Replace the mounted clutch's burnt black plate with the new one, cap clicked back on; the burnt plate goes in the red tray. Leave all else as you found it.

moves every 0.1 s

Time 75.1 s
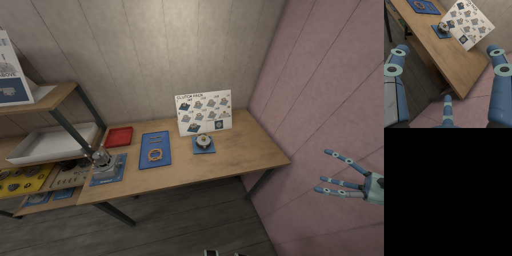C543 R625616306438543566572498570142t500418647i571541647m429541647e604529251

hold
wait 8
R499501501500499500500t500501500i499500500m501500500
R494507504498495497500t500512500i490494500m510494500
R489515507496490493500
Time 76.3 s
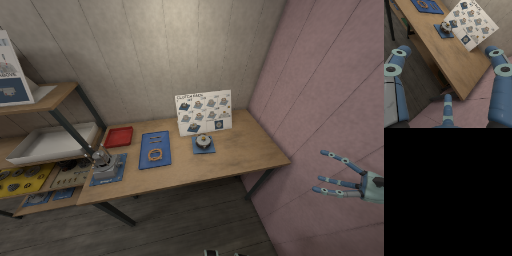C543 R623618307436546562568497573135t500425647i565538647m435538647e603529252

R484523511495485490500t500511500i491495500m509495500
R480527513494481487500t500507499i491495499m509495499
R480527514494479486500t500506500i491495500m509495500
R482526513495479485500t500505500i491495500m509495500
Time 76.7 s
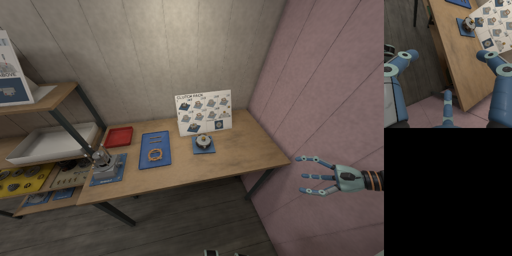C543 R616628311432560541547494588113t500434647i555532647m445532647e602531260

R484525513496479485500t500506500i490494500m510494500
R486524513497478485500t500507500i490494500m510494500
R488522513498478485500t500508500i490494500m510494500
R488521515499478485500t500508500i490494499m510494499
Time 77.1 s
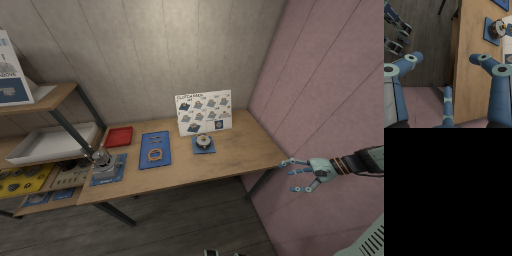C543 R609641316439578514510490599088t500443647i543525647m457525647e597533269

R489519516500478486500t500508500i490494495m510494495
R489517517501478486500t500508500i490494491m510494491
R490515519502478486500t500508500i489494487m511494487
R490514521503478486500t500511495i490494490m510494490
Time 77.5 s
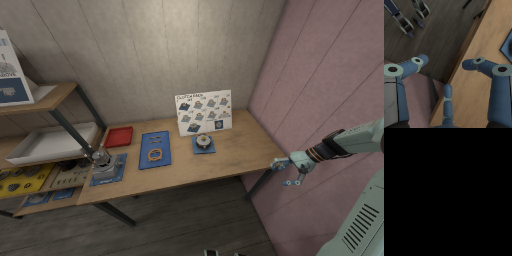C543 R606648323454589497475490596061t500453647i529517636m471517636e592535276

R490513523504478486500t500512491i492496494m508496494
R489511525504478487500t500512488i497498498m503498498
R488509527505477488500t500513490i498499499m502499499
R487508528506477488500
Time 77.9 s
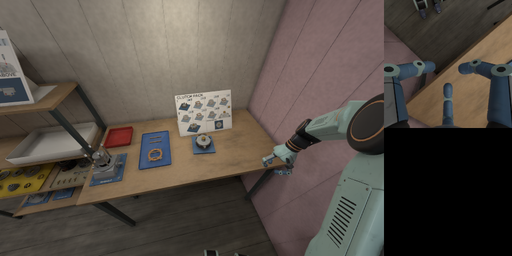C543 R601653334474596491442492581042t500469634i524514633m476514633e585537283

R485506530506477488500t500504501i494496497m506496497
R483505531506478488500t500493505i499499500m501499500
R481503532507478489500t500498500
R481502530507480491500t500501497
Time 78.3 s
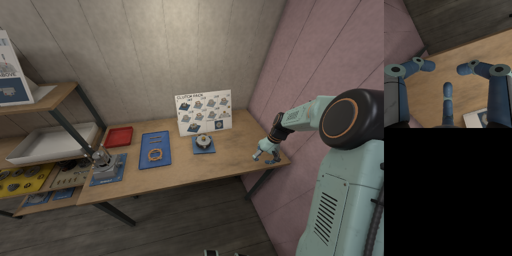C543 R595655348493600495418497557040t500468636i522513632m478513632e576538288

R482501526506483493500t500505496i501501501m499501501
R486500520505486494500
R492500511503492497500t500504498i498499499m502499499
Rt500502500i501500500m499500500
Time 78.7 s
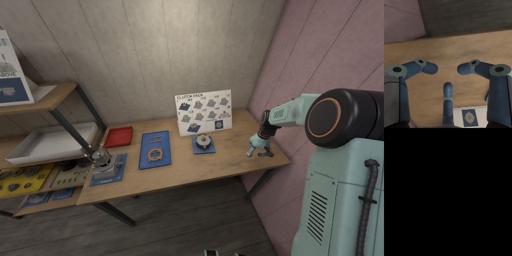C543 R590655355500600499409500543038t500472633i523513632m477513633e572539290

R500500500501500500500t500501500
R500500500
Rm500501500
hold
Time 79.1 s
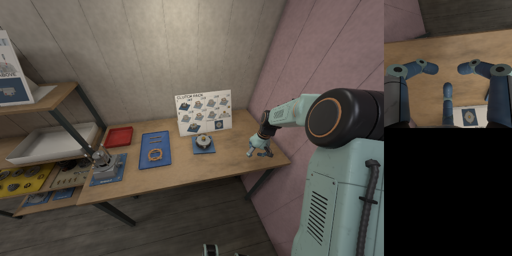C543 R590655355500600500409500542038t500473633i524513632m477513632e571539290

B501502500
B502506500
B504511500
B506515500
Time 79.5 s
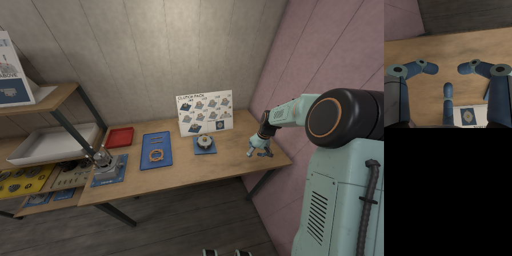C543 R590655355500600500409500542038t500473633i524513632m477514632e572539290

B508519500
B510522500
B511525500
B512529499
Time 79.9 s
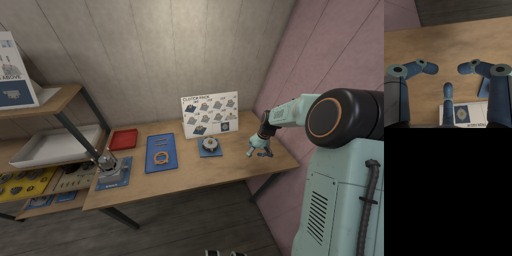C543 R590655355500600500409500543038t500473633i524513632m477514632e573539289

B513532499
B514534500
B514535500
B515537500
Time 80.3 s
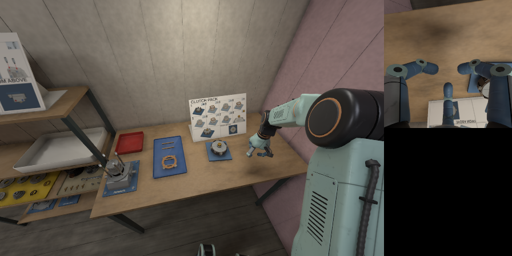C543 R590655355500600500409500543038t500473633i524513632m477514632e571539290

B516537500
B516538500
B515537499
B515537499
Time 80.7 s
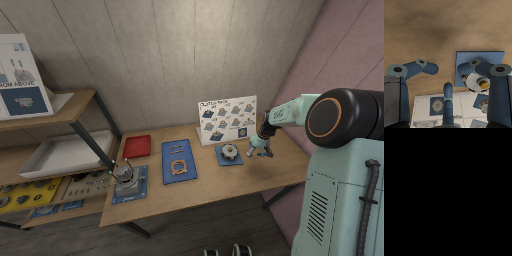C543 R590655355500600500409500543038t500473633i524513632m477514632e571539290

B515536500
B514534500
B514533500
B512530499
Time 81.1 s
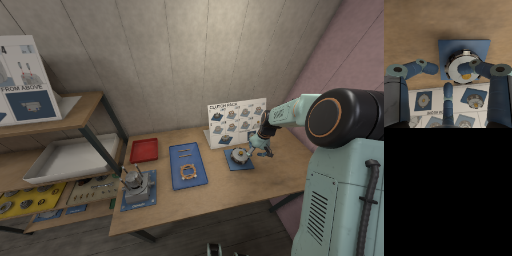C543 R590655355500600500409500543038t500473633i524513632m477514632e572539290

B511527499
B510524500
B509520500
B507516500
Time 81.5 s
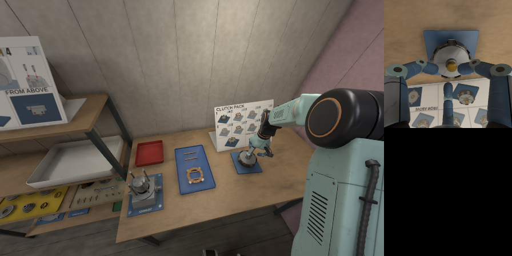C543 R590655355500600500409500543038t500473633i524513632m477514632e572539290

B505512500
B503508500
hold
hold
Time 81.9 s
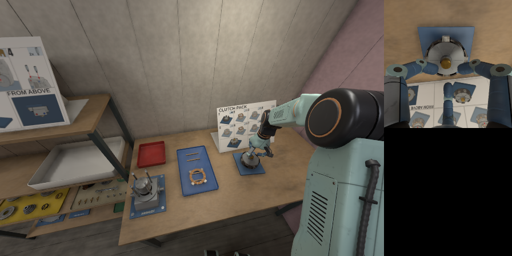C543 R590655355500600500409500543038t500473633i524513632m477514632e572539290

hold
R501508501
R501516502
R502521502
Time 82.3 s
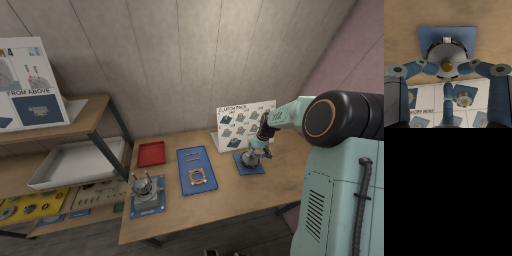C543 R590660355500600500409500542038t500473633i524513632m477514632e572541291

R503521502
R502518501
R500515500500501500500
R500508500
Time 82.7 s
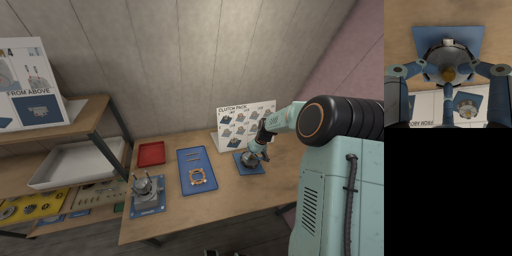C543 R591667356500600500410500543038t500473633i524513632m477514632e573545295

hold
hold
Rt500505500i496498500m504497500
hold
Rt500505500i496498500
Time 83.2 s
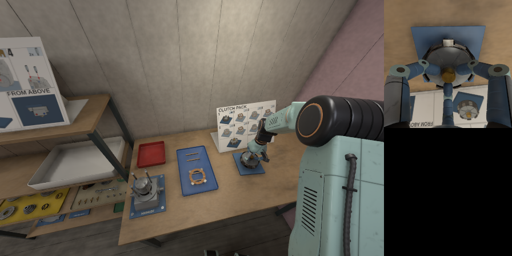C543 R591667356500600500410500543030t500477633i521512632m480512632e573545295

Rt500503500i496498500m504498500
Rt500503500i496498500m504498500
Rt500503500i496498500m504498500
Rt500503500i496498500m504498500
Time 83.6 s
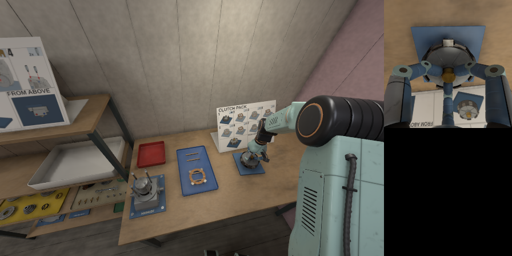C543 R591667356500600500410500543022t500481633i517510633m484510633e573545295

Rt500504500i499500500m499500500
Rt500504500i500501500m499500500
Rt500500499i498499499m502499499
Rt500504496i491494494m510494494
Rt500510492i483490488m517490488
Rt500514491i480488484m521489484
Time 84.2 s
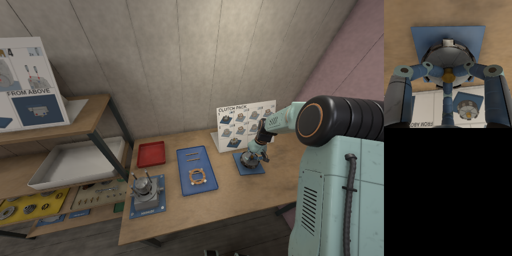C543 R591667356500600500410500543019t500483632i516508632m484508632e573545295

Ri480490485m520490485
hold
Rt500512492
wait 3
R499498500
hold
hold
R499495501
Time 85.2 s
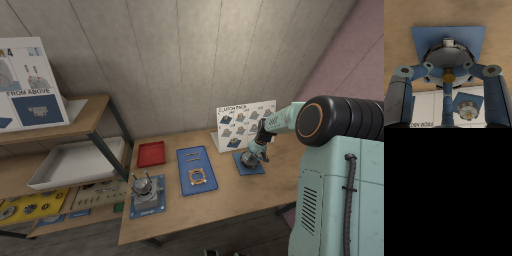C543 R591667356500600500410500543017t500484631i515508632m485508632e573545295

R499492501
R499490500
R500492500
R500492500
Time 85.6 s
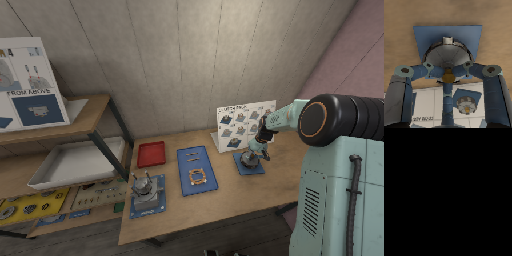C543 R591663356500600500410500543017t500484631i516507632m485508632e573544294

R501491500
R503486499
R508482497
R520484493i480492485m520492485
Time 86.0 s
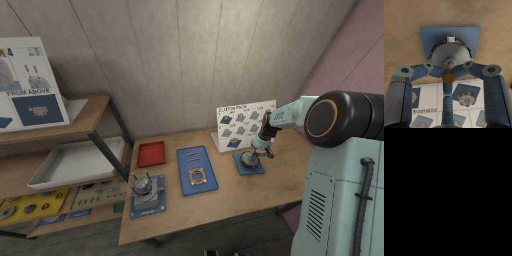C543 R592658355500600500410500543017t500484631i516507632m485508632e573541291

R532492489
R541497487
R548499485
R549502484
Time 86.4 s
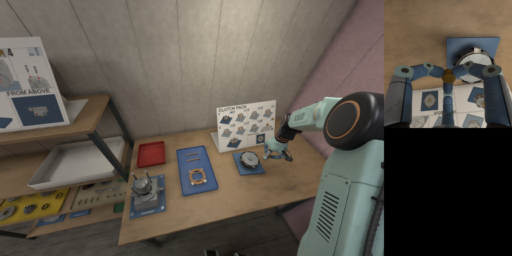C543 R609656350500600500410500543017t500484631i516508632m485508632e580540288

R547507484
R538517487
R529526490
R517535495
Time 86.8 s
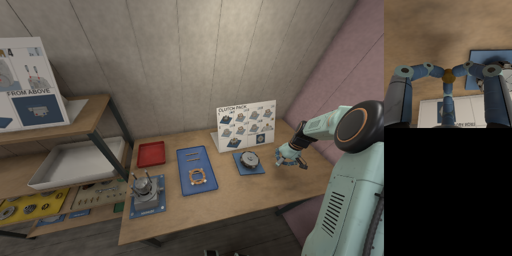C543 R626662344499600500410500543017t500484631i516508632m485508632e589545289

R508541497
R502538499
R500532500
R499522500
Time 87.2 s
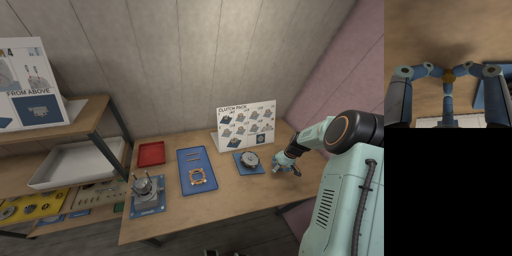C543 R628678344500600500410500543017t500484631i516508632m485508632e594554294

R499514500
R500506500
R500502500
Ri479493485
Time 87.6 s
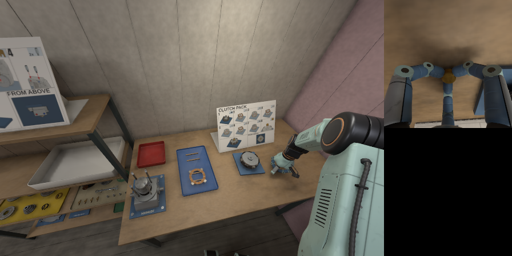C543 R628682344500600500410500543017t500484631i516508632m485508632e595556295

hold
hold
hold
hold
Rt500508495i483494489m516494489
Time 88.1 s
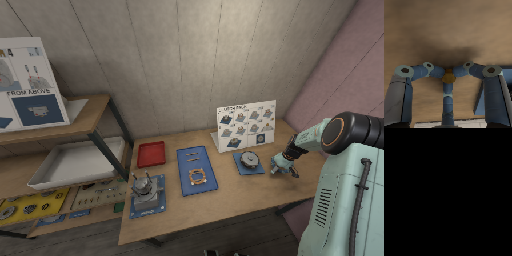C543 R628682344500600500410500543017t500485631i515508632m485508632e595556295

Rt500507496i484495490m515495490
hold
R500501500
hold
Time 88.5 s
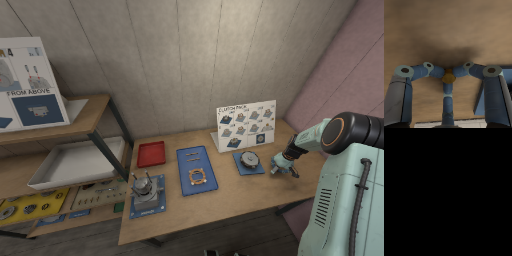C543 R628682344500600500410500543018t500484631i515509632m485508632e595556295

R500500500t500503498i492497495m509497495
R500498500t500500499i499500500m501500500
Rt500498500i501501500m499501500
Rt500496500i503502500m497502500
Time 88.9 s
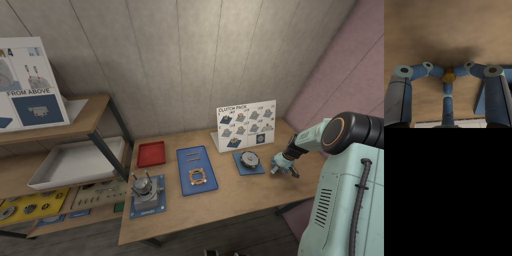C543 R628682344500600500410500543021t500483631i517509633m483509633e595556295

Rt500492501i505503499m494503499
Ri506503500m494504500
Ri504502500m496502500
Rm499501500
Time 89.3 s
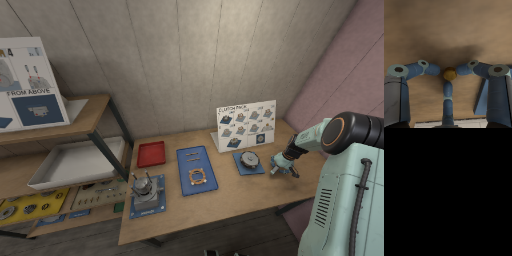C543 R628682344500600500410500543033t500476632i521512632m478512632e595556295

hold
R500495500
R500486500i499500500
R500475500
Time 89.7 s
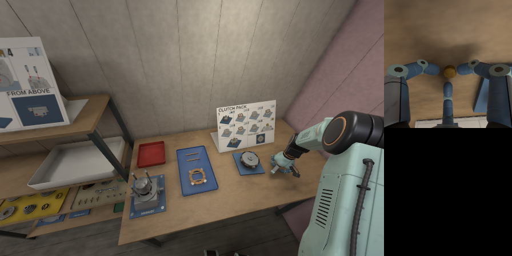C543 R628680344500600500410500543035t500475632i522513632m478513632e594554294

R500466500
R499462500
R496460501
R489465504t500495500i505502500m496502500
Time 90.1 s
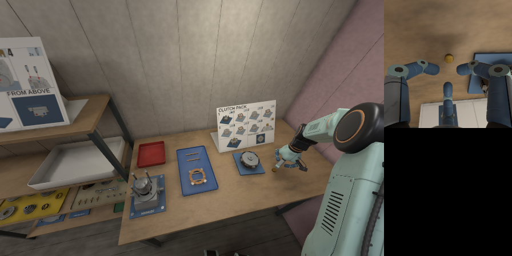C543 R627664344500600500410500543034t500475632i521513632m478513632e590545289

R480473507
R469483511i504502500
R460491514
R455498515
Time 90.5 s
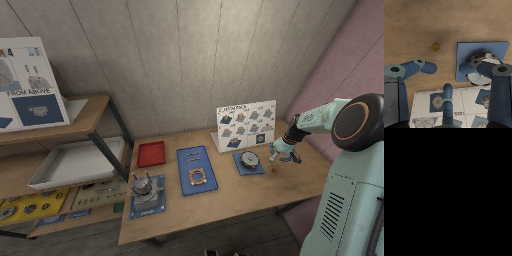C543 R614655348500600500410500543043t500470632i526515632m474515632e582540288

R454500515
R456501515
R462504513
R471508510
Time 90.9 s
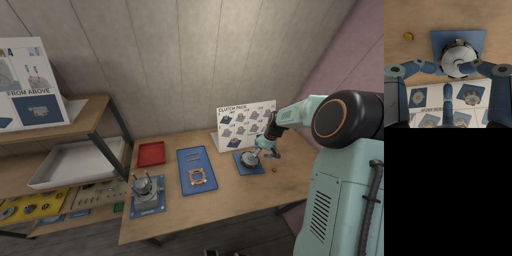C543 R598656354501600500410501543044t500470632i526515632m474515632e574540290

R482512506
R490512503
hold
hold
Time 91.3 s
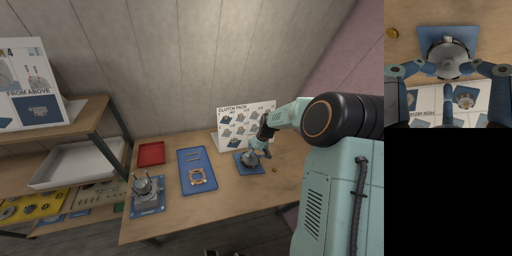C543 R591660356500600500410500543044t500470632i526515632m474515632e572542293

hold
R500506500
R500513500
R500516500
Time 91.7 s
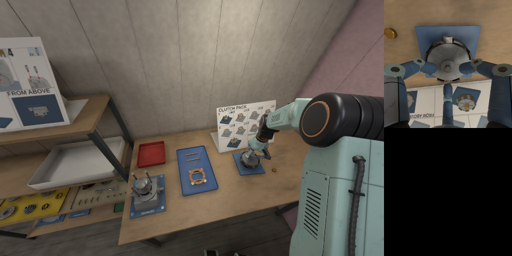C543 R591662356500600500410500543044t500470632i526515632m474515632e573543294

R500516500
R499514500501499500500
R499512500
hold
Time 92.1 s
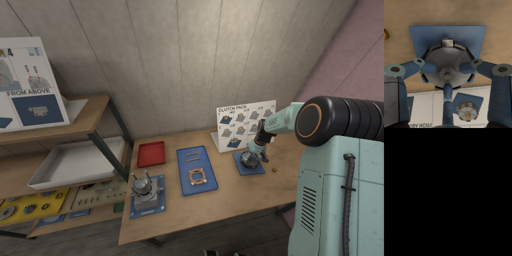C543 R591668356500600500409500542044t500470632i526515632m474515632e573546296

R500502500
Rt500503500i495497500m505497500
Rt500510500i490494500m510494500
Rt500513500i490494500m510494500
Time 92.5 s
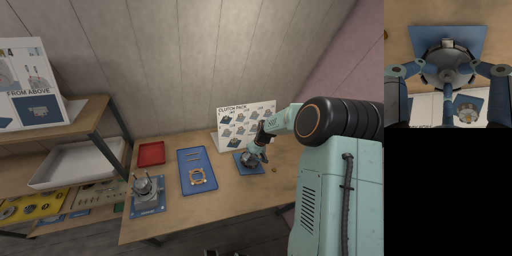C543 R591669356500600501409500542036t500473633i522513633m478513633e573546296

Rt500511500i491495500m509495500
Rt500499500i499500500m501500500
Rt500498498i496498497m504498497
Rt500501496i493496494m507496494
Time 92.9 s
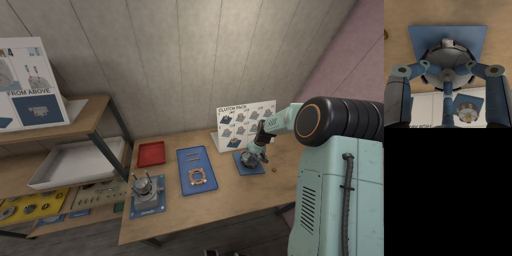C543 R591669356500600501409500542027t500478633i518511634m482511633e573546296

Rt500504496i491495494m509495494
Rm508496495
Rt500504498i493496496m507496496
hold
hold
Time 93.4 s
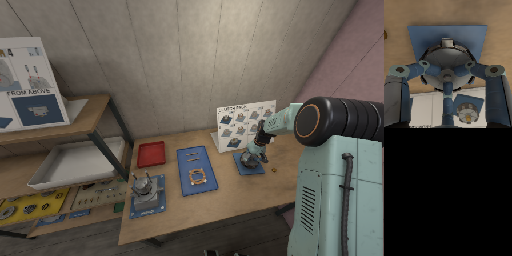C543 R590669356500600501409500542025t500478631i517510632m483510632e573546296

R501493500
R501488500
R501485500
R500483499
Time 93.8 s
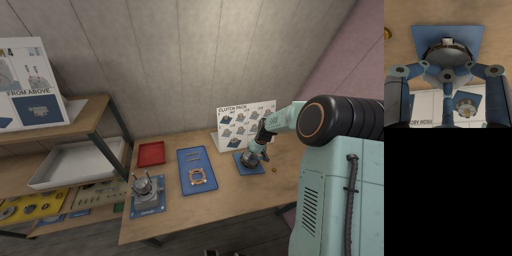C543 R591665356500600501409500542025t500478631i517510632m483510632e573544295

R497479498
R491478497
R479483493
R468491489
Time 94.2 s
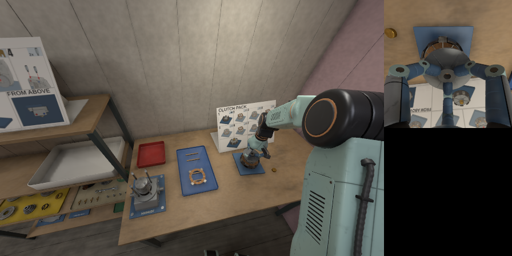C543 R586657354500600501409500542025t500478632i517510632m483509632e570539290

R459497486
R454500484
R453503484
R456507485499501501500
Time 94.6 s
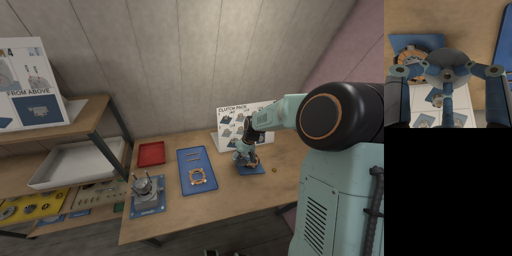C543 R567657348500600501409500543025t500478632i517510632m483509632e561534286

R464517487
R473527491i493495496m506495496
R484536495
R494539498
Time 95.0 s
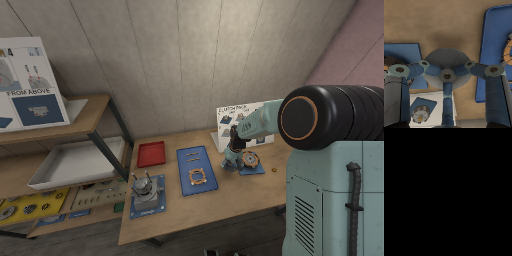C543 R555668344500600500410500543025t500478632i517509632m482509632e556537290

R499537499
R500530499
R500521499
R500513500
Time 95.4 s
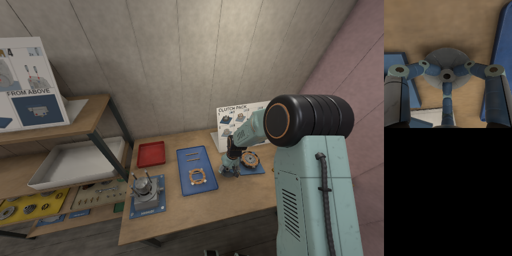C543 R555680343500600500410500543025t500477632i517509632m482509632e556545298

R500506500
hold
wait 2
Rt500502499i497498498m504498498
Rt500500501i499500500m501500500
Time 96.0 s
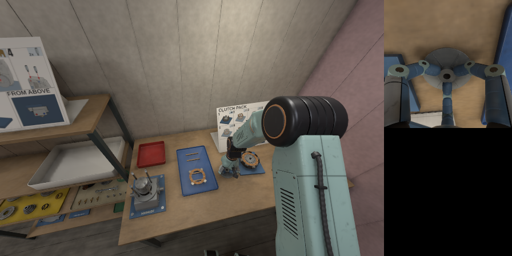C543 R555683343499600500410500543026t500477632i518509632m482509632e556546299

R500500500t500498500i502501500m498501500
Rt500496500i503502500m496502500
Rt500493501i507504500m493504500
Rt500494500i507505500m494505500
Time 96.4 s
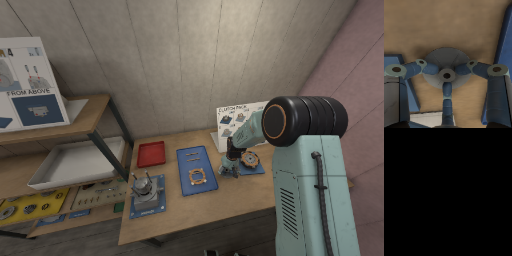C543 R555683343499600500410500543036t500472633i522512632m478511632e556546299

Rt500498500i505504500
Ri502502500
hold
hold
R500490500
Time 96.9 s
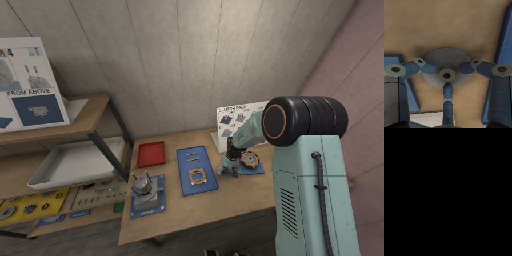C543 R555683343499600500410500543042t500471632i525514632m475514632e556546299

R500479500
R500469500
R501463500
R504460503
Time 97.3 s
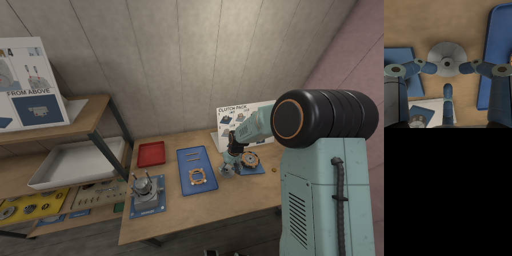C543 R555673343499600500410499543042t500471632i525514632m475515632e556539291

R509463505t500496502i505503504m495503504
R518471511502500500500t500492509i515509514m485509514
R527480517504499500500t500472514i525514514m475514514
R536489522504500500500t500470511i527516509m473516509
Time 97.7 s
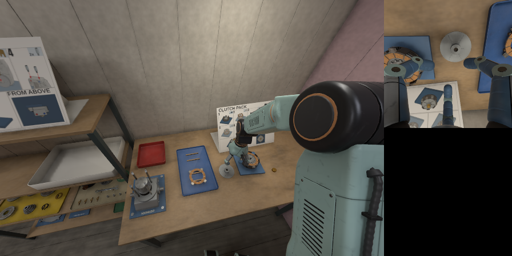C543 R562657348499600503410498543069t500461641i539522644m461522644e560533286

R540496524505500500500t500464506i531518503m469518503
R543499525505500500500t500473501i522513500m478513500
R542500524505500500500t500482499
R538503522506500500500
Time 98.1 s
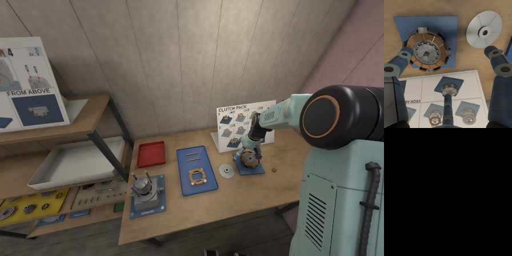C543 R580656359499599510410495543141t500423647i568539647m432539647e568537289

R531506518505500500500
R521511512503500500500t500499500
R511514506
R504510503
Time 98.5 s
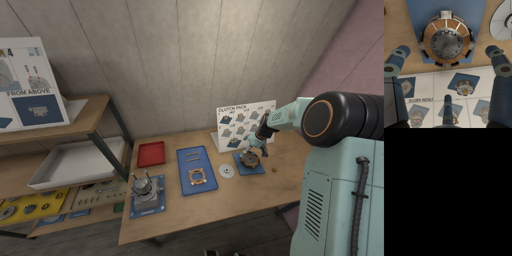C543 R590660364498599514410492542142t500420646i569540647m431540647e572542293

hold
hold
hold
R500506500
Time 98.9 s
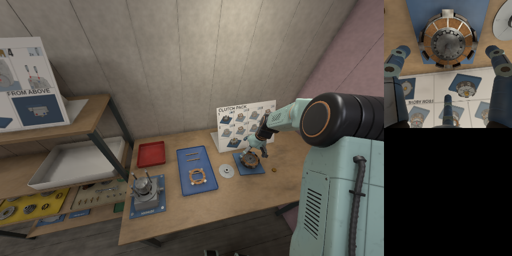C543 R590661365498599515410492542142t500420647i569540647m431540647e573543293

R500512500
R499515499
R499515499501500499500
R500513500
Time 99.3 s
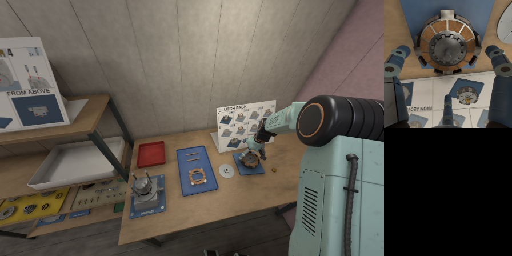C543 R590666365499599515410492542142t500420647i569540647m431540647e573545295

R500510500
R500505500
hold
hold
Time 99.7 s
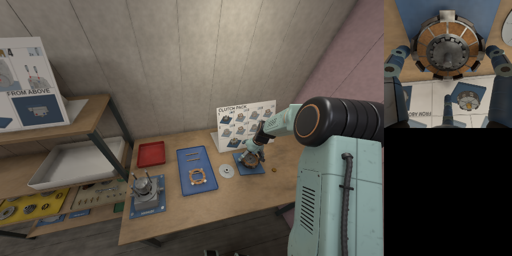C543 R590670365499599515410493542142t500420647i569540647m431540647e573547296

Rt500506500i495497500m505497500
Rt500513500i490494500m510494500
Rm510494500
Rt500506500i491495499m509495499
Rt500497501i499499501m502499500
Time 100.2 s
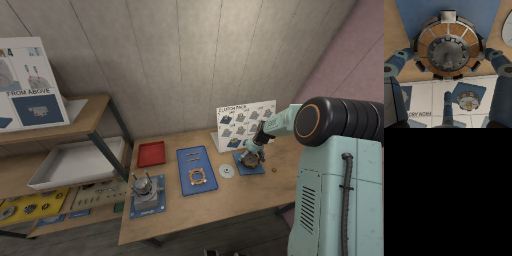C543 R590670364499599515410493542126t500428646i563538646m441534647e573547296

Rt500500502i495495502m502499501
Rt500506502i491492503m506497502
Rt500510502i488491503m510494502
hold
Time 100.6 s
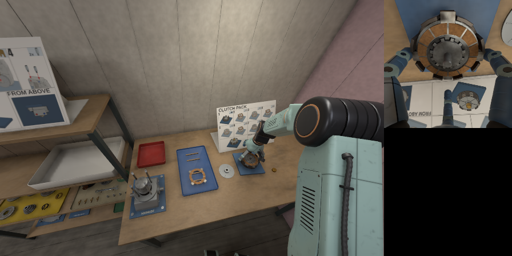C543 R590670364499599515410493542121t500427647i561537647m447531648e573546296

Rt500512501i487489501m508495500
hold
Rt500511501i488488501
hold
hold
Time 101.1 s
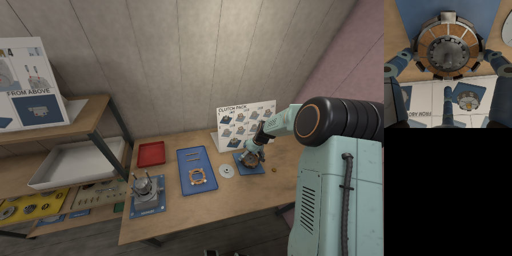C543 R590670364499599515409493542114t500428647i560537646m455526648e573546296

R500495501
R500489500
R500482500i488486502
R500479500
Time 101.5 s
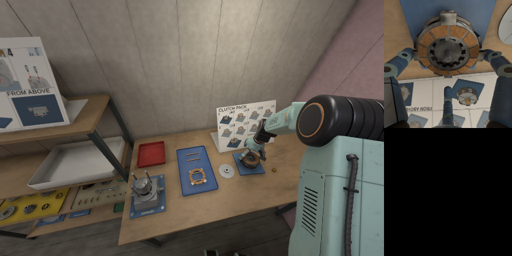C543 R590667364499599516409493542114t500428647i560537646m455526648e573544294

R498478500
R496479500
R490482501
R482487503
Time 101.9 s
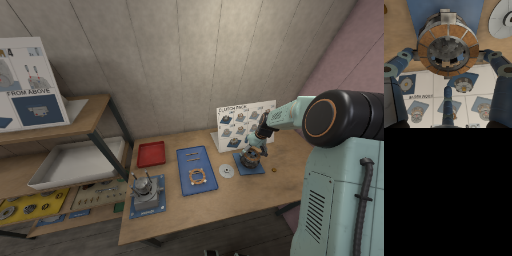C543 R588657365499599516410493542114t500428647i560537646m455526648e571540291

R469493505t499510502i489485502
R458498505
R451499506499499501500
R449499506
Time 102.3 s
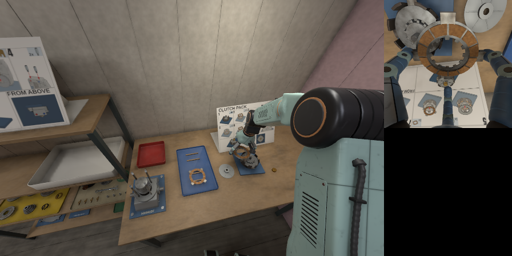C543 R571655367499599515409493542114t500427647i560536646m455526648e564539291

R448500507
R449500507500499500500
R448499507t499511502i490485502
R449499506
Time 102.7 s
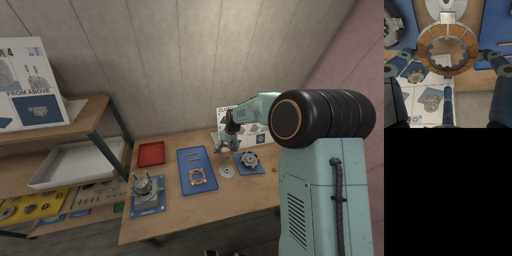C543 R549655370499599515409493541114t500427647i560536646m455526648e554540293

R448499506
R449500506500499501500
R448500507
R449500507t499511502
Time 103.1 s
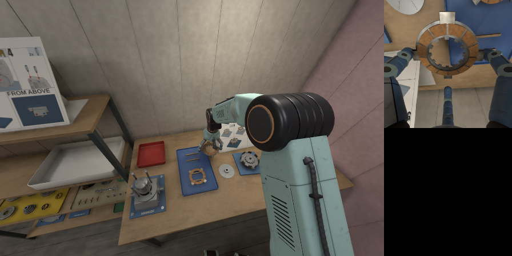C543 R526655373498599515409492540114t500427647i561536646m455526648e544543295

R451502506500499500500t499511502
R455504506t499511502
R465512505t499511502
R476520503t499511502
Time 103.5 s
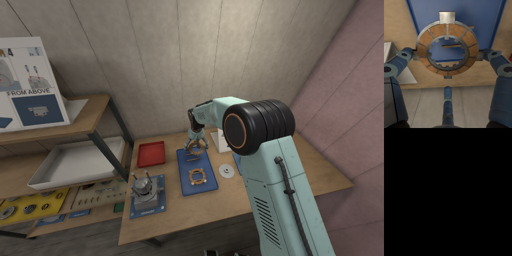C543 R508658375499599515408493539114t500427647i561536646m455526648e534550298

R487527501t499511502
R494529500t499511502
R498527500t499511502
R500523500t499511502
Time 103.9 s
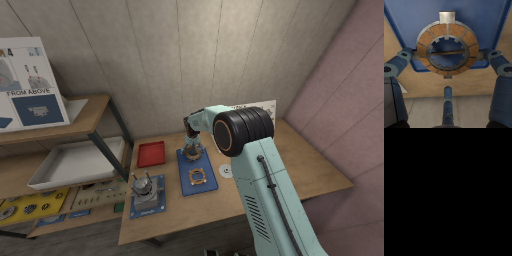C543 R504670376498599515408493539114t500427647i561536646m455526648e531557302

R501512500t499511502
Rt499511502
Rt498511502
Rt498511502
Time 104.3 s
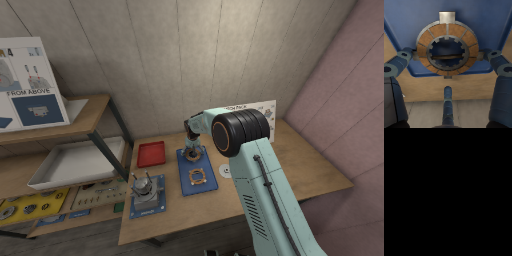C543 R504673376498599515408492539114t500427647i561536646m455526648e531559303

R500501500t498511502
R498504499t498511502
R497508498t498511502
R498509498t498511502
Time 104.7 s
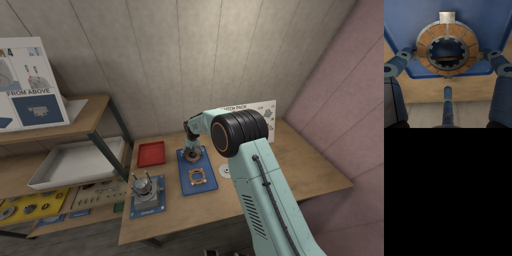C543 R503675376498599515408492539114t500427647i561536646m455526648e530560304

R499508499t498511502
R500504500t498511502
R500501500t498511502
Rt498511502
Rt498511502
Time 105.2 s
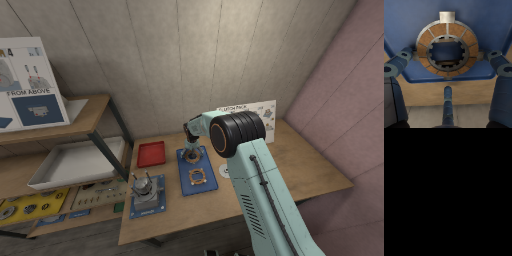C543 R503678375498599515408492539115t500427647i561536646m455526648e530561304

R500501500t499508501i491491502
Rt500503501i497496501
R500500500t500499500i501500500m499501500
Rt500497500i503501500m497502500
Rt500495500i505502500m495503500
Rt500491499i510505500m480511499
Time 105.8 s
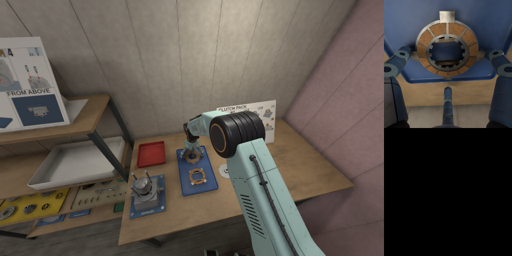C543 R503678375498599515408493539121t500423646i564537646m453527648e530561304

Rt500496500i507504500m481511499
Rt500502500i501500500
Rt500505501i496497501
Rm498501499
Ri498499500
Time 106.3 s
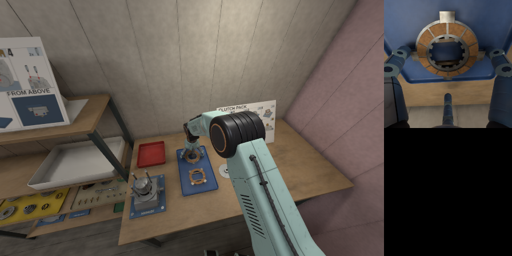C543 R503678375498599515408492539138t500422647i567538647m434538647e530561304

Rt500501500
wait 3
R500489500
R500479500t500506500i495497500m505497500
R500479500500498500500t500505501i498499501m502499501
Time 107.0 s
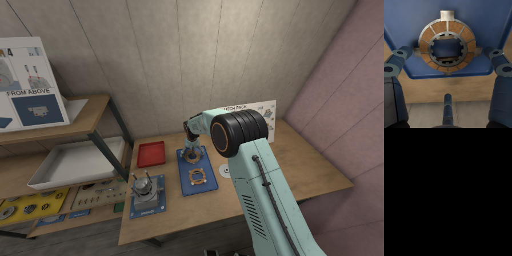C543 R503673375498599515408492539135t500424647i565538647m435538647e530558303

R500487498499496500500t500505501i493496502m507496502
R500493498498492499500t500502500i497498500m503498500
R500498496497487499500i498499499m502499499
R500500495497483498500t500501499i499500498m500500498
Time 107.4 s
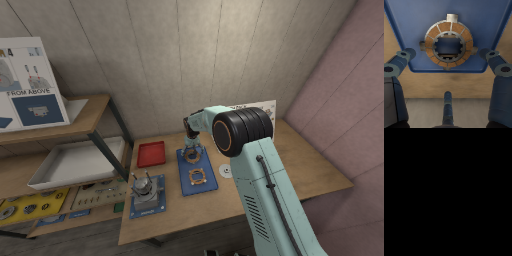C543 R503670374497599512404494528123t500429647i560535648m440534648e531556302

R501500494497482498500t500502499i498499499m502499499
R500500494497482498500t500503500
R500500494496481498500i496498501m504498501
R500500494496481498500t500506501i491495501m509495501
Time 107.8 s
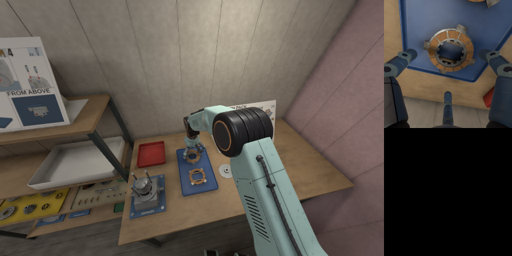C543 R503669372498600508400497504120t500432647i559534646m441534647e531557302

R500500494497481499500t500501500i498498500m502499500
R500499494497481499500t500504500i495496500m506497500
R500499494497482498500t500498499i505503499m495503499
R500500495497486498500
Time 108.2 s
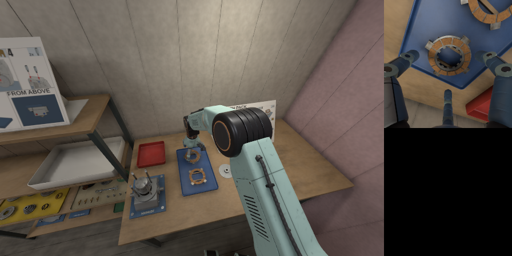C543 R503669369499600502404499473109t500436647i553530647m447531647e531557302

R500500497498490499500
R500500499499495500500t500499500i502501500m498501500
hold
hold
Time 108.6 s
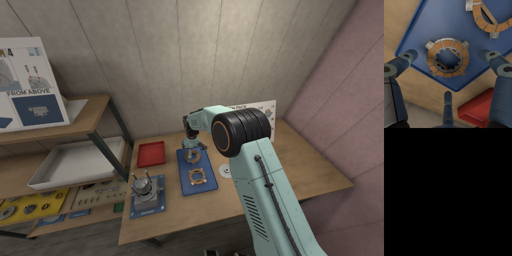C543 R503669368499600500407499464118t500433646i558533647m442534647e530557302

hold
R500506500500500499500
R499513500
R499516500
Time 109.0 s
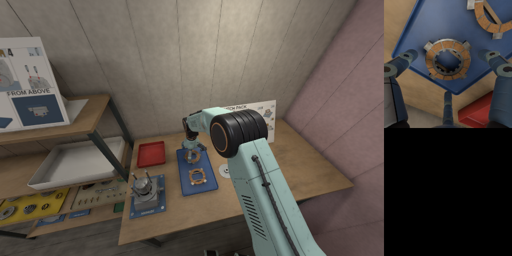C543 R503673368500600500407500464118t500433646i558533647m442534647e530559303

R500515500
R500513500
R500510500
R500506500
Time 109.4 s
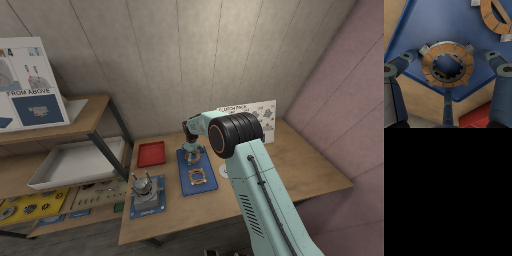C543 R503678368500600500407500464118t500433646i558533647m442534647e529562305

R500502500
hold
Rt500508500i495497500m505497500
Rt500514500i490494500m510494500
Ri490494500m510494500
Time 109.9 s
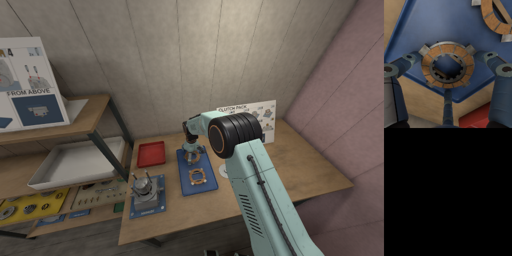C543 R503678368500600500407500464103t500442647i552530647m448530647e529563305

Ri490494500m510494500
Rt500491500i501500500m510494500
Rt500494500i497498500m502499500
Rt500498500i494496500m504498500
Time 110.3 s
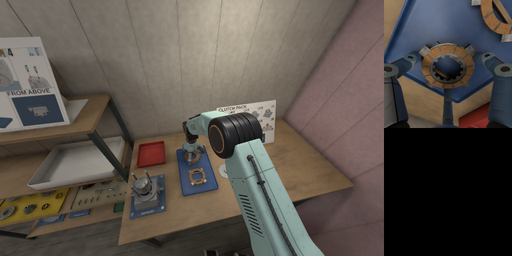C543 R503678368500600500407500464097t500438647i550528647m455526647e529563305

hold
Rt500508500i490494499m507496499
Rt500508500i491495499m508496499
hold
Ri492496500
Rm507495500
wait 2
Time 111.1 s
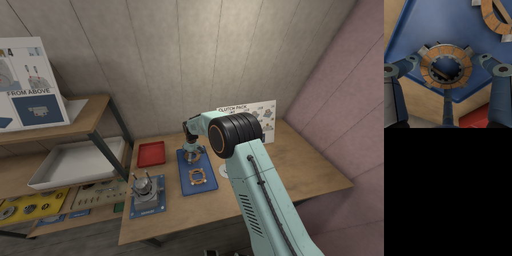C543 R503678368500600500407500464092t500441646i545526646m456525647e529563305

R500491500
R500482499
R501481496500498500500
R502487492500495500500
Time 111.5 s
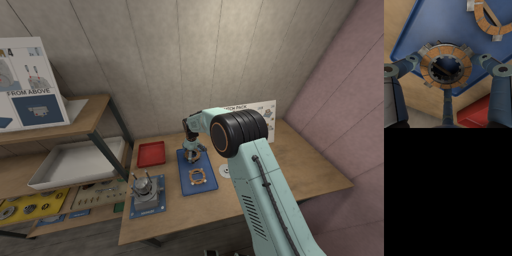C543 R503673367500600500407500463092t500441646i545526647m456525647e530559303

R502492488500491500500
R503497483500486500500
R504499479499483500500
R504499477499483500500
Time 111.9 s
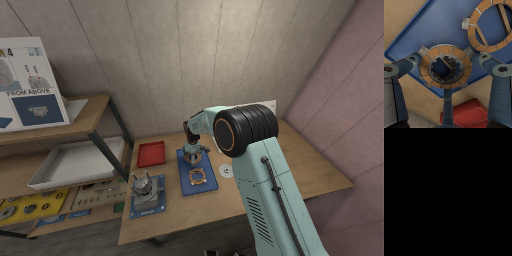C543 R505671359500600500418500443092t500441646i545526647m456525647e531553299

R505499476500483500500
R505499475500482500500
R504499476500482500500
R504500476499483500500
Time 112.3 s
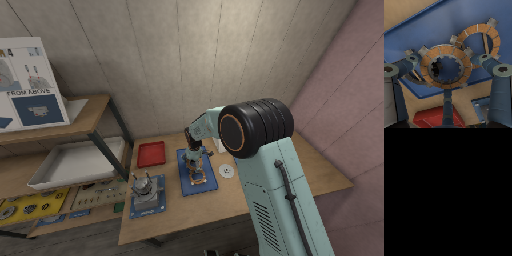C543 R506671349500600501436500423092t500441646i545526647m456525647e532546295

R505500477499483500500
R505499476500483500500
R505499476500483500500
R505499477499484500500
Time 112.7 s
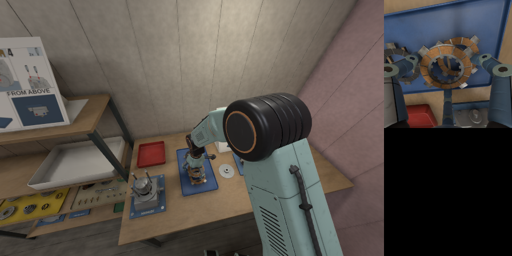C543 R509671338500600500457500409092t500441646i545526647m456525647e533541290

R503500482499487500500
R502500488500491500500
R501500494500495500500
hold
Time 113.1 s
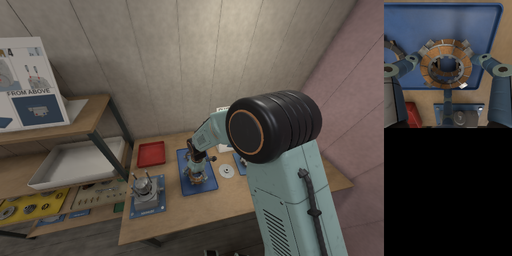C543 R509671333500600500469500405092t500441646i545526647m456525647e534539288

hold
Ri493494499m508496499
R501501500
R502508499500499500500
R503515498500498500500
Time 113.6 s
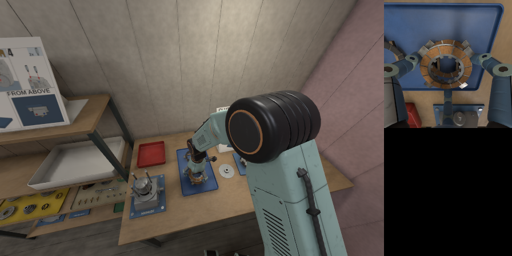C543 R510672333500600500469500405091t500441646i546525646m456525647e533540289

R503516498
R502513499
R501507499
Ri492496500
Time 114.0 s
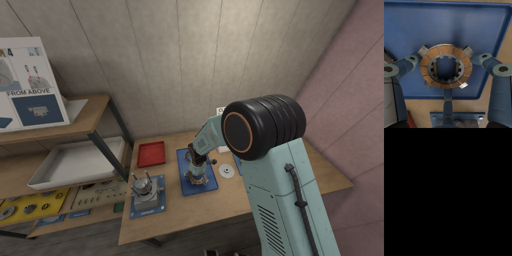C543 R511678333500600500470500405091t500441646i546525646m456525647e533543291

hold
hold
R500500500t500503500i496498500m503498500
Rt500499500i500499500m500500501
Rt500498500i502501500m498501500
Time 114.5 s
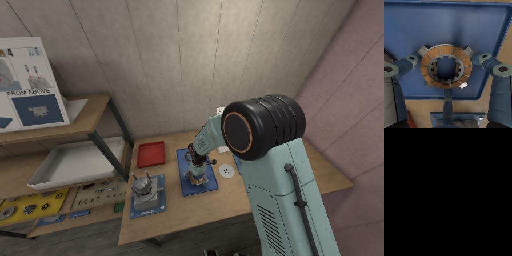C543 R511678333500600500470500405094t500440646i546526647m455526647e533543291

Rt500496500i504502500m497502500
Rt500491500i510506500m489506499
Rt500494500
Rt500499500i506504500
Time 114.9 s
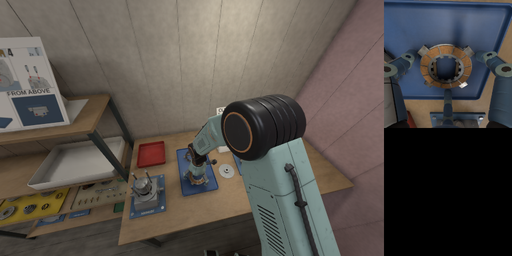C543 R511678333500600500470500405112t500433646i555531647m446531647e533543291

Rm497502500
hold
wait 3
R500491500
R500483500t500495500i505503500m495503500
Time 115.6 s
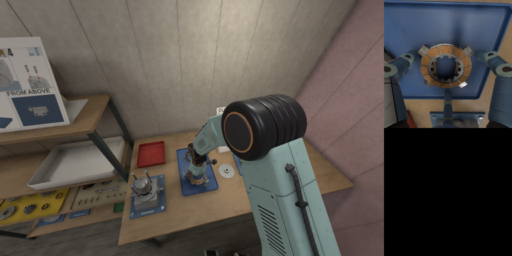C543 R511676333500600500470500405112t500436646i555532647m444532647e533542291

R499483500t500485501i514508500m486508500
R499488501500502500500
R498493502500507501500t500491500
R497496503500512502500t500497499
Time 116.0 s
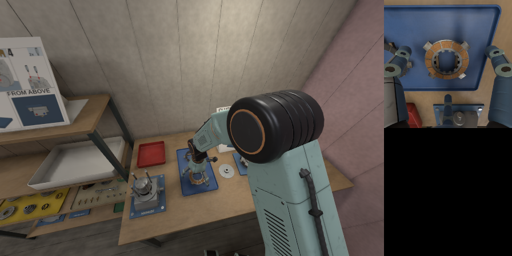C543 R510671333499600500466500406142t500421647i569540647m431540647e534539288

R496498504501515503500
R496498504501516503500
R496498504501516503500
R495498504500517503500
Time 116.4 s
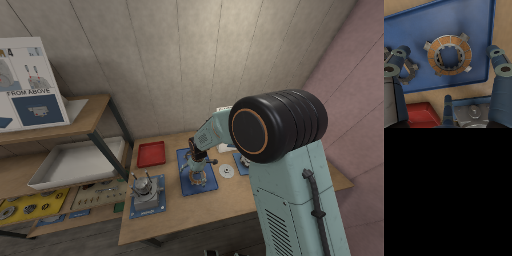C543 R508670335495600502445499417142t500420647i570540647m430540647e535538288

R495498504500517504500
R496498504501517504500
R496497504501517503500
R495498504500517503500
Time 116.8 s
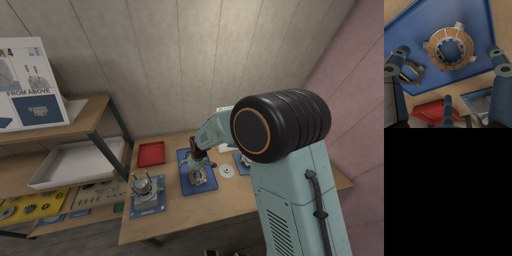C543 R506669337491599505425496434142t500420646i570540647m430540647e535538287

R495498504500516503500
R496498504501516503500
R497498503501513502500
R497499502500509502500
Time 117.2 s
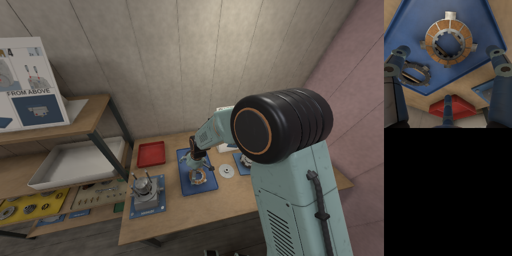C543 R504668338488599508412493452142t500420646i570540647m430540647e535537287

hold
hold
hold
R501507499501500500500
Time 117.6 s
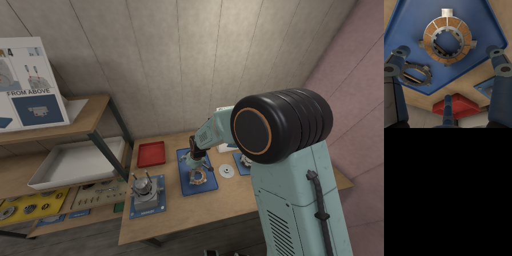C543 R504668339487599508411492456142t500420646i570540647m430540647e535537287

R501514499
R500517500
R500517501
R501515500
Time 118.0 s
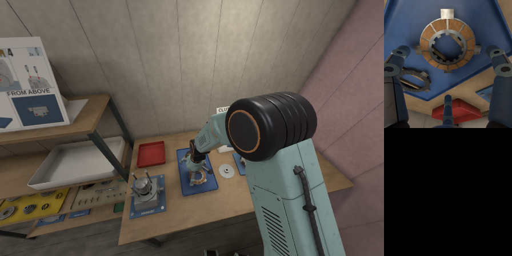C543 R504675339487599509411492456142t500420646i570540647m430540647e534541290

R501511499
R500506499
hold
hold
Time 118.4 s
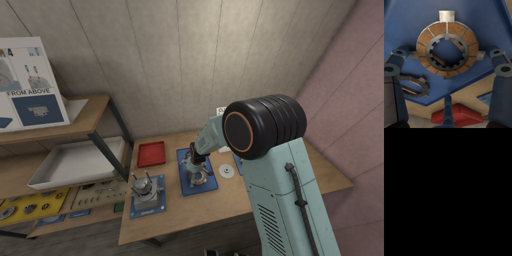C543 R504678338487599509411492456142t500420646i570540647m430540647e533543292

Rt500506500i495497500m505497500
Rt500513500i490494500m510494500
Rt500513500i490495500m510494500
Rt500504500i491495499m509495499
Rt500496500i499498500m505497500
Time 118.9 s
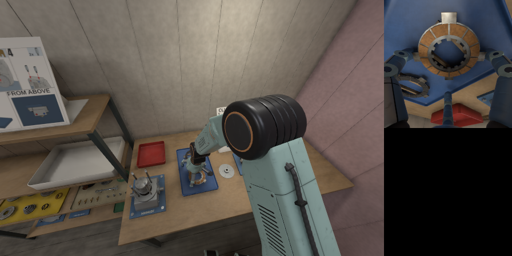C543 R504678338487599509411492456126t500429646i563538646m440535647e533543292

Rt500499501i496494502m502499501
Rt500507502i493493503m505497502
Rt500511503i489492503m508495502
hold
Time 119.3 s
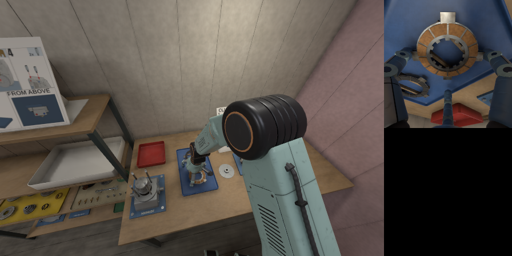C543 R504678338487599509411492456121t500427647i560537647m447531648e533543292

Rt500513502i488489502m509495500
Ri489488501
Rt500512501i489487501
Rt500510501i490486501m501499500
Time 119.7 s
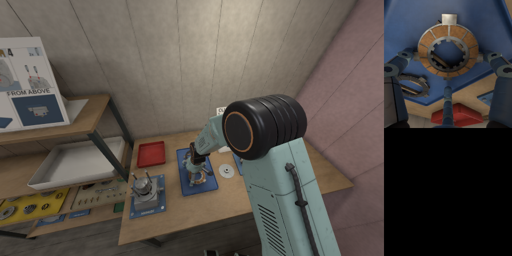C543 R504678338487599509411493456113t500428647i559538647m455526648e533543292

R500499500
R500490500
R500479500
R501471500i491485502
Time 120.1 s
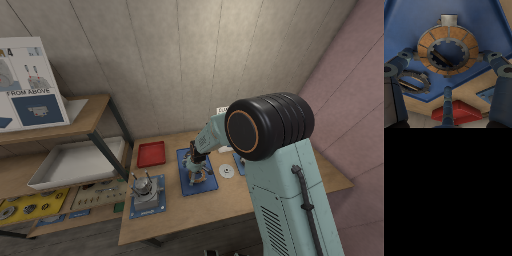C543 R504675338487599509411492456113t500428647i559538646m455526648e534540289

R502467501
R506467503
R512470504500501499500
R518477506500504499500
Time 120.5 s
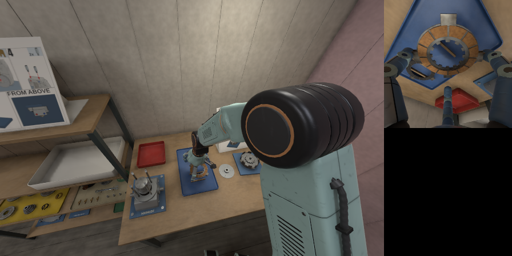C543 R507660339488599509410493456114t500427647i560537646m455526648e538533282

R523483507499507500500
R533490510499512500500t499511502i491485502
R542495513500515500500t499511502
R549499515500516500500t499511502
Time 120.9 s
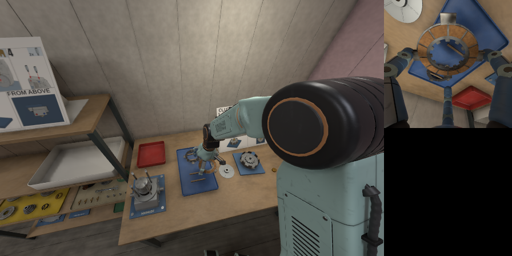C543 R521655343489599511405492471114t500427647i561536646m455526648e545530280

R551499516500516499500t499511502
R551500515500515499500t499511502
R552500515500515499500t499511502
R552500515500516499500t499512502
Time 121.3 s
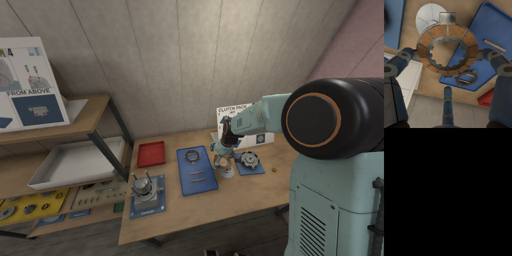C543 R540655349491599513401492491114t500427647i561536646m455526648e554531283

R551500515500516499500t499512502
R551500515500516500500t499512502
R551499516500515500500t498512502
R552499515500515499500t498512502
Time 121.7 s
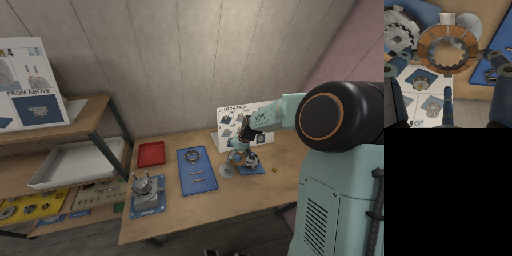C543 R565655357494599514402491518114t500427647i561536646m455526648e562534286

R550500515500515499500t498512502
R545500514500515499500t498512502
R539501512500514499500t498511502
R527507508500509499500t498511502
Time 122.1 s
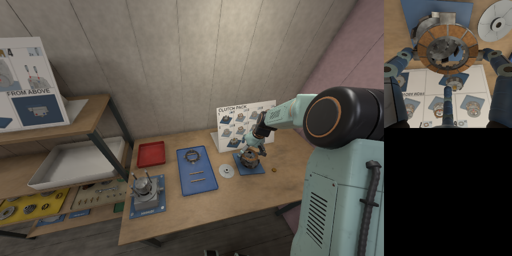C543 R585656363498599515408492539114t500427647i561536646m455526648e570538289

R517512505t498512502
R509517503500501500500t498512502
R503517501t498512502
R500512499t498512502
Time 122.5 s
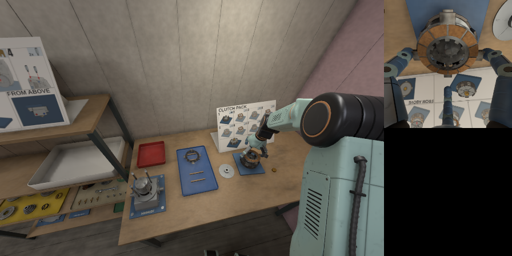C543 R590661365498599515410492542114t500427647i561536646m455526648e573543293

Rt498512502
Rt498512502
Rt498512502
Rt498512502
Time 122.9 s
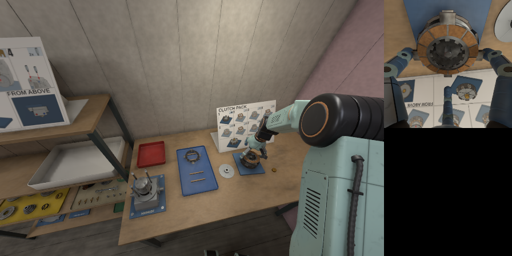C543 R590663364498599515410492542114t500427647i561536646m455526648e573543294

R499503500t498512502
R499506499t498512502
R499508499t498512502
R500508500t498511502
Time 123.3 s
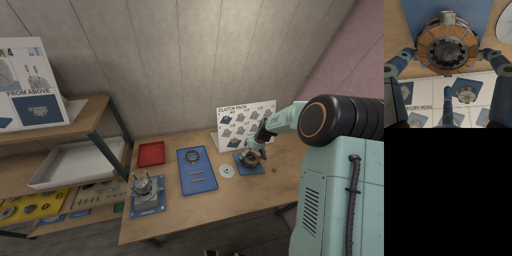C543 R590666364498599515410492542114t500427647i561536646m455526648e573544295

R500509500t498512502
R500508500t498512502
R500505499t498512502
Rt498512502
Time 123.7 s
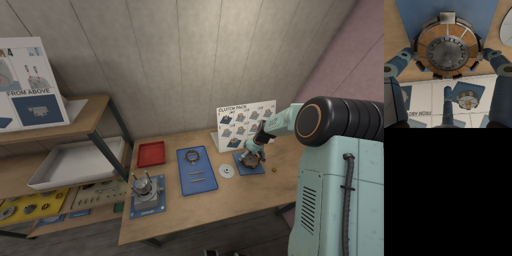C543 R590669364498599515410492542114t500427647i561536646m455526648e574546296

R500499500t498511502
Rt498511502
Rt498512502
R500500500t499509502i491491502
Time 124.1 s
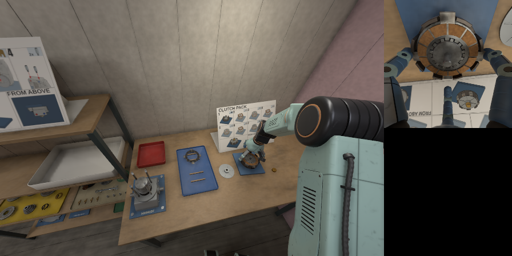C543 R590669364498599515410492542115t500427647i561536646m455526648e574546296

Rt500503501i497497501
Rt500499500i501500500m499501500
Rt500497500i503501500m497502500
Rt500495499i505502500m495503500
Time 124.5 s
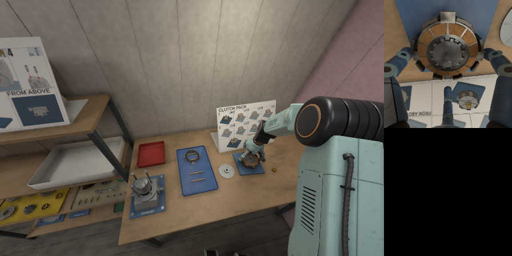C543 R590669364498599515410492542118t500425647i563537646m454526648e574546296

Rt500491499i510505500m481511499
Rt500496500i508504500m481511499
Rt500501500i501500500
Ri495497501
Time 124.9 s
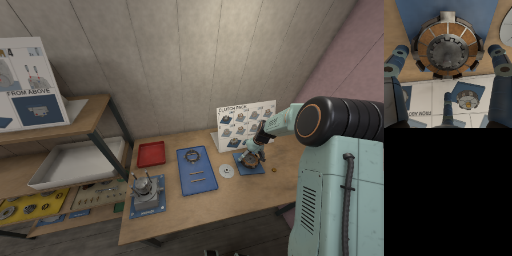C543 R590669364498599515410492542142t500418646i572542646m437536648e574546296

Rt500503500i495497500m498501499
Rt500502500m499501499
hold
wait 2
R500490500
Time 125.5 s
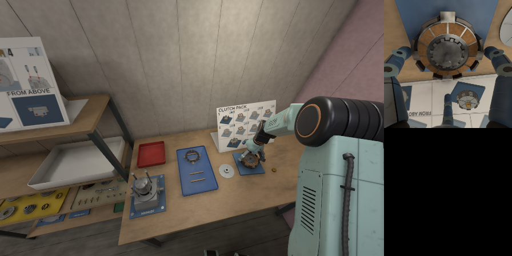C543 R590669364498599515410492542138t500423646i566538646m433539647e574546296

R500480500
R498473499
R495473497t500506500i494497500m505497500
R485479491498500500500t500512500i489494500m510494500
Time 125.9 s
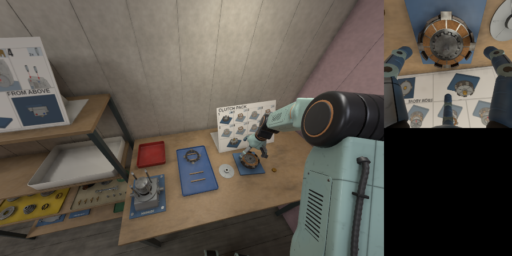C543 R589659364498599515410492542135t500424646i565538647m434538647e572540291

R474490485496500499500i489494500m510494500
R464497479495500499500t500508500i490494500m510494500
R458500475494500500500t500505500i490494500m510494500
R455502473494500500500t500504500i489494500m510494500
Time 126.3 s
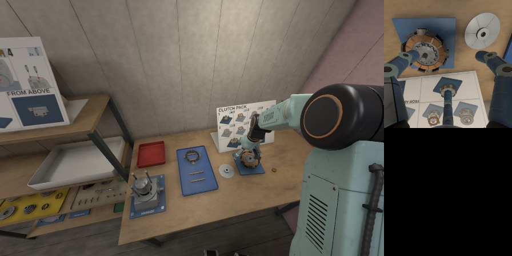C543 R574656355499600509410496543107t500437646i552530647m447531647e565535287

R456503474494500500500t500505500i490494500m510494500
R462508478494500500500t500507500i490494500m510494500
R470515482495500500500t500509500i490494496m510494498
R481523489t500509500i490494493m510494494
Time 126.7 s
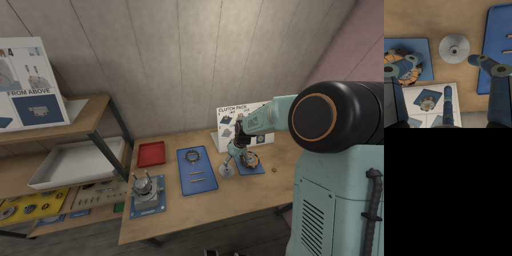C543 R558660345500600501410500543084t500444646i540523646m459524646e558534286

R489528494t500509500i489494488m510494490
R496528497t500508500i490494489m511494488
R499524499t500512494i496497494m504498494
R500515500t500512491i496498497m504498495
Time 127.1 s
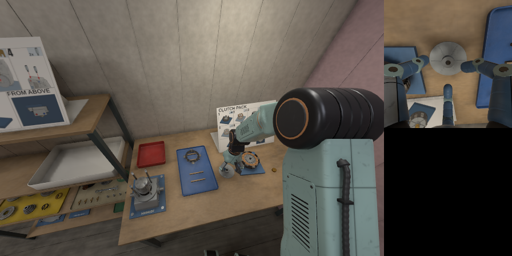C543 R555671343500600500410500543057t500455646i528516634m471516635e556539292

Rt500512488i498499499m503499498
R501500500500500500500t500510493i498499498m502499498
Rt500504501i495497497m505497497
Rt500499502i499500500m501499500
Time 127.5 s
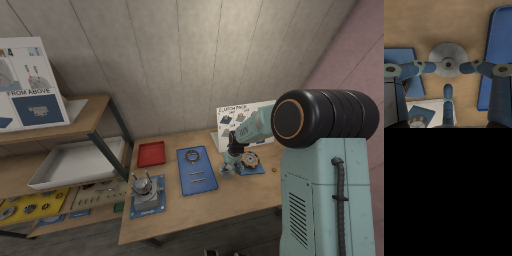C543 R555673343500600500410500543046t500468635i526515632m473516633e556540293

Rt500500497i501500501
R499501500t500501496i501501501
R499506500i497498499m503498498
R499513501t500501499i501500500m499500500
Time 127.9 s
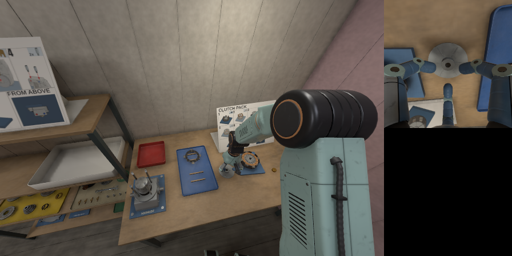C543 R555674343500600500410500543043t500469634i525514632m475515633e556541293

R500517501i498499499m502499499
R500518500t500501499i502501501m498501501
R500516499
R499512499
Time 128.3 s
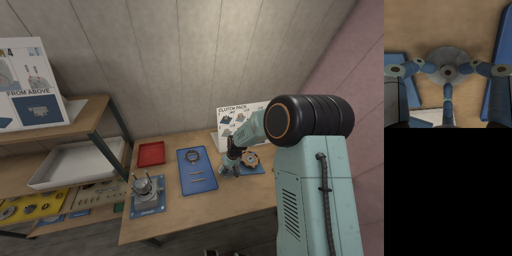C543 R555681343500600500410500543043t500470633i525514632m475514632e556545298

R500507500
hold
R500500500
Rt500507500i495497500m505497500
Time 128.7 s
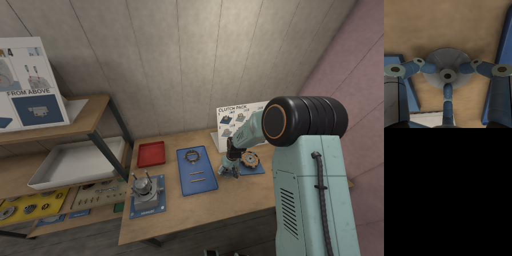C543 R555683343500600500410500543043t500470633i525515633m474515633e556546299

Rt500513500i490494500m510494500
Rt500513500i489494500m510494500
Rt500507500i493496500m507496500
Rt500497499i499500498m501500498
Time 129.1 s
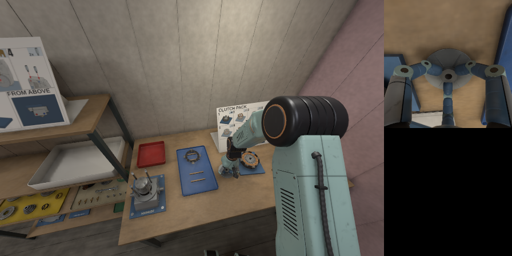C543 R555683343500600500410500543026t500480634i519511634m481511634e556546298

Rt500499497i496498495m504498495
Rt500501496i494496494m506497494
hold
Rt500506498i493496497m507496498
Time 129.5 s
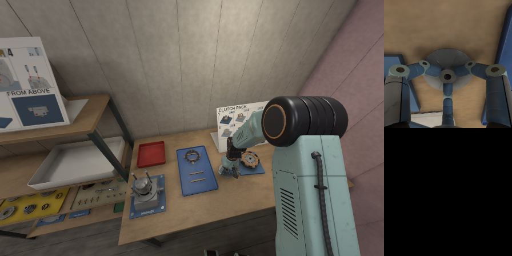C543 R555683343500600500410500543025t500478631i518510631m482510631e556546299

hold
hold
R500490500m506496497
R500479500i493496496m506496496
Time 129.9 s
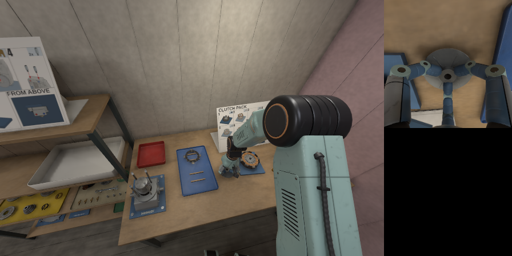C543 R555681343500600500410500543025t500479632i518510632m482510632e556545297

R500472500
R501469500
R503468501
R507469503
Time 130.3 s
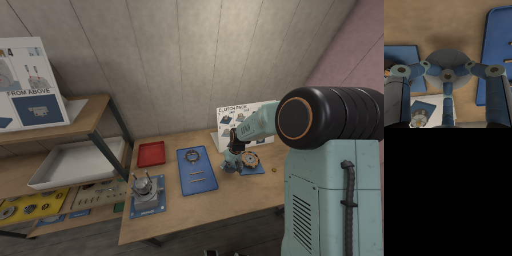C543 R556667343500600500410500543025t500479632i518510632m483510632e557538290

R514472506
R522477508
R533485512
R543492516
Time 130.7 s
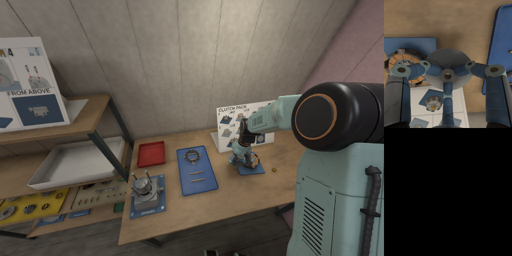C543 R567658348500600500410500543025t500479632i518510632m483510632e561534287

R548497517
R548500517
R542502515
R533505511
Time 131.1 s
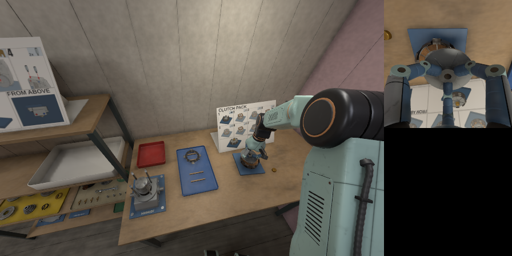C543 R586659354499600500410500543025t500479632i518510632m483510632e569539291

R521510507
R511513504
R503510501t500505497i493495496m506495496
R501503500
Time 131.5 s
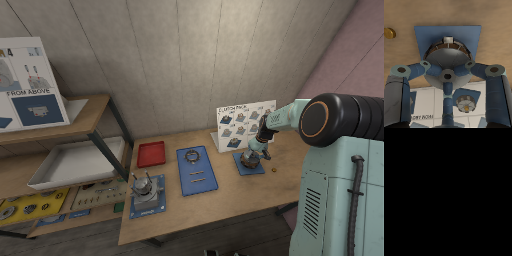C543 R591663356500600500410500543025t500479632i518509632m482510632e573543294

hold
hold
hold
R499502500
R499504500
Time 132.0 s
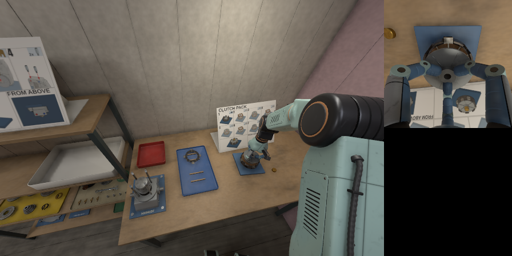C543 R591663356500600500410500543025t500479632i518509632m482509632e573543294

R499505500
R500505500
R500505500
R500505500
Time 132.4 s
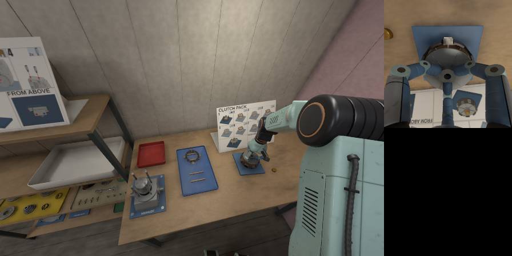C543 R591666356500600500410500543025t500479632i518509632m482509632e573544295

R500505500
R500505500
R500505500
R500505500
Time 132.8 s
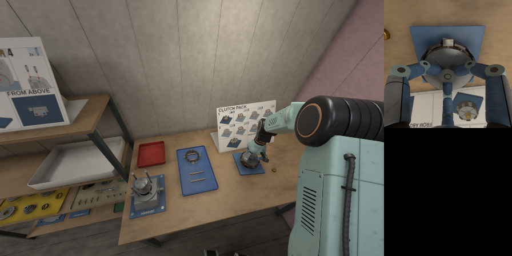C543 R591668356500600500410500543025t500479632i518509632m482509632e573546296

R500505500i494496497m506495496
R500504500
R500502500
hold
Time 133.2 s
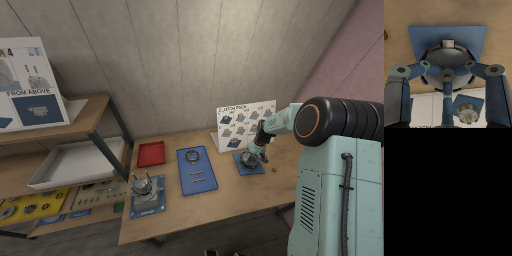C543 R591669356500600500410500543025t500479632i518509632m482509632e573547297

hold
R500500500t500503498i497498498m503497498
Rt500500501i499500500m501500500
Rt500498500i502501500m498501500
Rt500496500i504502500m496502500
Rt500492500i507504500m493504500
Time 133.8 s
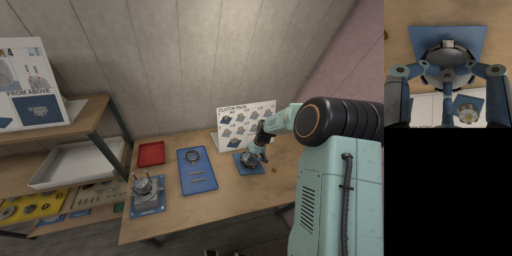C543 R591669356500600500410500543029t500477632i520510632m480510632e573547297

Rt500493500i506504500m493504500
Rt500496500m496503500
Ri501502500
hold
hold
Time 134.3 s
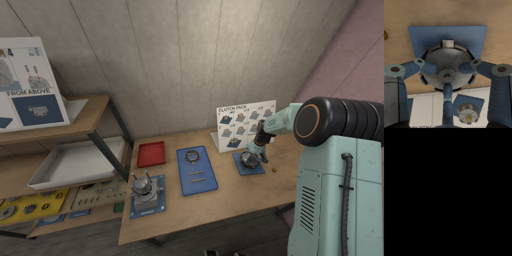C543 R591669356500600500410500543042t500470632i525514632m475514632e573547297

R500490500
R500480500
R503474499
R508475497t500502500
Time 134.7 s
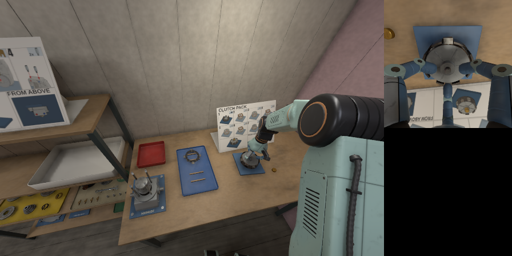C543 R591664356500600500410500543042t500470632i525515632m475514632e573543293

R520481494t500504499i497498499m504499499
R532490490t500501500i500499500m500501500
R543497486t500502499i497498499m503499499
R549500484t500499500i500500501m500500501
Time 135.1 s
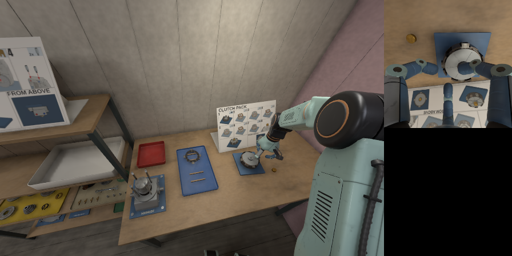C543 R601657353500600500410500543039t500473632i524514632m476514632e578540289

R550501483t500502500i497499499m503498499
R547503485t500500501i500500501m500500501
R540510487
R529518490
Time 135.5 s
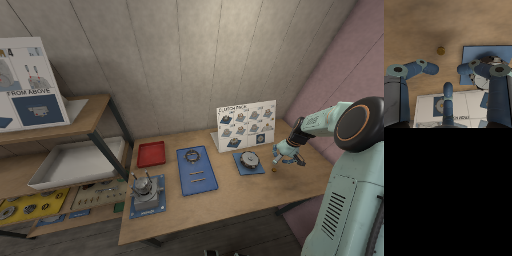C543 R623659345499600500410499543036t500474632i523513632m477513632e588543288

R516526495
R507530498
R502529499
R501524499
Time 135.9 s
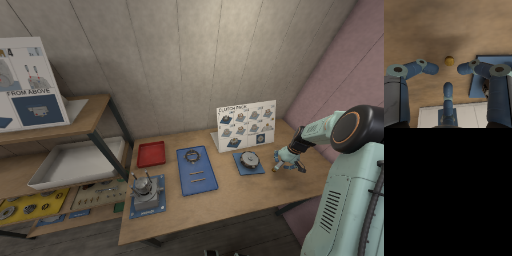C543 R628669344500600500410500543037t500473633i523513633m477514633e592549291

R500514500
hold
hold
hold
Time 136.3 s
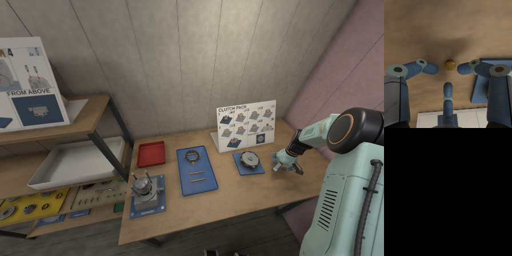C543 R628674344500600500410500543037t500473633i523513633m477514633e593551293

R498506500
R497512501
R497515501
R498515501
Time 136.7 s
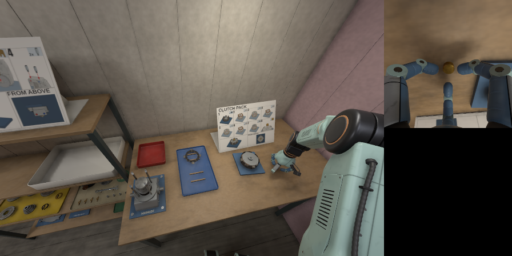C543 R627678344500600500410500543037t500473633i523513633m477514633e593554294

R498513500
R499511500
R500506500
hold
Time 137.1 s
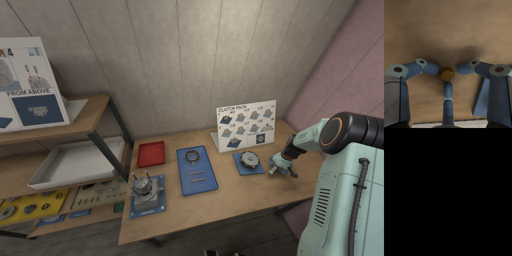C543 R627683344500600500410500543037t500473633i523513633m477514633e594556296

R500500500
Rt500505500i495497500m504497500
hold
Rm504497500
Rt500503500i495497500m505497500
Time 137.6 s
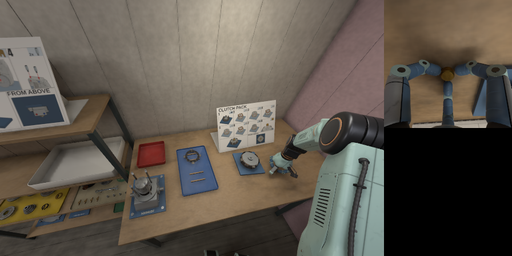C543 R627683344500600500410500543028t500478633i519511633m480511633e594556296

Rt500503500i495497500m505498500
Rt500503500i495497500m505498500
Rt500504500i495497500m505497500
Rt500500499i498499499m501499499
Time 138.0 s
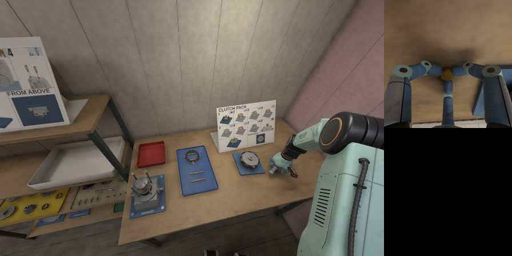C543 R627683344500600500410500543020t500481633i515508634m484509634e594556296

Rt500505496i491495493m508495493
Rt500510493i484491487m516491487
Rt500515490i480489482m520489483
Rt500514491i481490485m519490485
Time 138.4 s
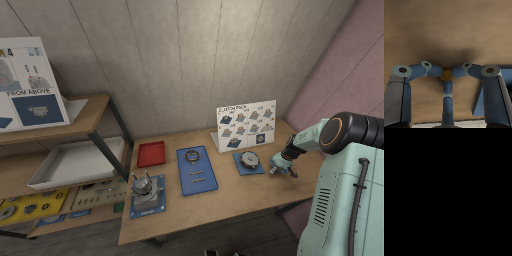C543 R627683344500600500410500543018t500481632i514507632m485508632e594556296

Rt500512492i484491487m517491487
Rt500509494i487493490m514492490
hold
R500498500
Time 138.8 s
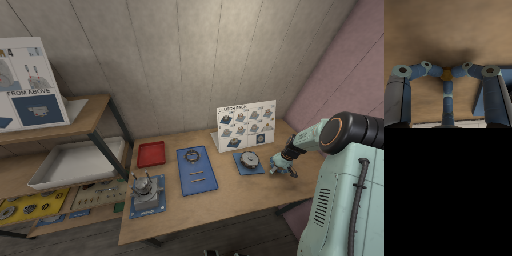C543 R627683344500600500410500543018t500481632i514507632m485508632e594556296

R500490500
R500481500
R500473500
R499468500
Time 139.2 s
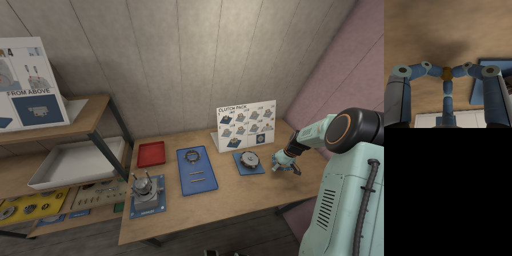C543 R626674344500600500410500543018t500481632i514507632m485508632e593552293

R498467501
R494469502
R486471505
R478476508
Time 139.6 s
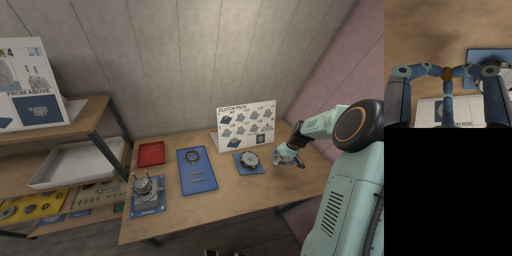C543 R622661346500600500410500543018t500481632i514508632m485508632e588544289

R466484512
R456492514
R452497516
R452499516
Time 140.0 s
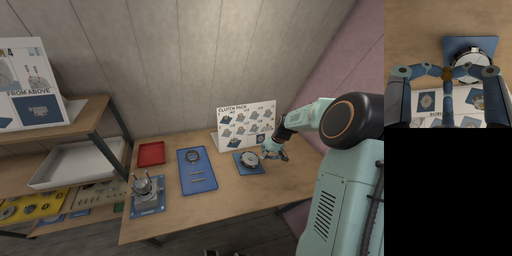C543 R604657352501600500410500543018t500481632i513508632m485508632e579541289

R457501514t500510493i487492490
R466504511t500511493i486491489m516491488
R477510507i485491489
R488514504
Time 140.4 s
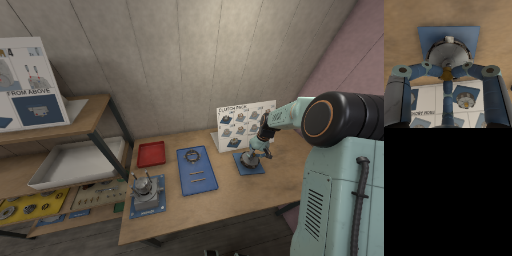C543 R591660356500600500410501543018t500481632i514508632m485508632e573542292

R496510502
hold
hold
hold
R500502499
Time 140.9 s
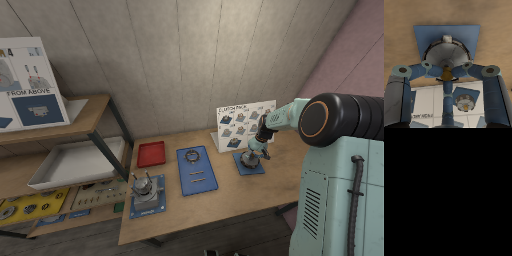C543 R590662356500600500410500543018t500481632i513508632m485508632e572543294

R500504499
R500506499
R499506500
R499506500
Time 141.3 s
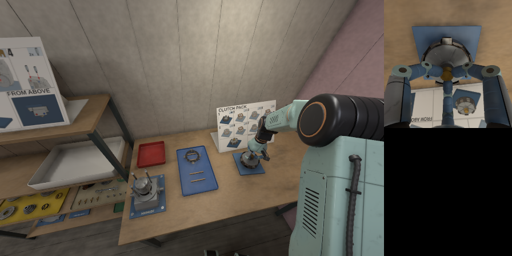C543 R590664356500600500410500543018t500481632i513508632m485508632e573544294

R500505500
R500506500t500513492i483490487m518489486
R500505500t500513491
Rt500514491i482490486m519489485
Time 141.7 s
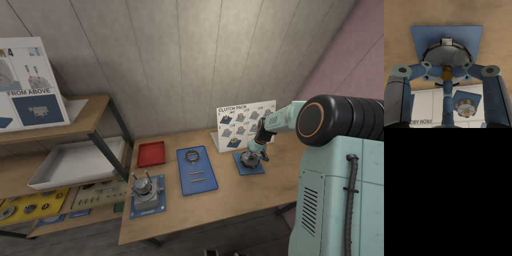C543 R590666356500600500410500543018t500481632i514507632m485508632e573545295

hold
hold
R499500500
R499497500
hold
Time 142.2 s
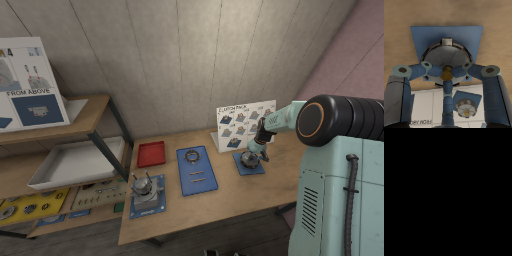C543 R590666356500600500410500543018t500481632i513507632m485508633e573545295

hold
R500500500
hold
hold
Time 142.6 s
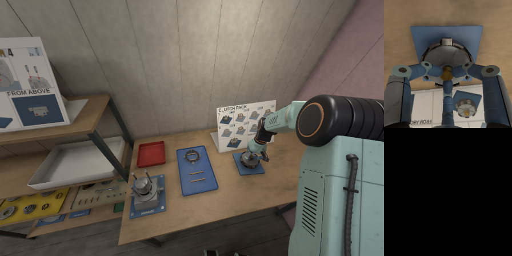C543 R590666356500600500410500543018t500481632i513507632m485508633e573545295

hold
Rt500512492i485491489m517490486
Rt500505497i493496496m508495495
Rt500499500i501500500m499500500
Rt500497500i502501500m498501500
Rt500495500i504503500m496503500
Rt500493500i508505500m493504499
Rt500495500i507505500
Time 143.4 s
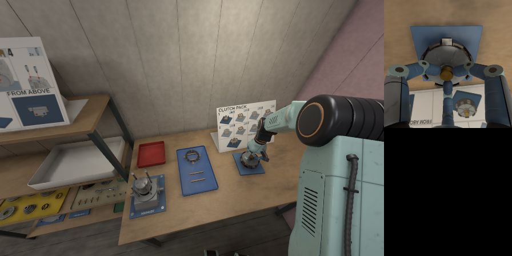C543 R590666356500600500410500543027t500476632i517510632m481510633e573545295

Rt500499501m497502500
Rt500501500i502501500
hold
Rt500501500
hold
Ri499500500
R500499500
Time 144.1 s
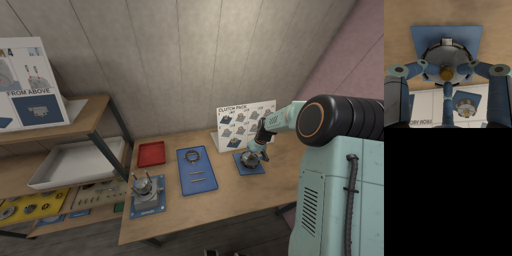C543 R590666356500600500410500543034t500475633i522512632m478512633e573545295

R499491500
R497480500t500496500i503502500m497502500
R489478502501500500500t500491504i514508511m487508510
R479483505t500481512i524514514m477514514
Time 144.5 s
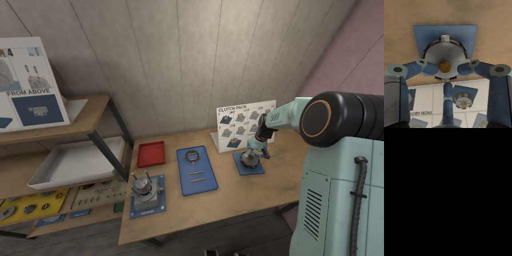C543 R589660356500600500410500543037t500473633i523513632m477513633e571541292

R465490508502500501500t500470513i529517512m471517512
R454496510504499501500t500464509i532519505m467519505
R449498511505499500500t500466504i524514502m476514502
R447499512505499500500t500477500i518510499m482510499
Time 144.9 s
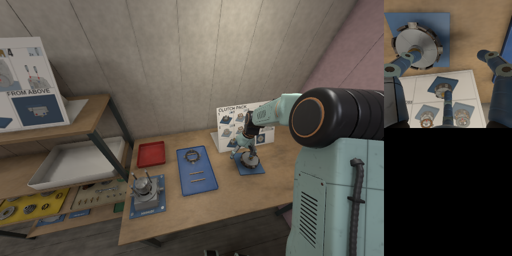C543 R570657360500600506409497542122t500433648i561535647m439535647e563539291

R448499511504500501500t500487499i509505499
R448499511504500501500
R447499511505499501500
R447499511505499501500t500499500
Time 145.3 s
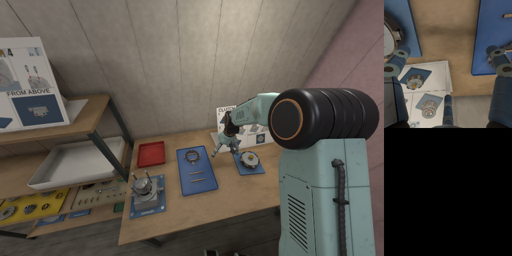C543 R550656365500599511409495541142t500421647i569540646m431540646e553539292

R448499511504499501500
R448498512504499501500
R448498511505499501500
R448499511505499501500
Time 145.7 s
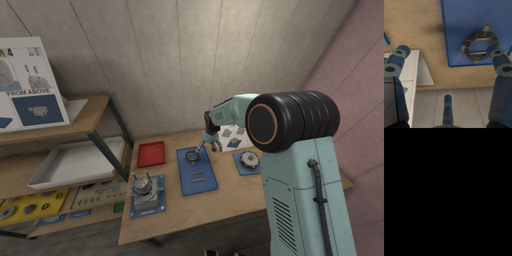C543 R524655371499598518409491539142t500420647i570540646m431540646e543541293

R452502510505500501500
R458506509505500501500
R467514507
R478522504
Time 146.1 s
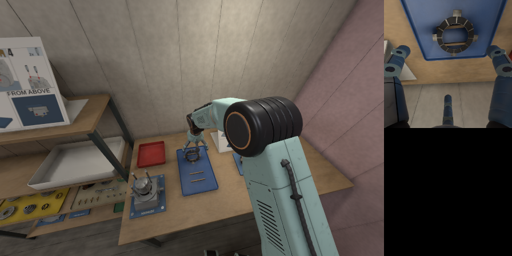C543 R508657374498597524409488539142t500420647i570540646m431540646e534546295

R489526502
R496525501
R500517500
hold
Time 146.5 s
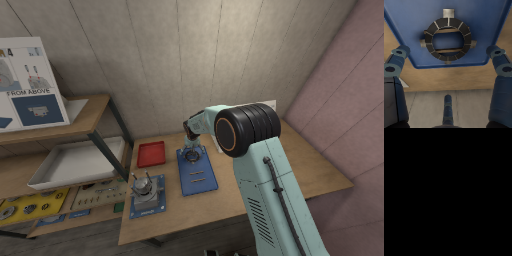C543 R503668375498597524409488539142t500420647i570540646m431540646e531552299

hold
hold
R500506501
R499512502501501501500
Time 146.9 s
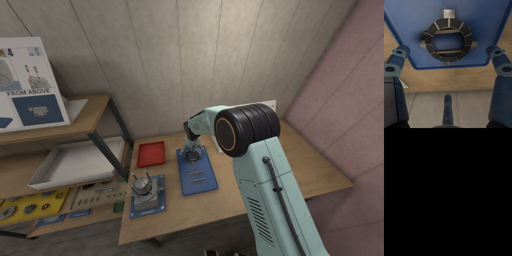C543 R503668375497597524409488539142t500420647i570540646m431540646e531553300

R499515502
R500515501500501500500
R500514500
R500511500
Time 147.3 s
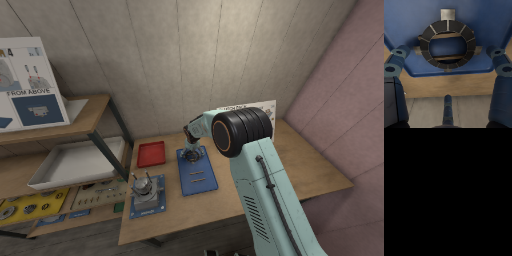C543 R503675376497597525409487540142t500420647i570540646m431540646e530557302

R500506500
hold
hold
Rt500506500i494496500m506497500
Rt500512500i489493500m511494500
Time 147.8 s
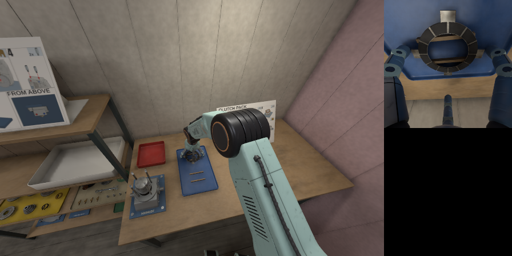C543 R503677376497597525409487540142t500421647i569540646m432539646e530558302

Rt500512500i489494500m511494500
Rt500509500i493496500m510494500
Rt500498501i497496502m501499501
Rt500501502i492492503m504498502
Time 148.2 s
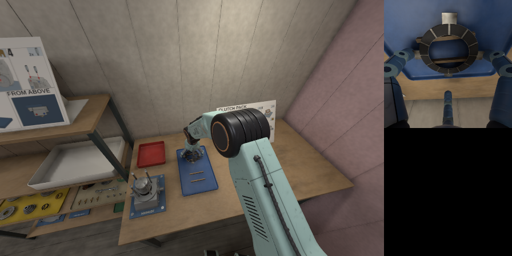C543 R503677376497597525409487540124t500428646i562538645m444532647e530558302

Ri492491503m503498502
Rt500508501i491492501m507496500
Rt500509501i493493501m505497500
Rt500508501i494493501
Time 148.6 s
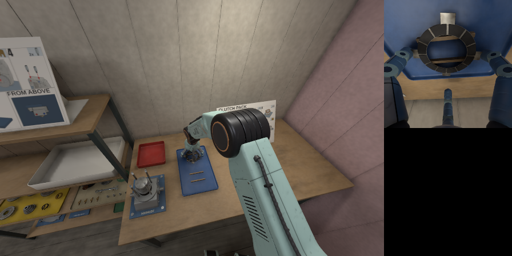C543 R503677376497597525409487540120t500425647i559536647m448530648e530558302

Ri494492501
R500498500i494491501
R500490500
R499481500
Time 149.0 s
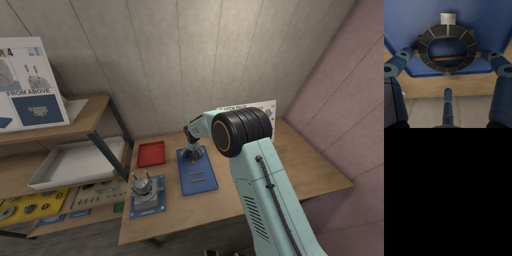C543 R503674376497597525409487540119t500426647i560537646m450529648e530556302

R497473500i494490501
R494470500
R487473500500499500500
R480480500501497500500
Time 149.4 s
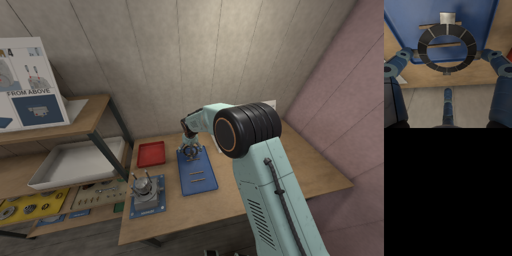C543 R499663376497597525409487539119t500426647i560536646m450529648e530551298

R471487500502492501500
R463493500503487502500
R456498500504485502500
R451500500504484502500
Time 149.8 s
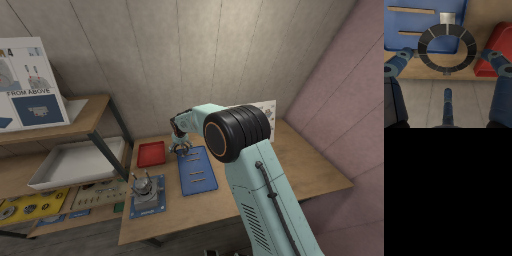C543 R485660376491595528404484523119t500426647i560536646m450529648e525551296

R449500500504485502500
R447500499504485502500
R449500499504485502500
R449500500504485503500
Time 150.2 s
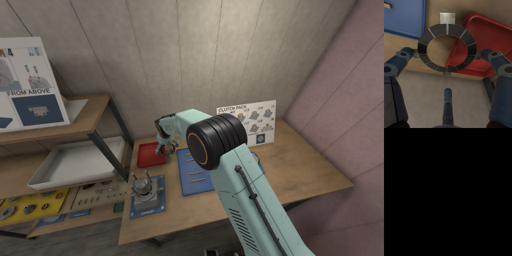C543 R462660376482594531402481500119t500426647i560536646m450529648e516557296

R448500500504485503500
R451501500504485503500
R460501500504486502500
R470502500504489502500
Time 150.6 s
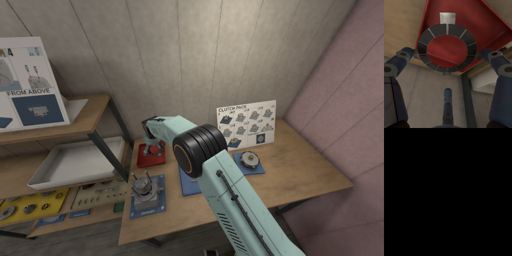C543 R440660376472591531405479475119t500426647i560536646m450529648e508566296

R479506500502493502500
R483509500
R490506500
R497502500
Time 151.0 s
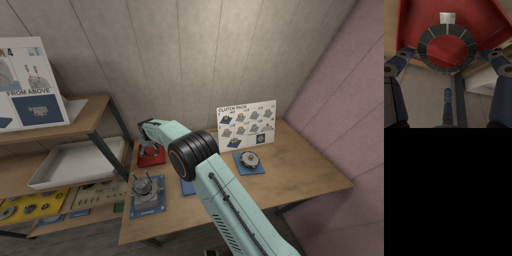C543 R434663376469590530407478471119t500426647i560536646m450529648e504572297

hold
hold
hold
hold
R492505505
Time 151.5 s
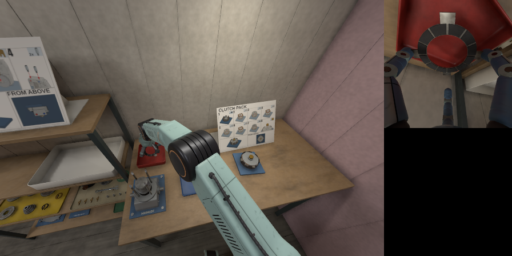C543 R434663376469590530407478471119t500426647i560536646m450529648e504572297

R484511510501501500500
R479517514
R477517515
R482516511
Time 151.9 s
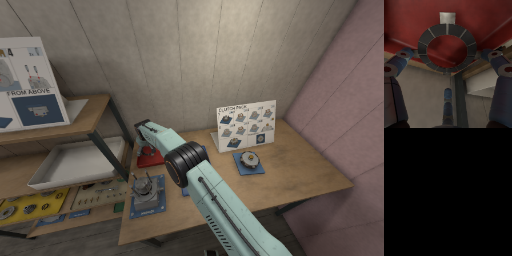C543 R426669382470590531407478472119t500426647i560536646m450529648e499589299

R488514506i491494502
R494514503
R498512501
R500507501
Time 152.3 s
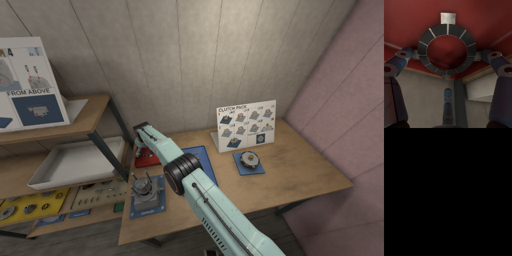C543 R422674384469590531407478472118t500426647i559537646m450529648e497601299

hold
Ri493491502
hold
R499501500t500505501i496494501
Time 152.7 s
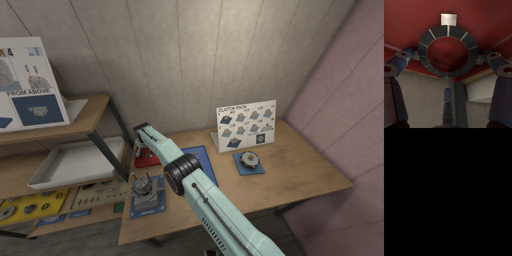C543 R423675384469590531407478472117t500426647i558536647m450529648e497602299

Rt500502500i499498500
Rt500499500i501501500m499501500
R500500500t500497500i503503500m497502500
Rt500495500i505504500m495503500
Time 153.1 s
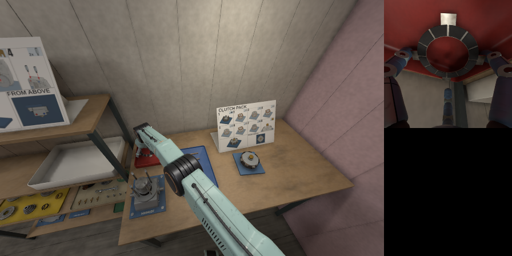C543 R422675384469590532407478472119t500425646i558536646m449529648e497602299

Rt500495500i508504500m488507500
Rt500497500i508503500m489506499
Rt500501500i508502499m491505498
Rt500505501m496502499
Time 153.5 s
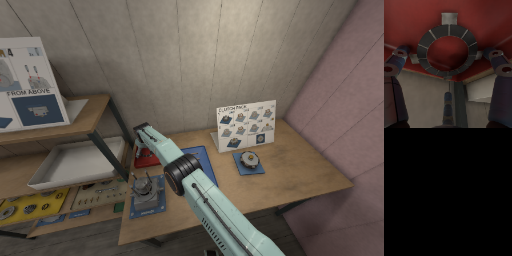C543 R422675384469590531407478472136t500420646i565539647m438536647e497602299

hold
Rt500503500i504501499m499501500
hold
Rt500501500
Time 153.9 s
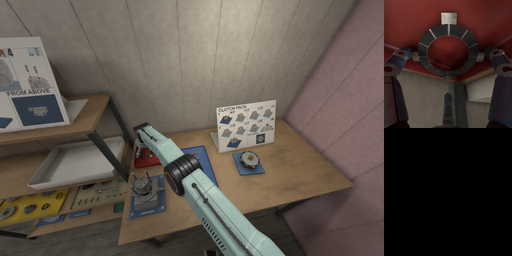C543 R422675384469590531407478472135t500425647i567539647m436537647e497602299

R500500500
R500493500i502500499
R499484500
R500474500i498500500
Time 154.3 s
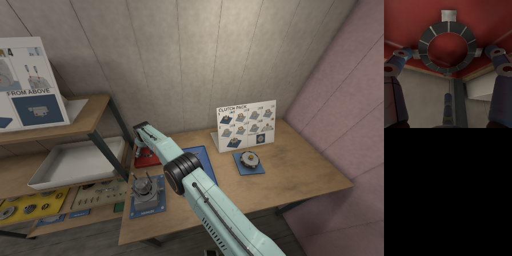C543 R422672384469590531407478472136t500425647i569538646m436538647e497599299

R502469499i497500500
R504466496502500501500i496499501
R506465493504500503500
R509462490505500505500
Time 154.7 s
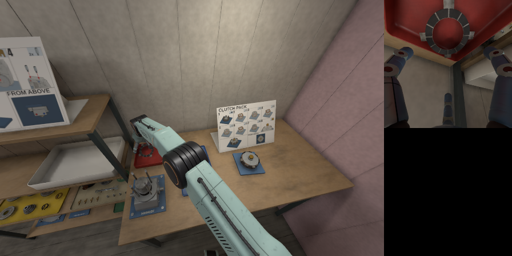C543 R424658382467588534407477471134t500425647i566538647m436538647e500581297

R512464488506500505500
R511469489505500504500
R507480491503500503500
R503490495
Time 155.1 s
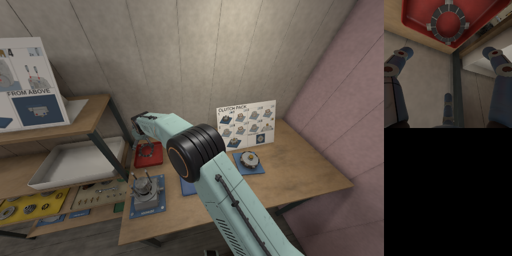C543 R428645378461583541409473469133t500425647i565537647m436538647e506561292

hold
R500500501500500500500
hold
hold
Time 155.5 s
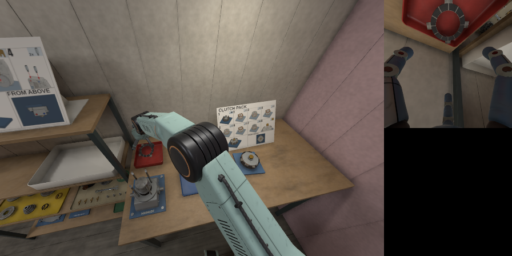C543 R428644377461582541409473469133t500425647i565537647m436538647e506560292

R500503502501498498500
R499506505502495497500
R498509509504491495500
R498513511505488493500
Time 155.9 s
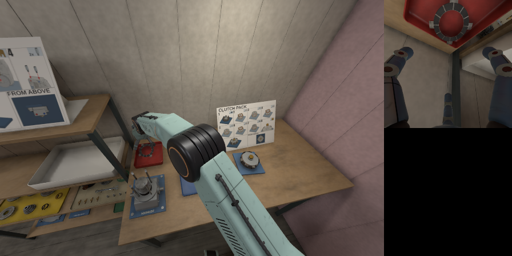C543 R428646379462583541410478461133t500425647i565537647m436538647e505564293

R498514512505487493500
R498514512505486492500
R498514512505486492500
R498514512505487493500
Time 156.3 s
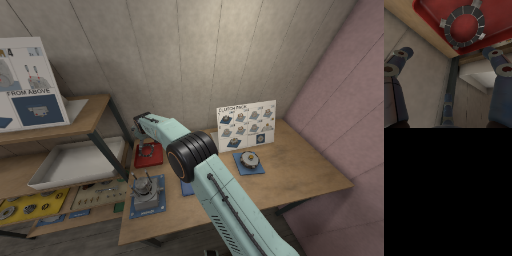C543 R427652385464584539419492443133t500425647i565537647m436538647e503574297

R498515513506487493500
R498513512506487493500
R498511509504490494500
R499507506503493496500
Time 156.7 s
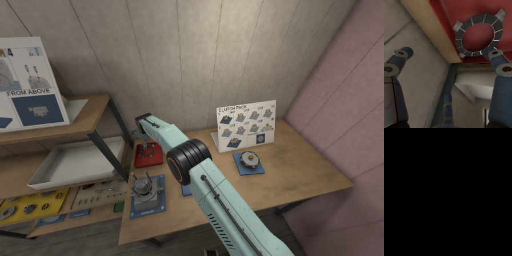C543 R426657389465585539429503429133t500425647i565537647m436538647e501585299

R500504504
hold
hold
hold
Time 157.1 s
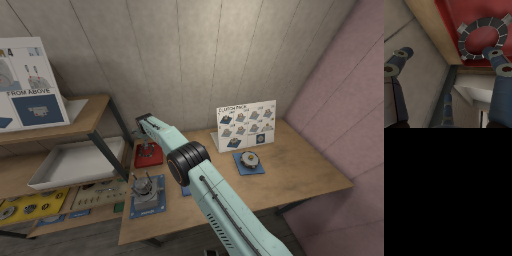C543 R426659390465585539432506427133t500425647i565537647m436538647e501587300

R499509500
R499517500
R499522500
R499520500
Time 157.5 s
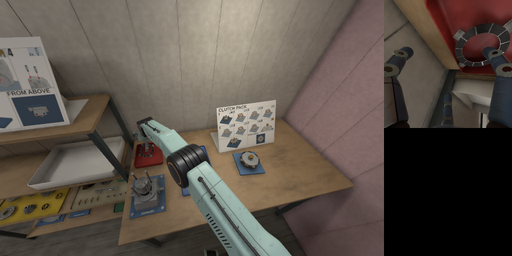C543 R426666390465585539432506427133t500425647i565537647m436538647e500591300

R500516499
R501511498
R503507496
R504502494
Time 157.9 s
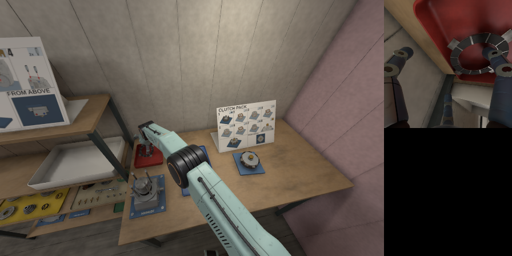C543 R426670390465585539432506427133t500425647i564537647m436538647e500592300

R505500493
R506500492
R506500493i501501499
R506500493
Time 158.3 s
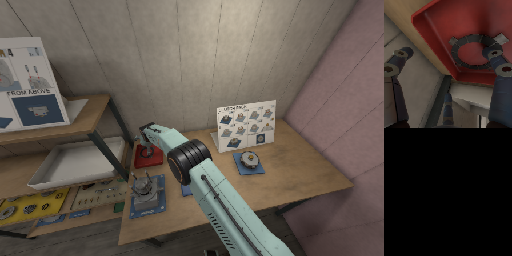C543 R429670386465585539432506427133t500425647i564537647m436538647e501585300

R506501492
R505500492
R505500493i502500500
R505500494
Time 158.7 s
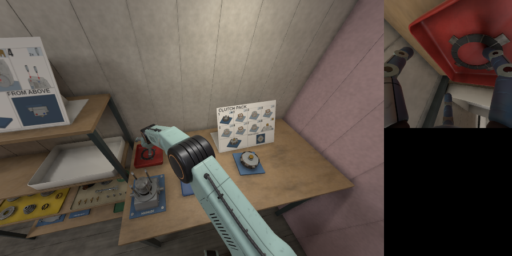C543 R431670383465585539432506427133t500425647i564538647m436538647e503579299

R504500496
hold
hold
hold
R499490501
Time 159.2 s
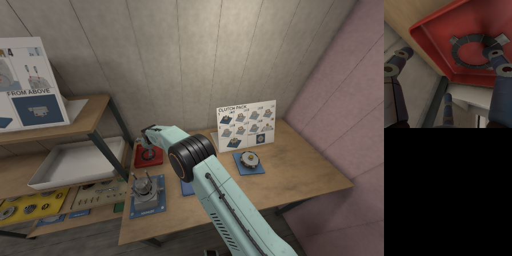C543 R432670382465585539432506427133t500425647i564537647m436538647e503577298

R499480501
R500471501
R502468499
R506465496i499500500
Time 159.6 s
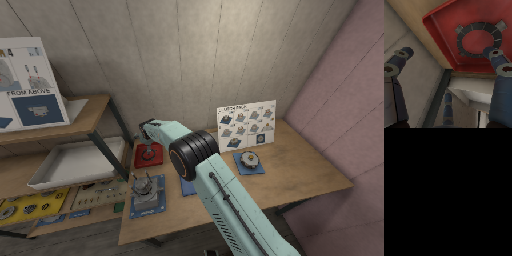C543 R432661382465585539432506427134t500425647i565537647m436538647e505571297

R512464492
R520463488
R524464484
R521470486
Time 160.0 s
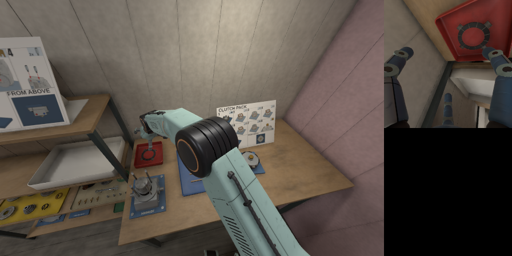C543 R438645378465585540432506427133t500425647i564537647m436538647e512555291

R514479490
R507490495
hold
R500500500
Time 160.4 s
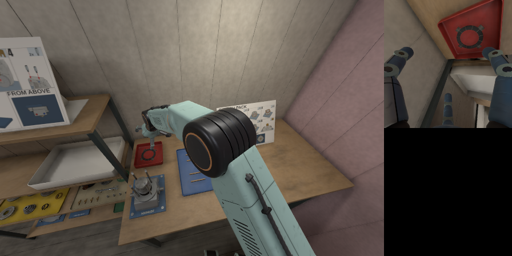C543 R444638374465585539432506427133t500425647i564537647m436538647e515549288

hold
hold
hold
hold
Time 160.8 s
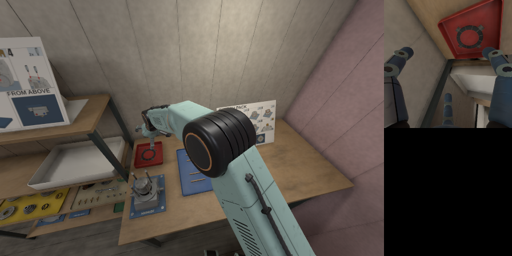C543 R444638374465585539432506427133t500425647i564537647m436538647e515549288

hold
hold
hold
hold
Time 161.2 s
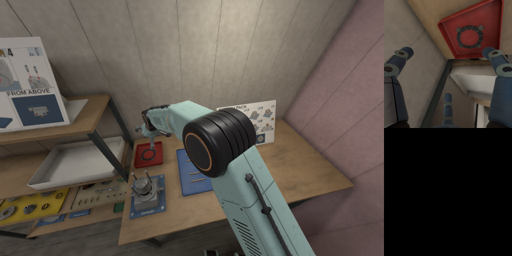C543 R444638374465585539432506427133t500425647i564537647m436538647e515549288

done
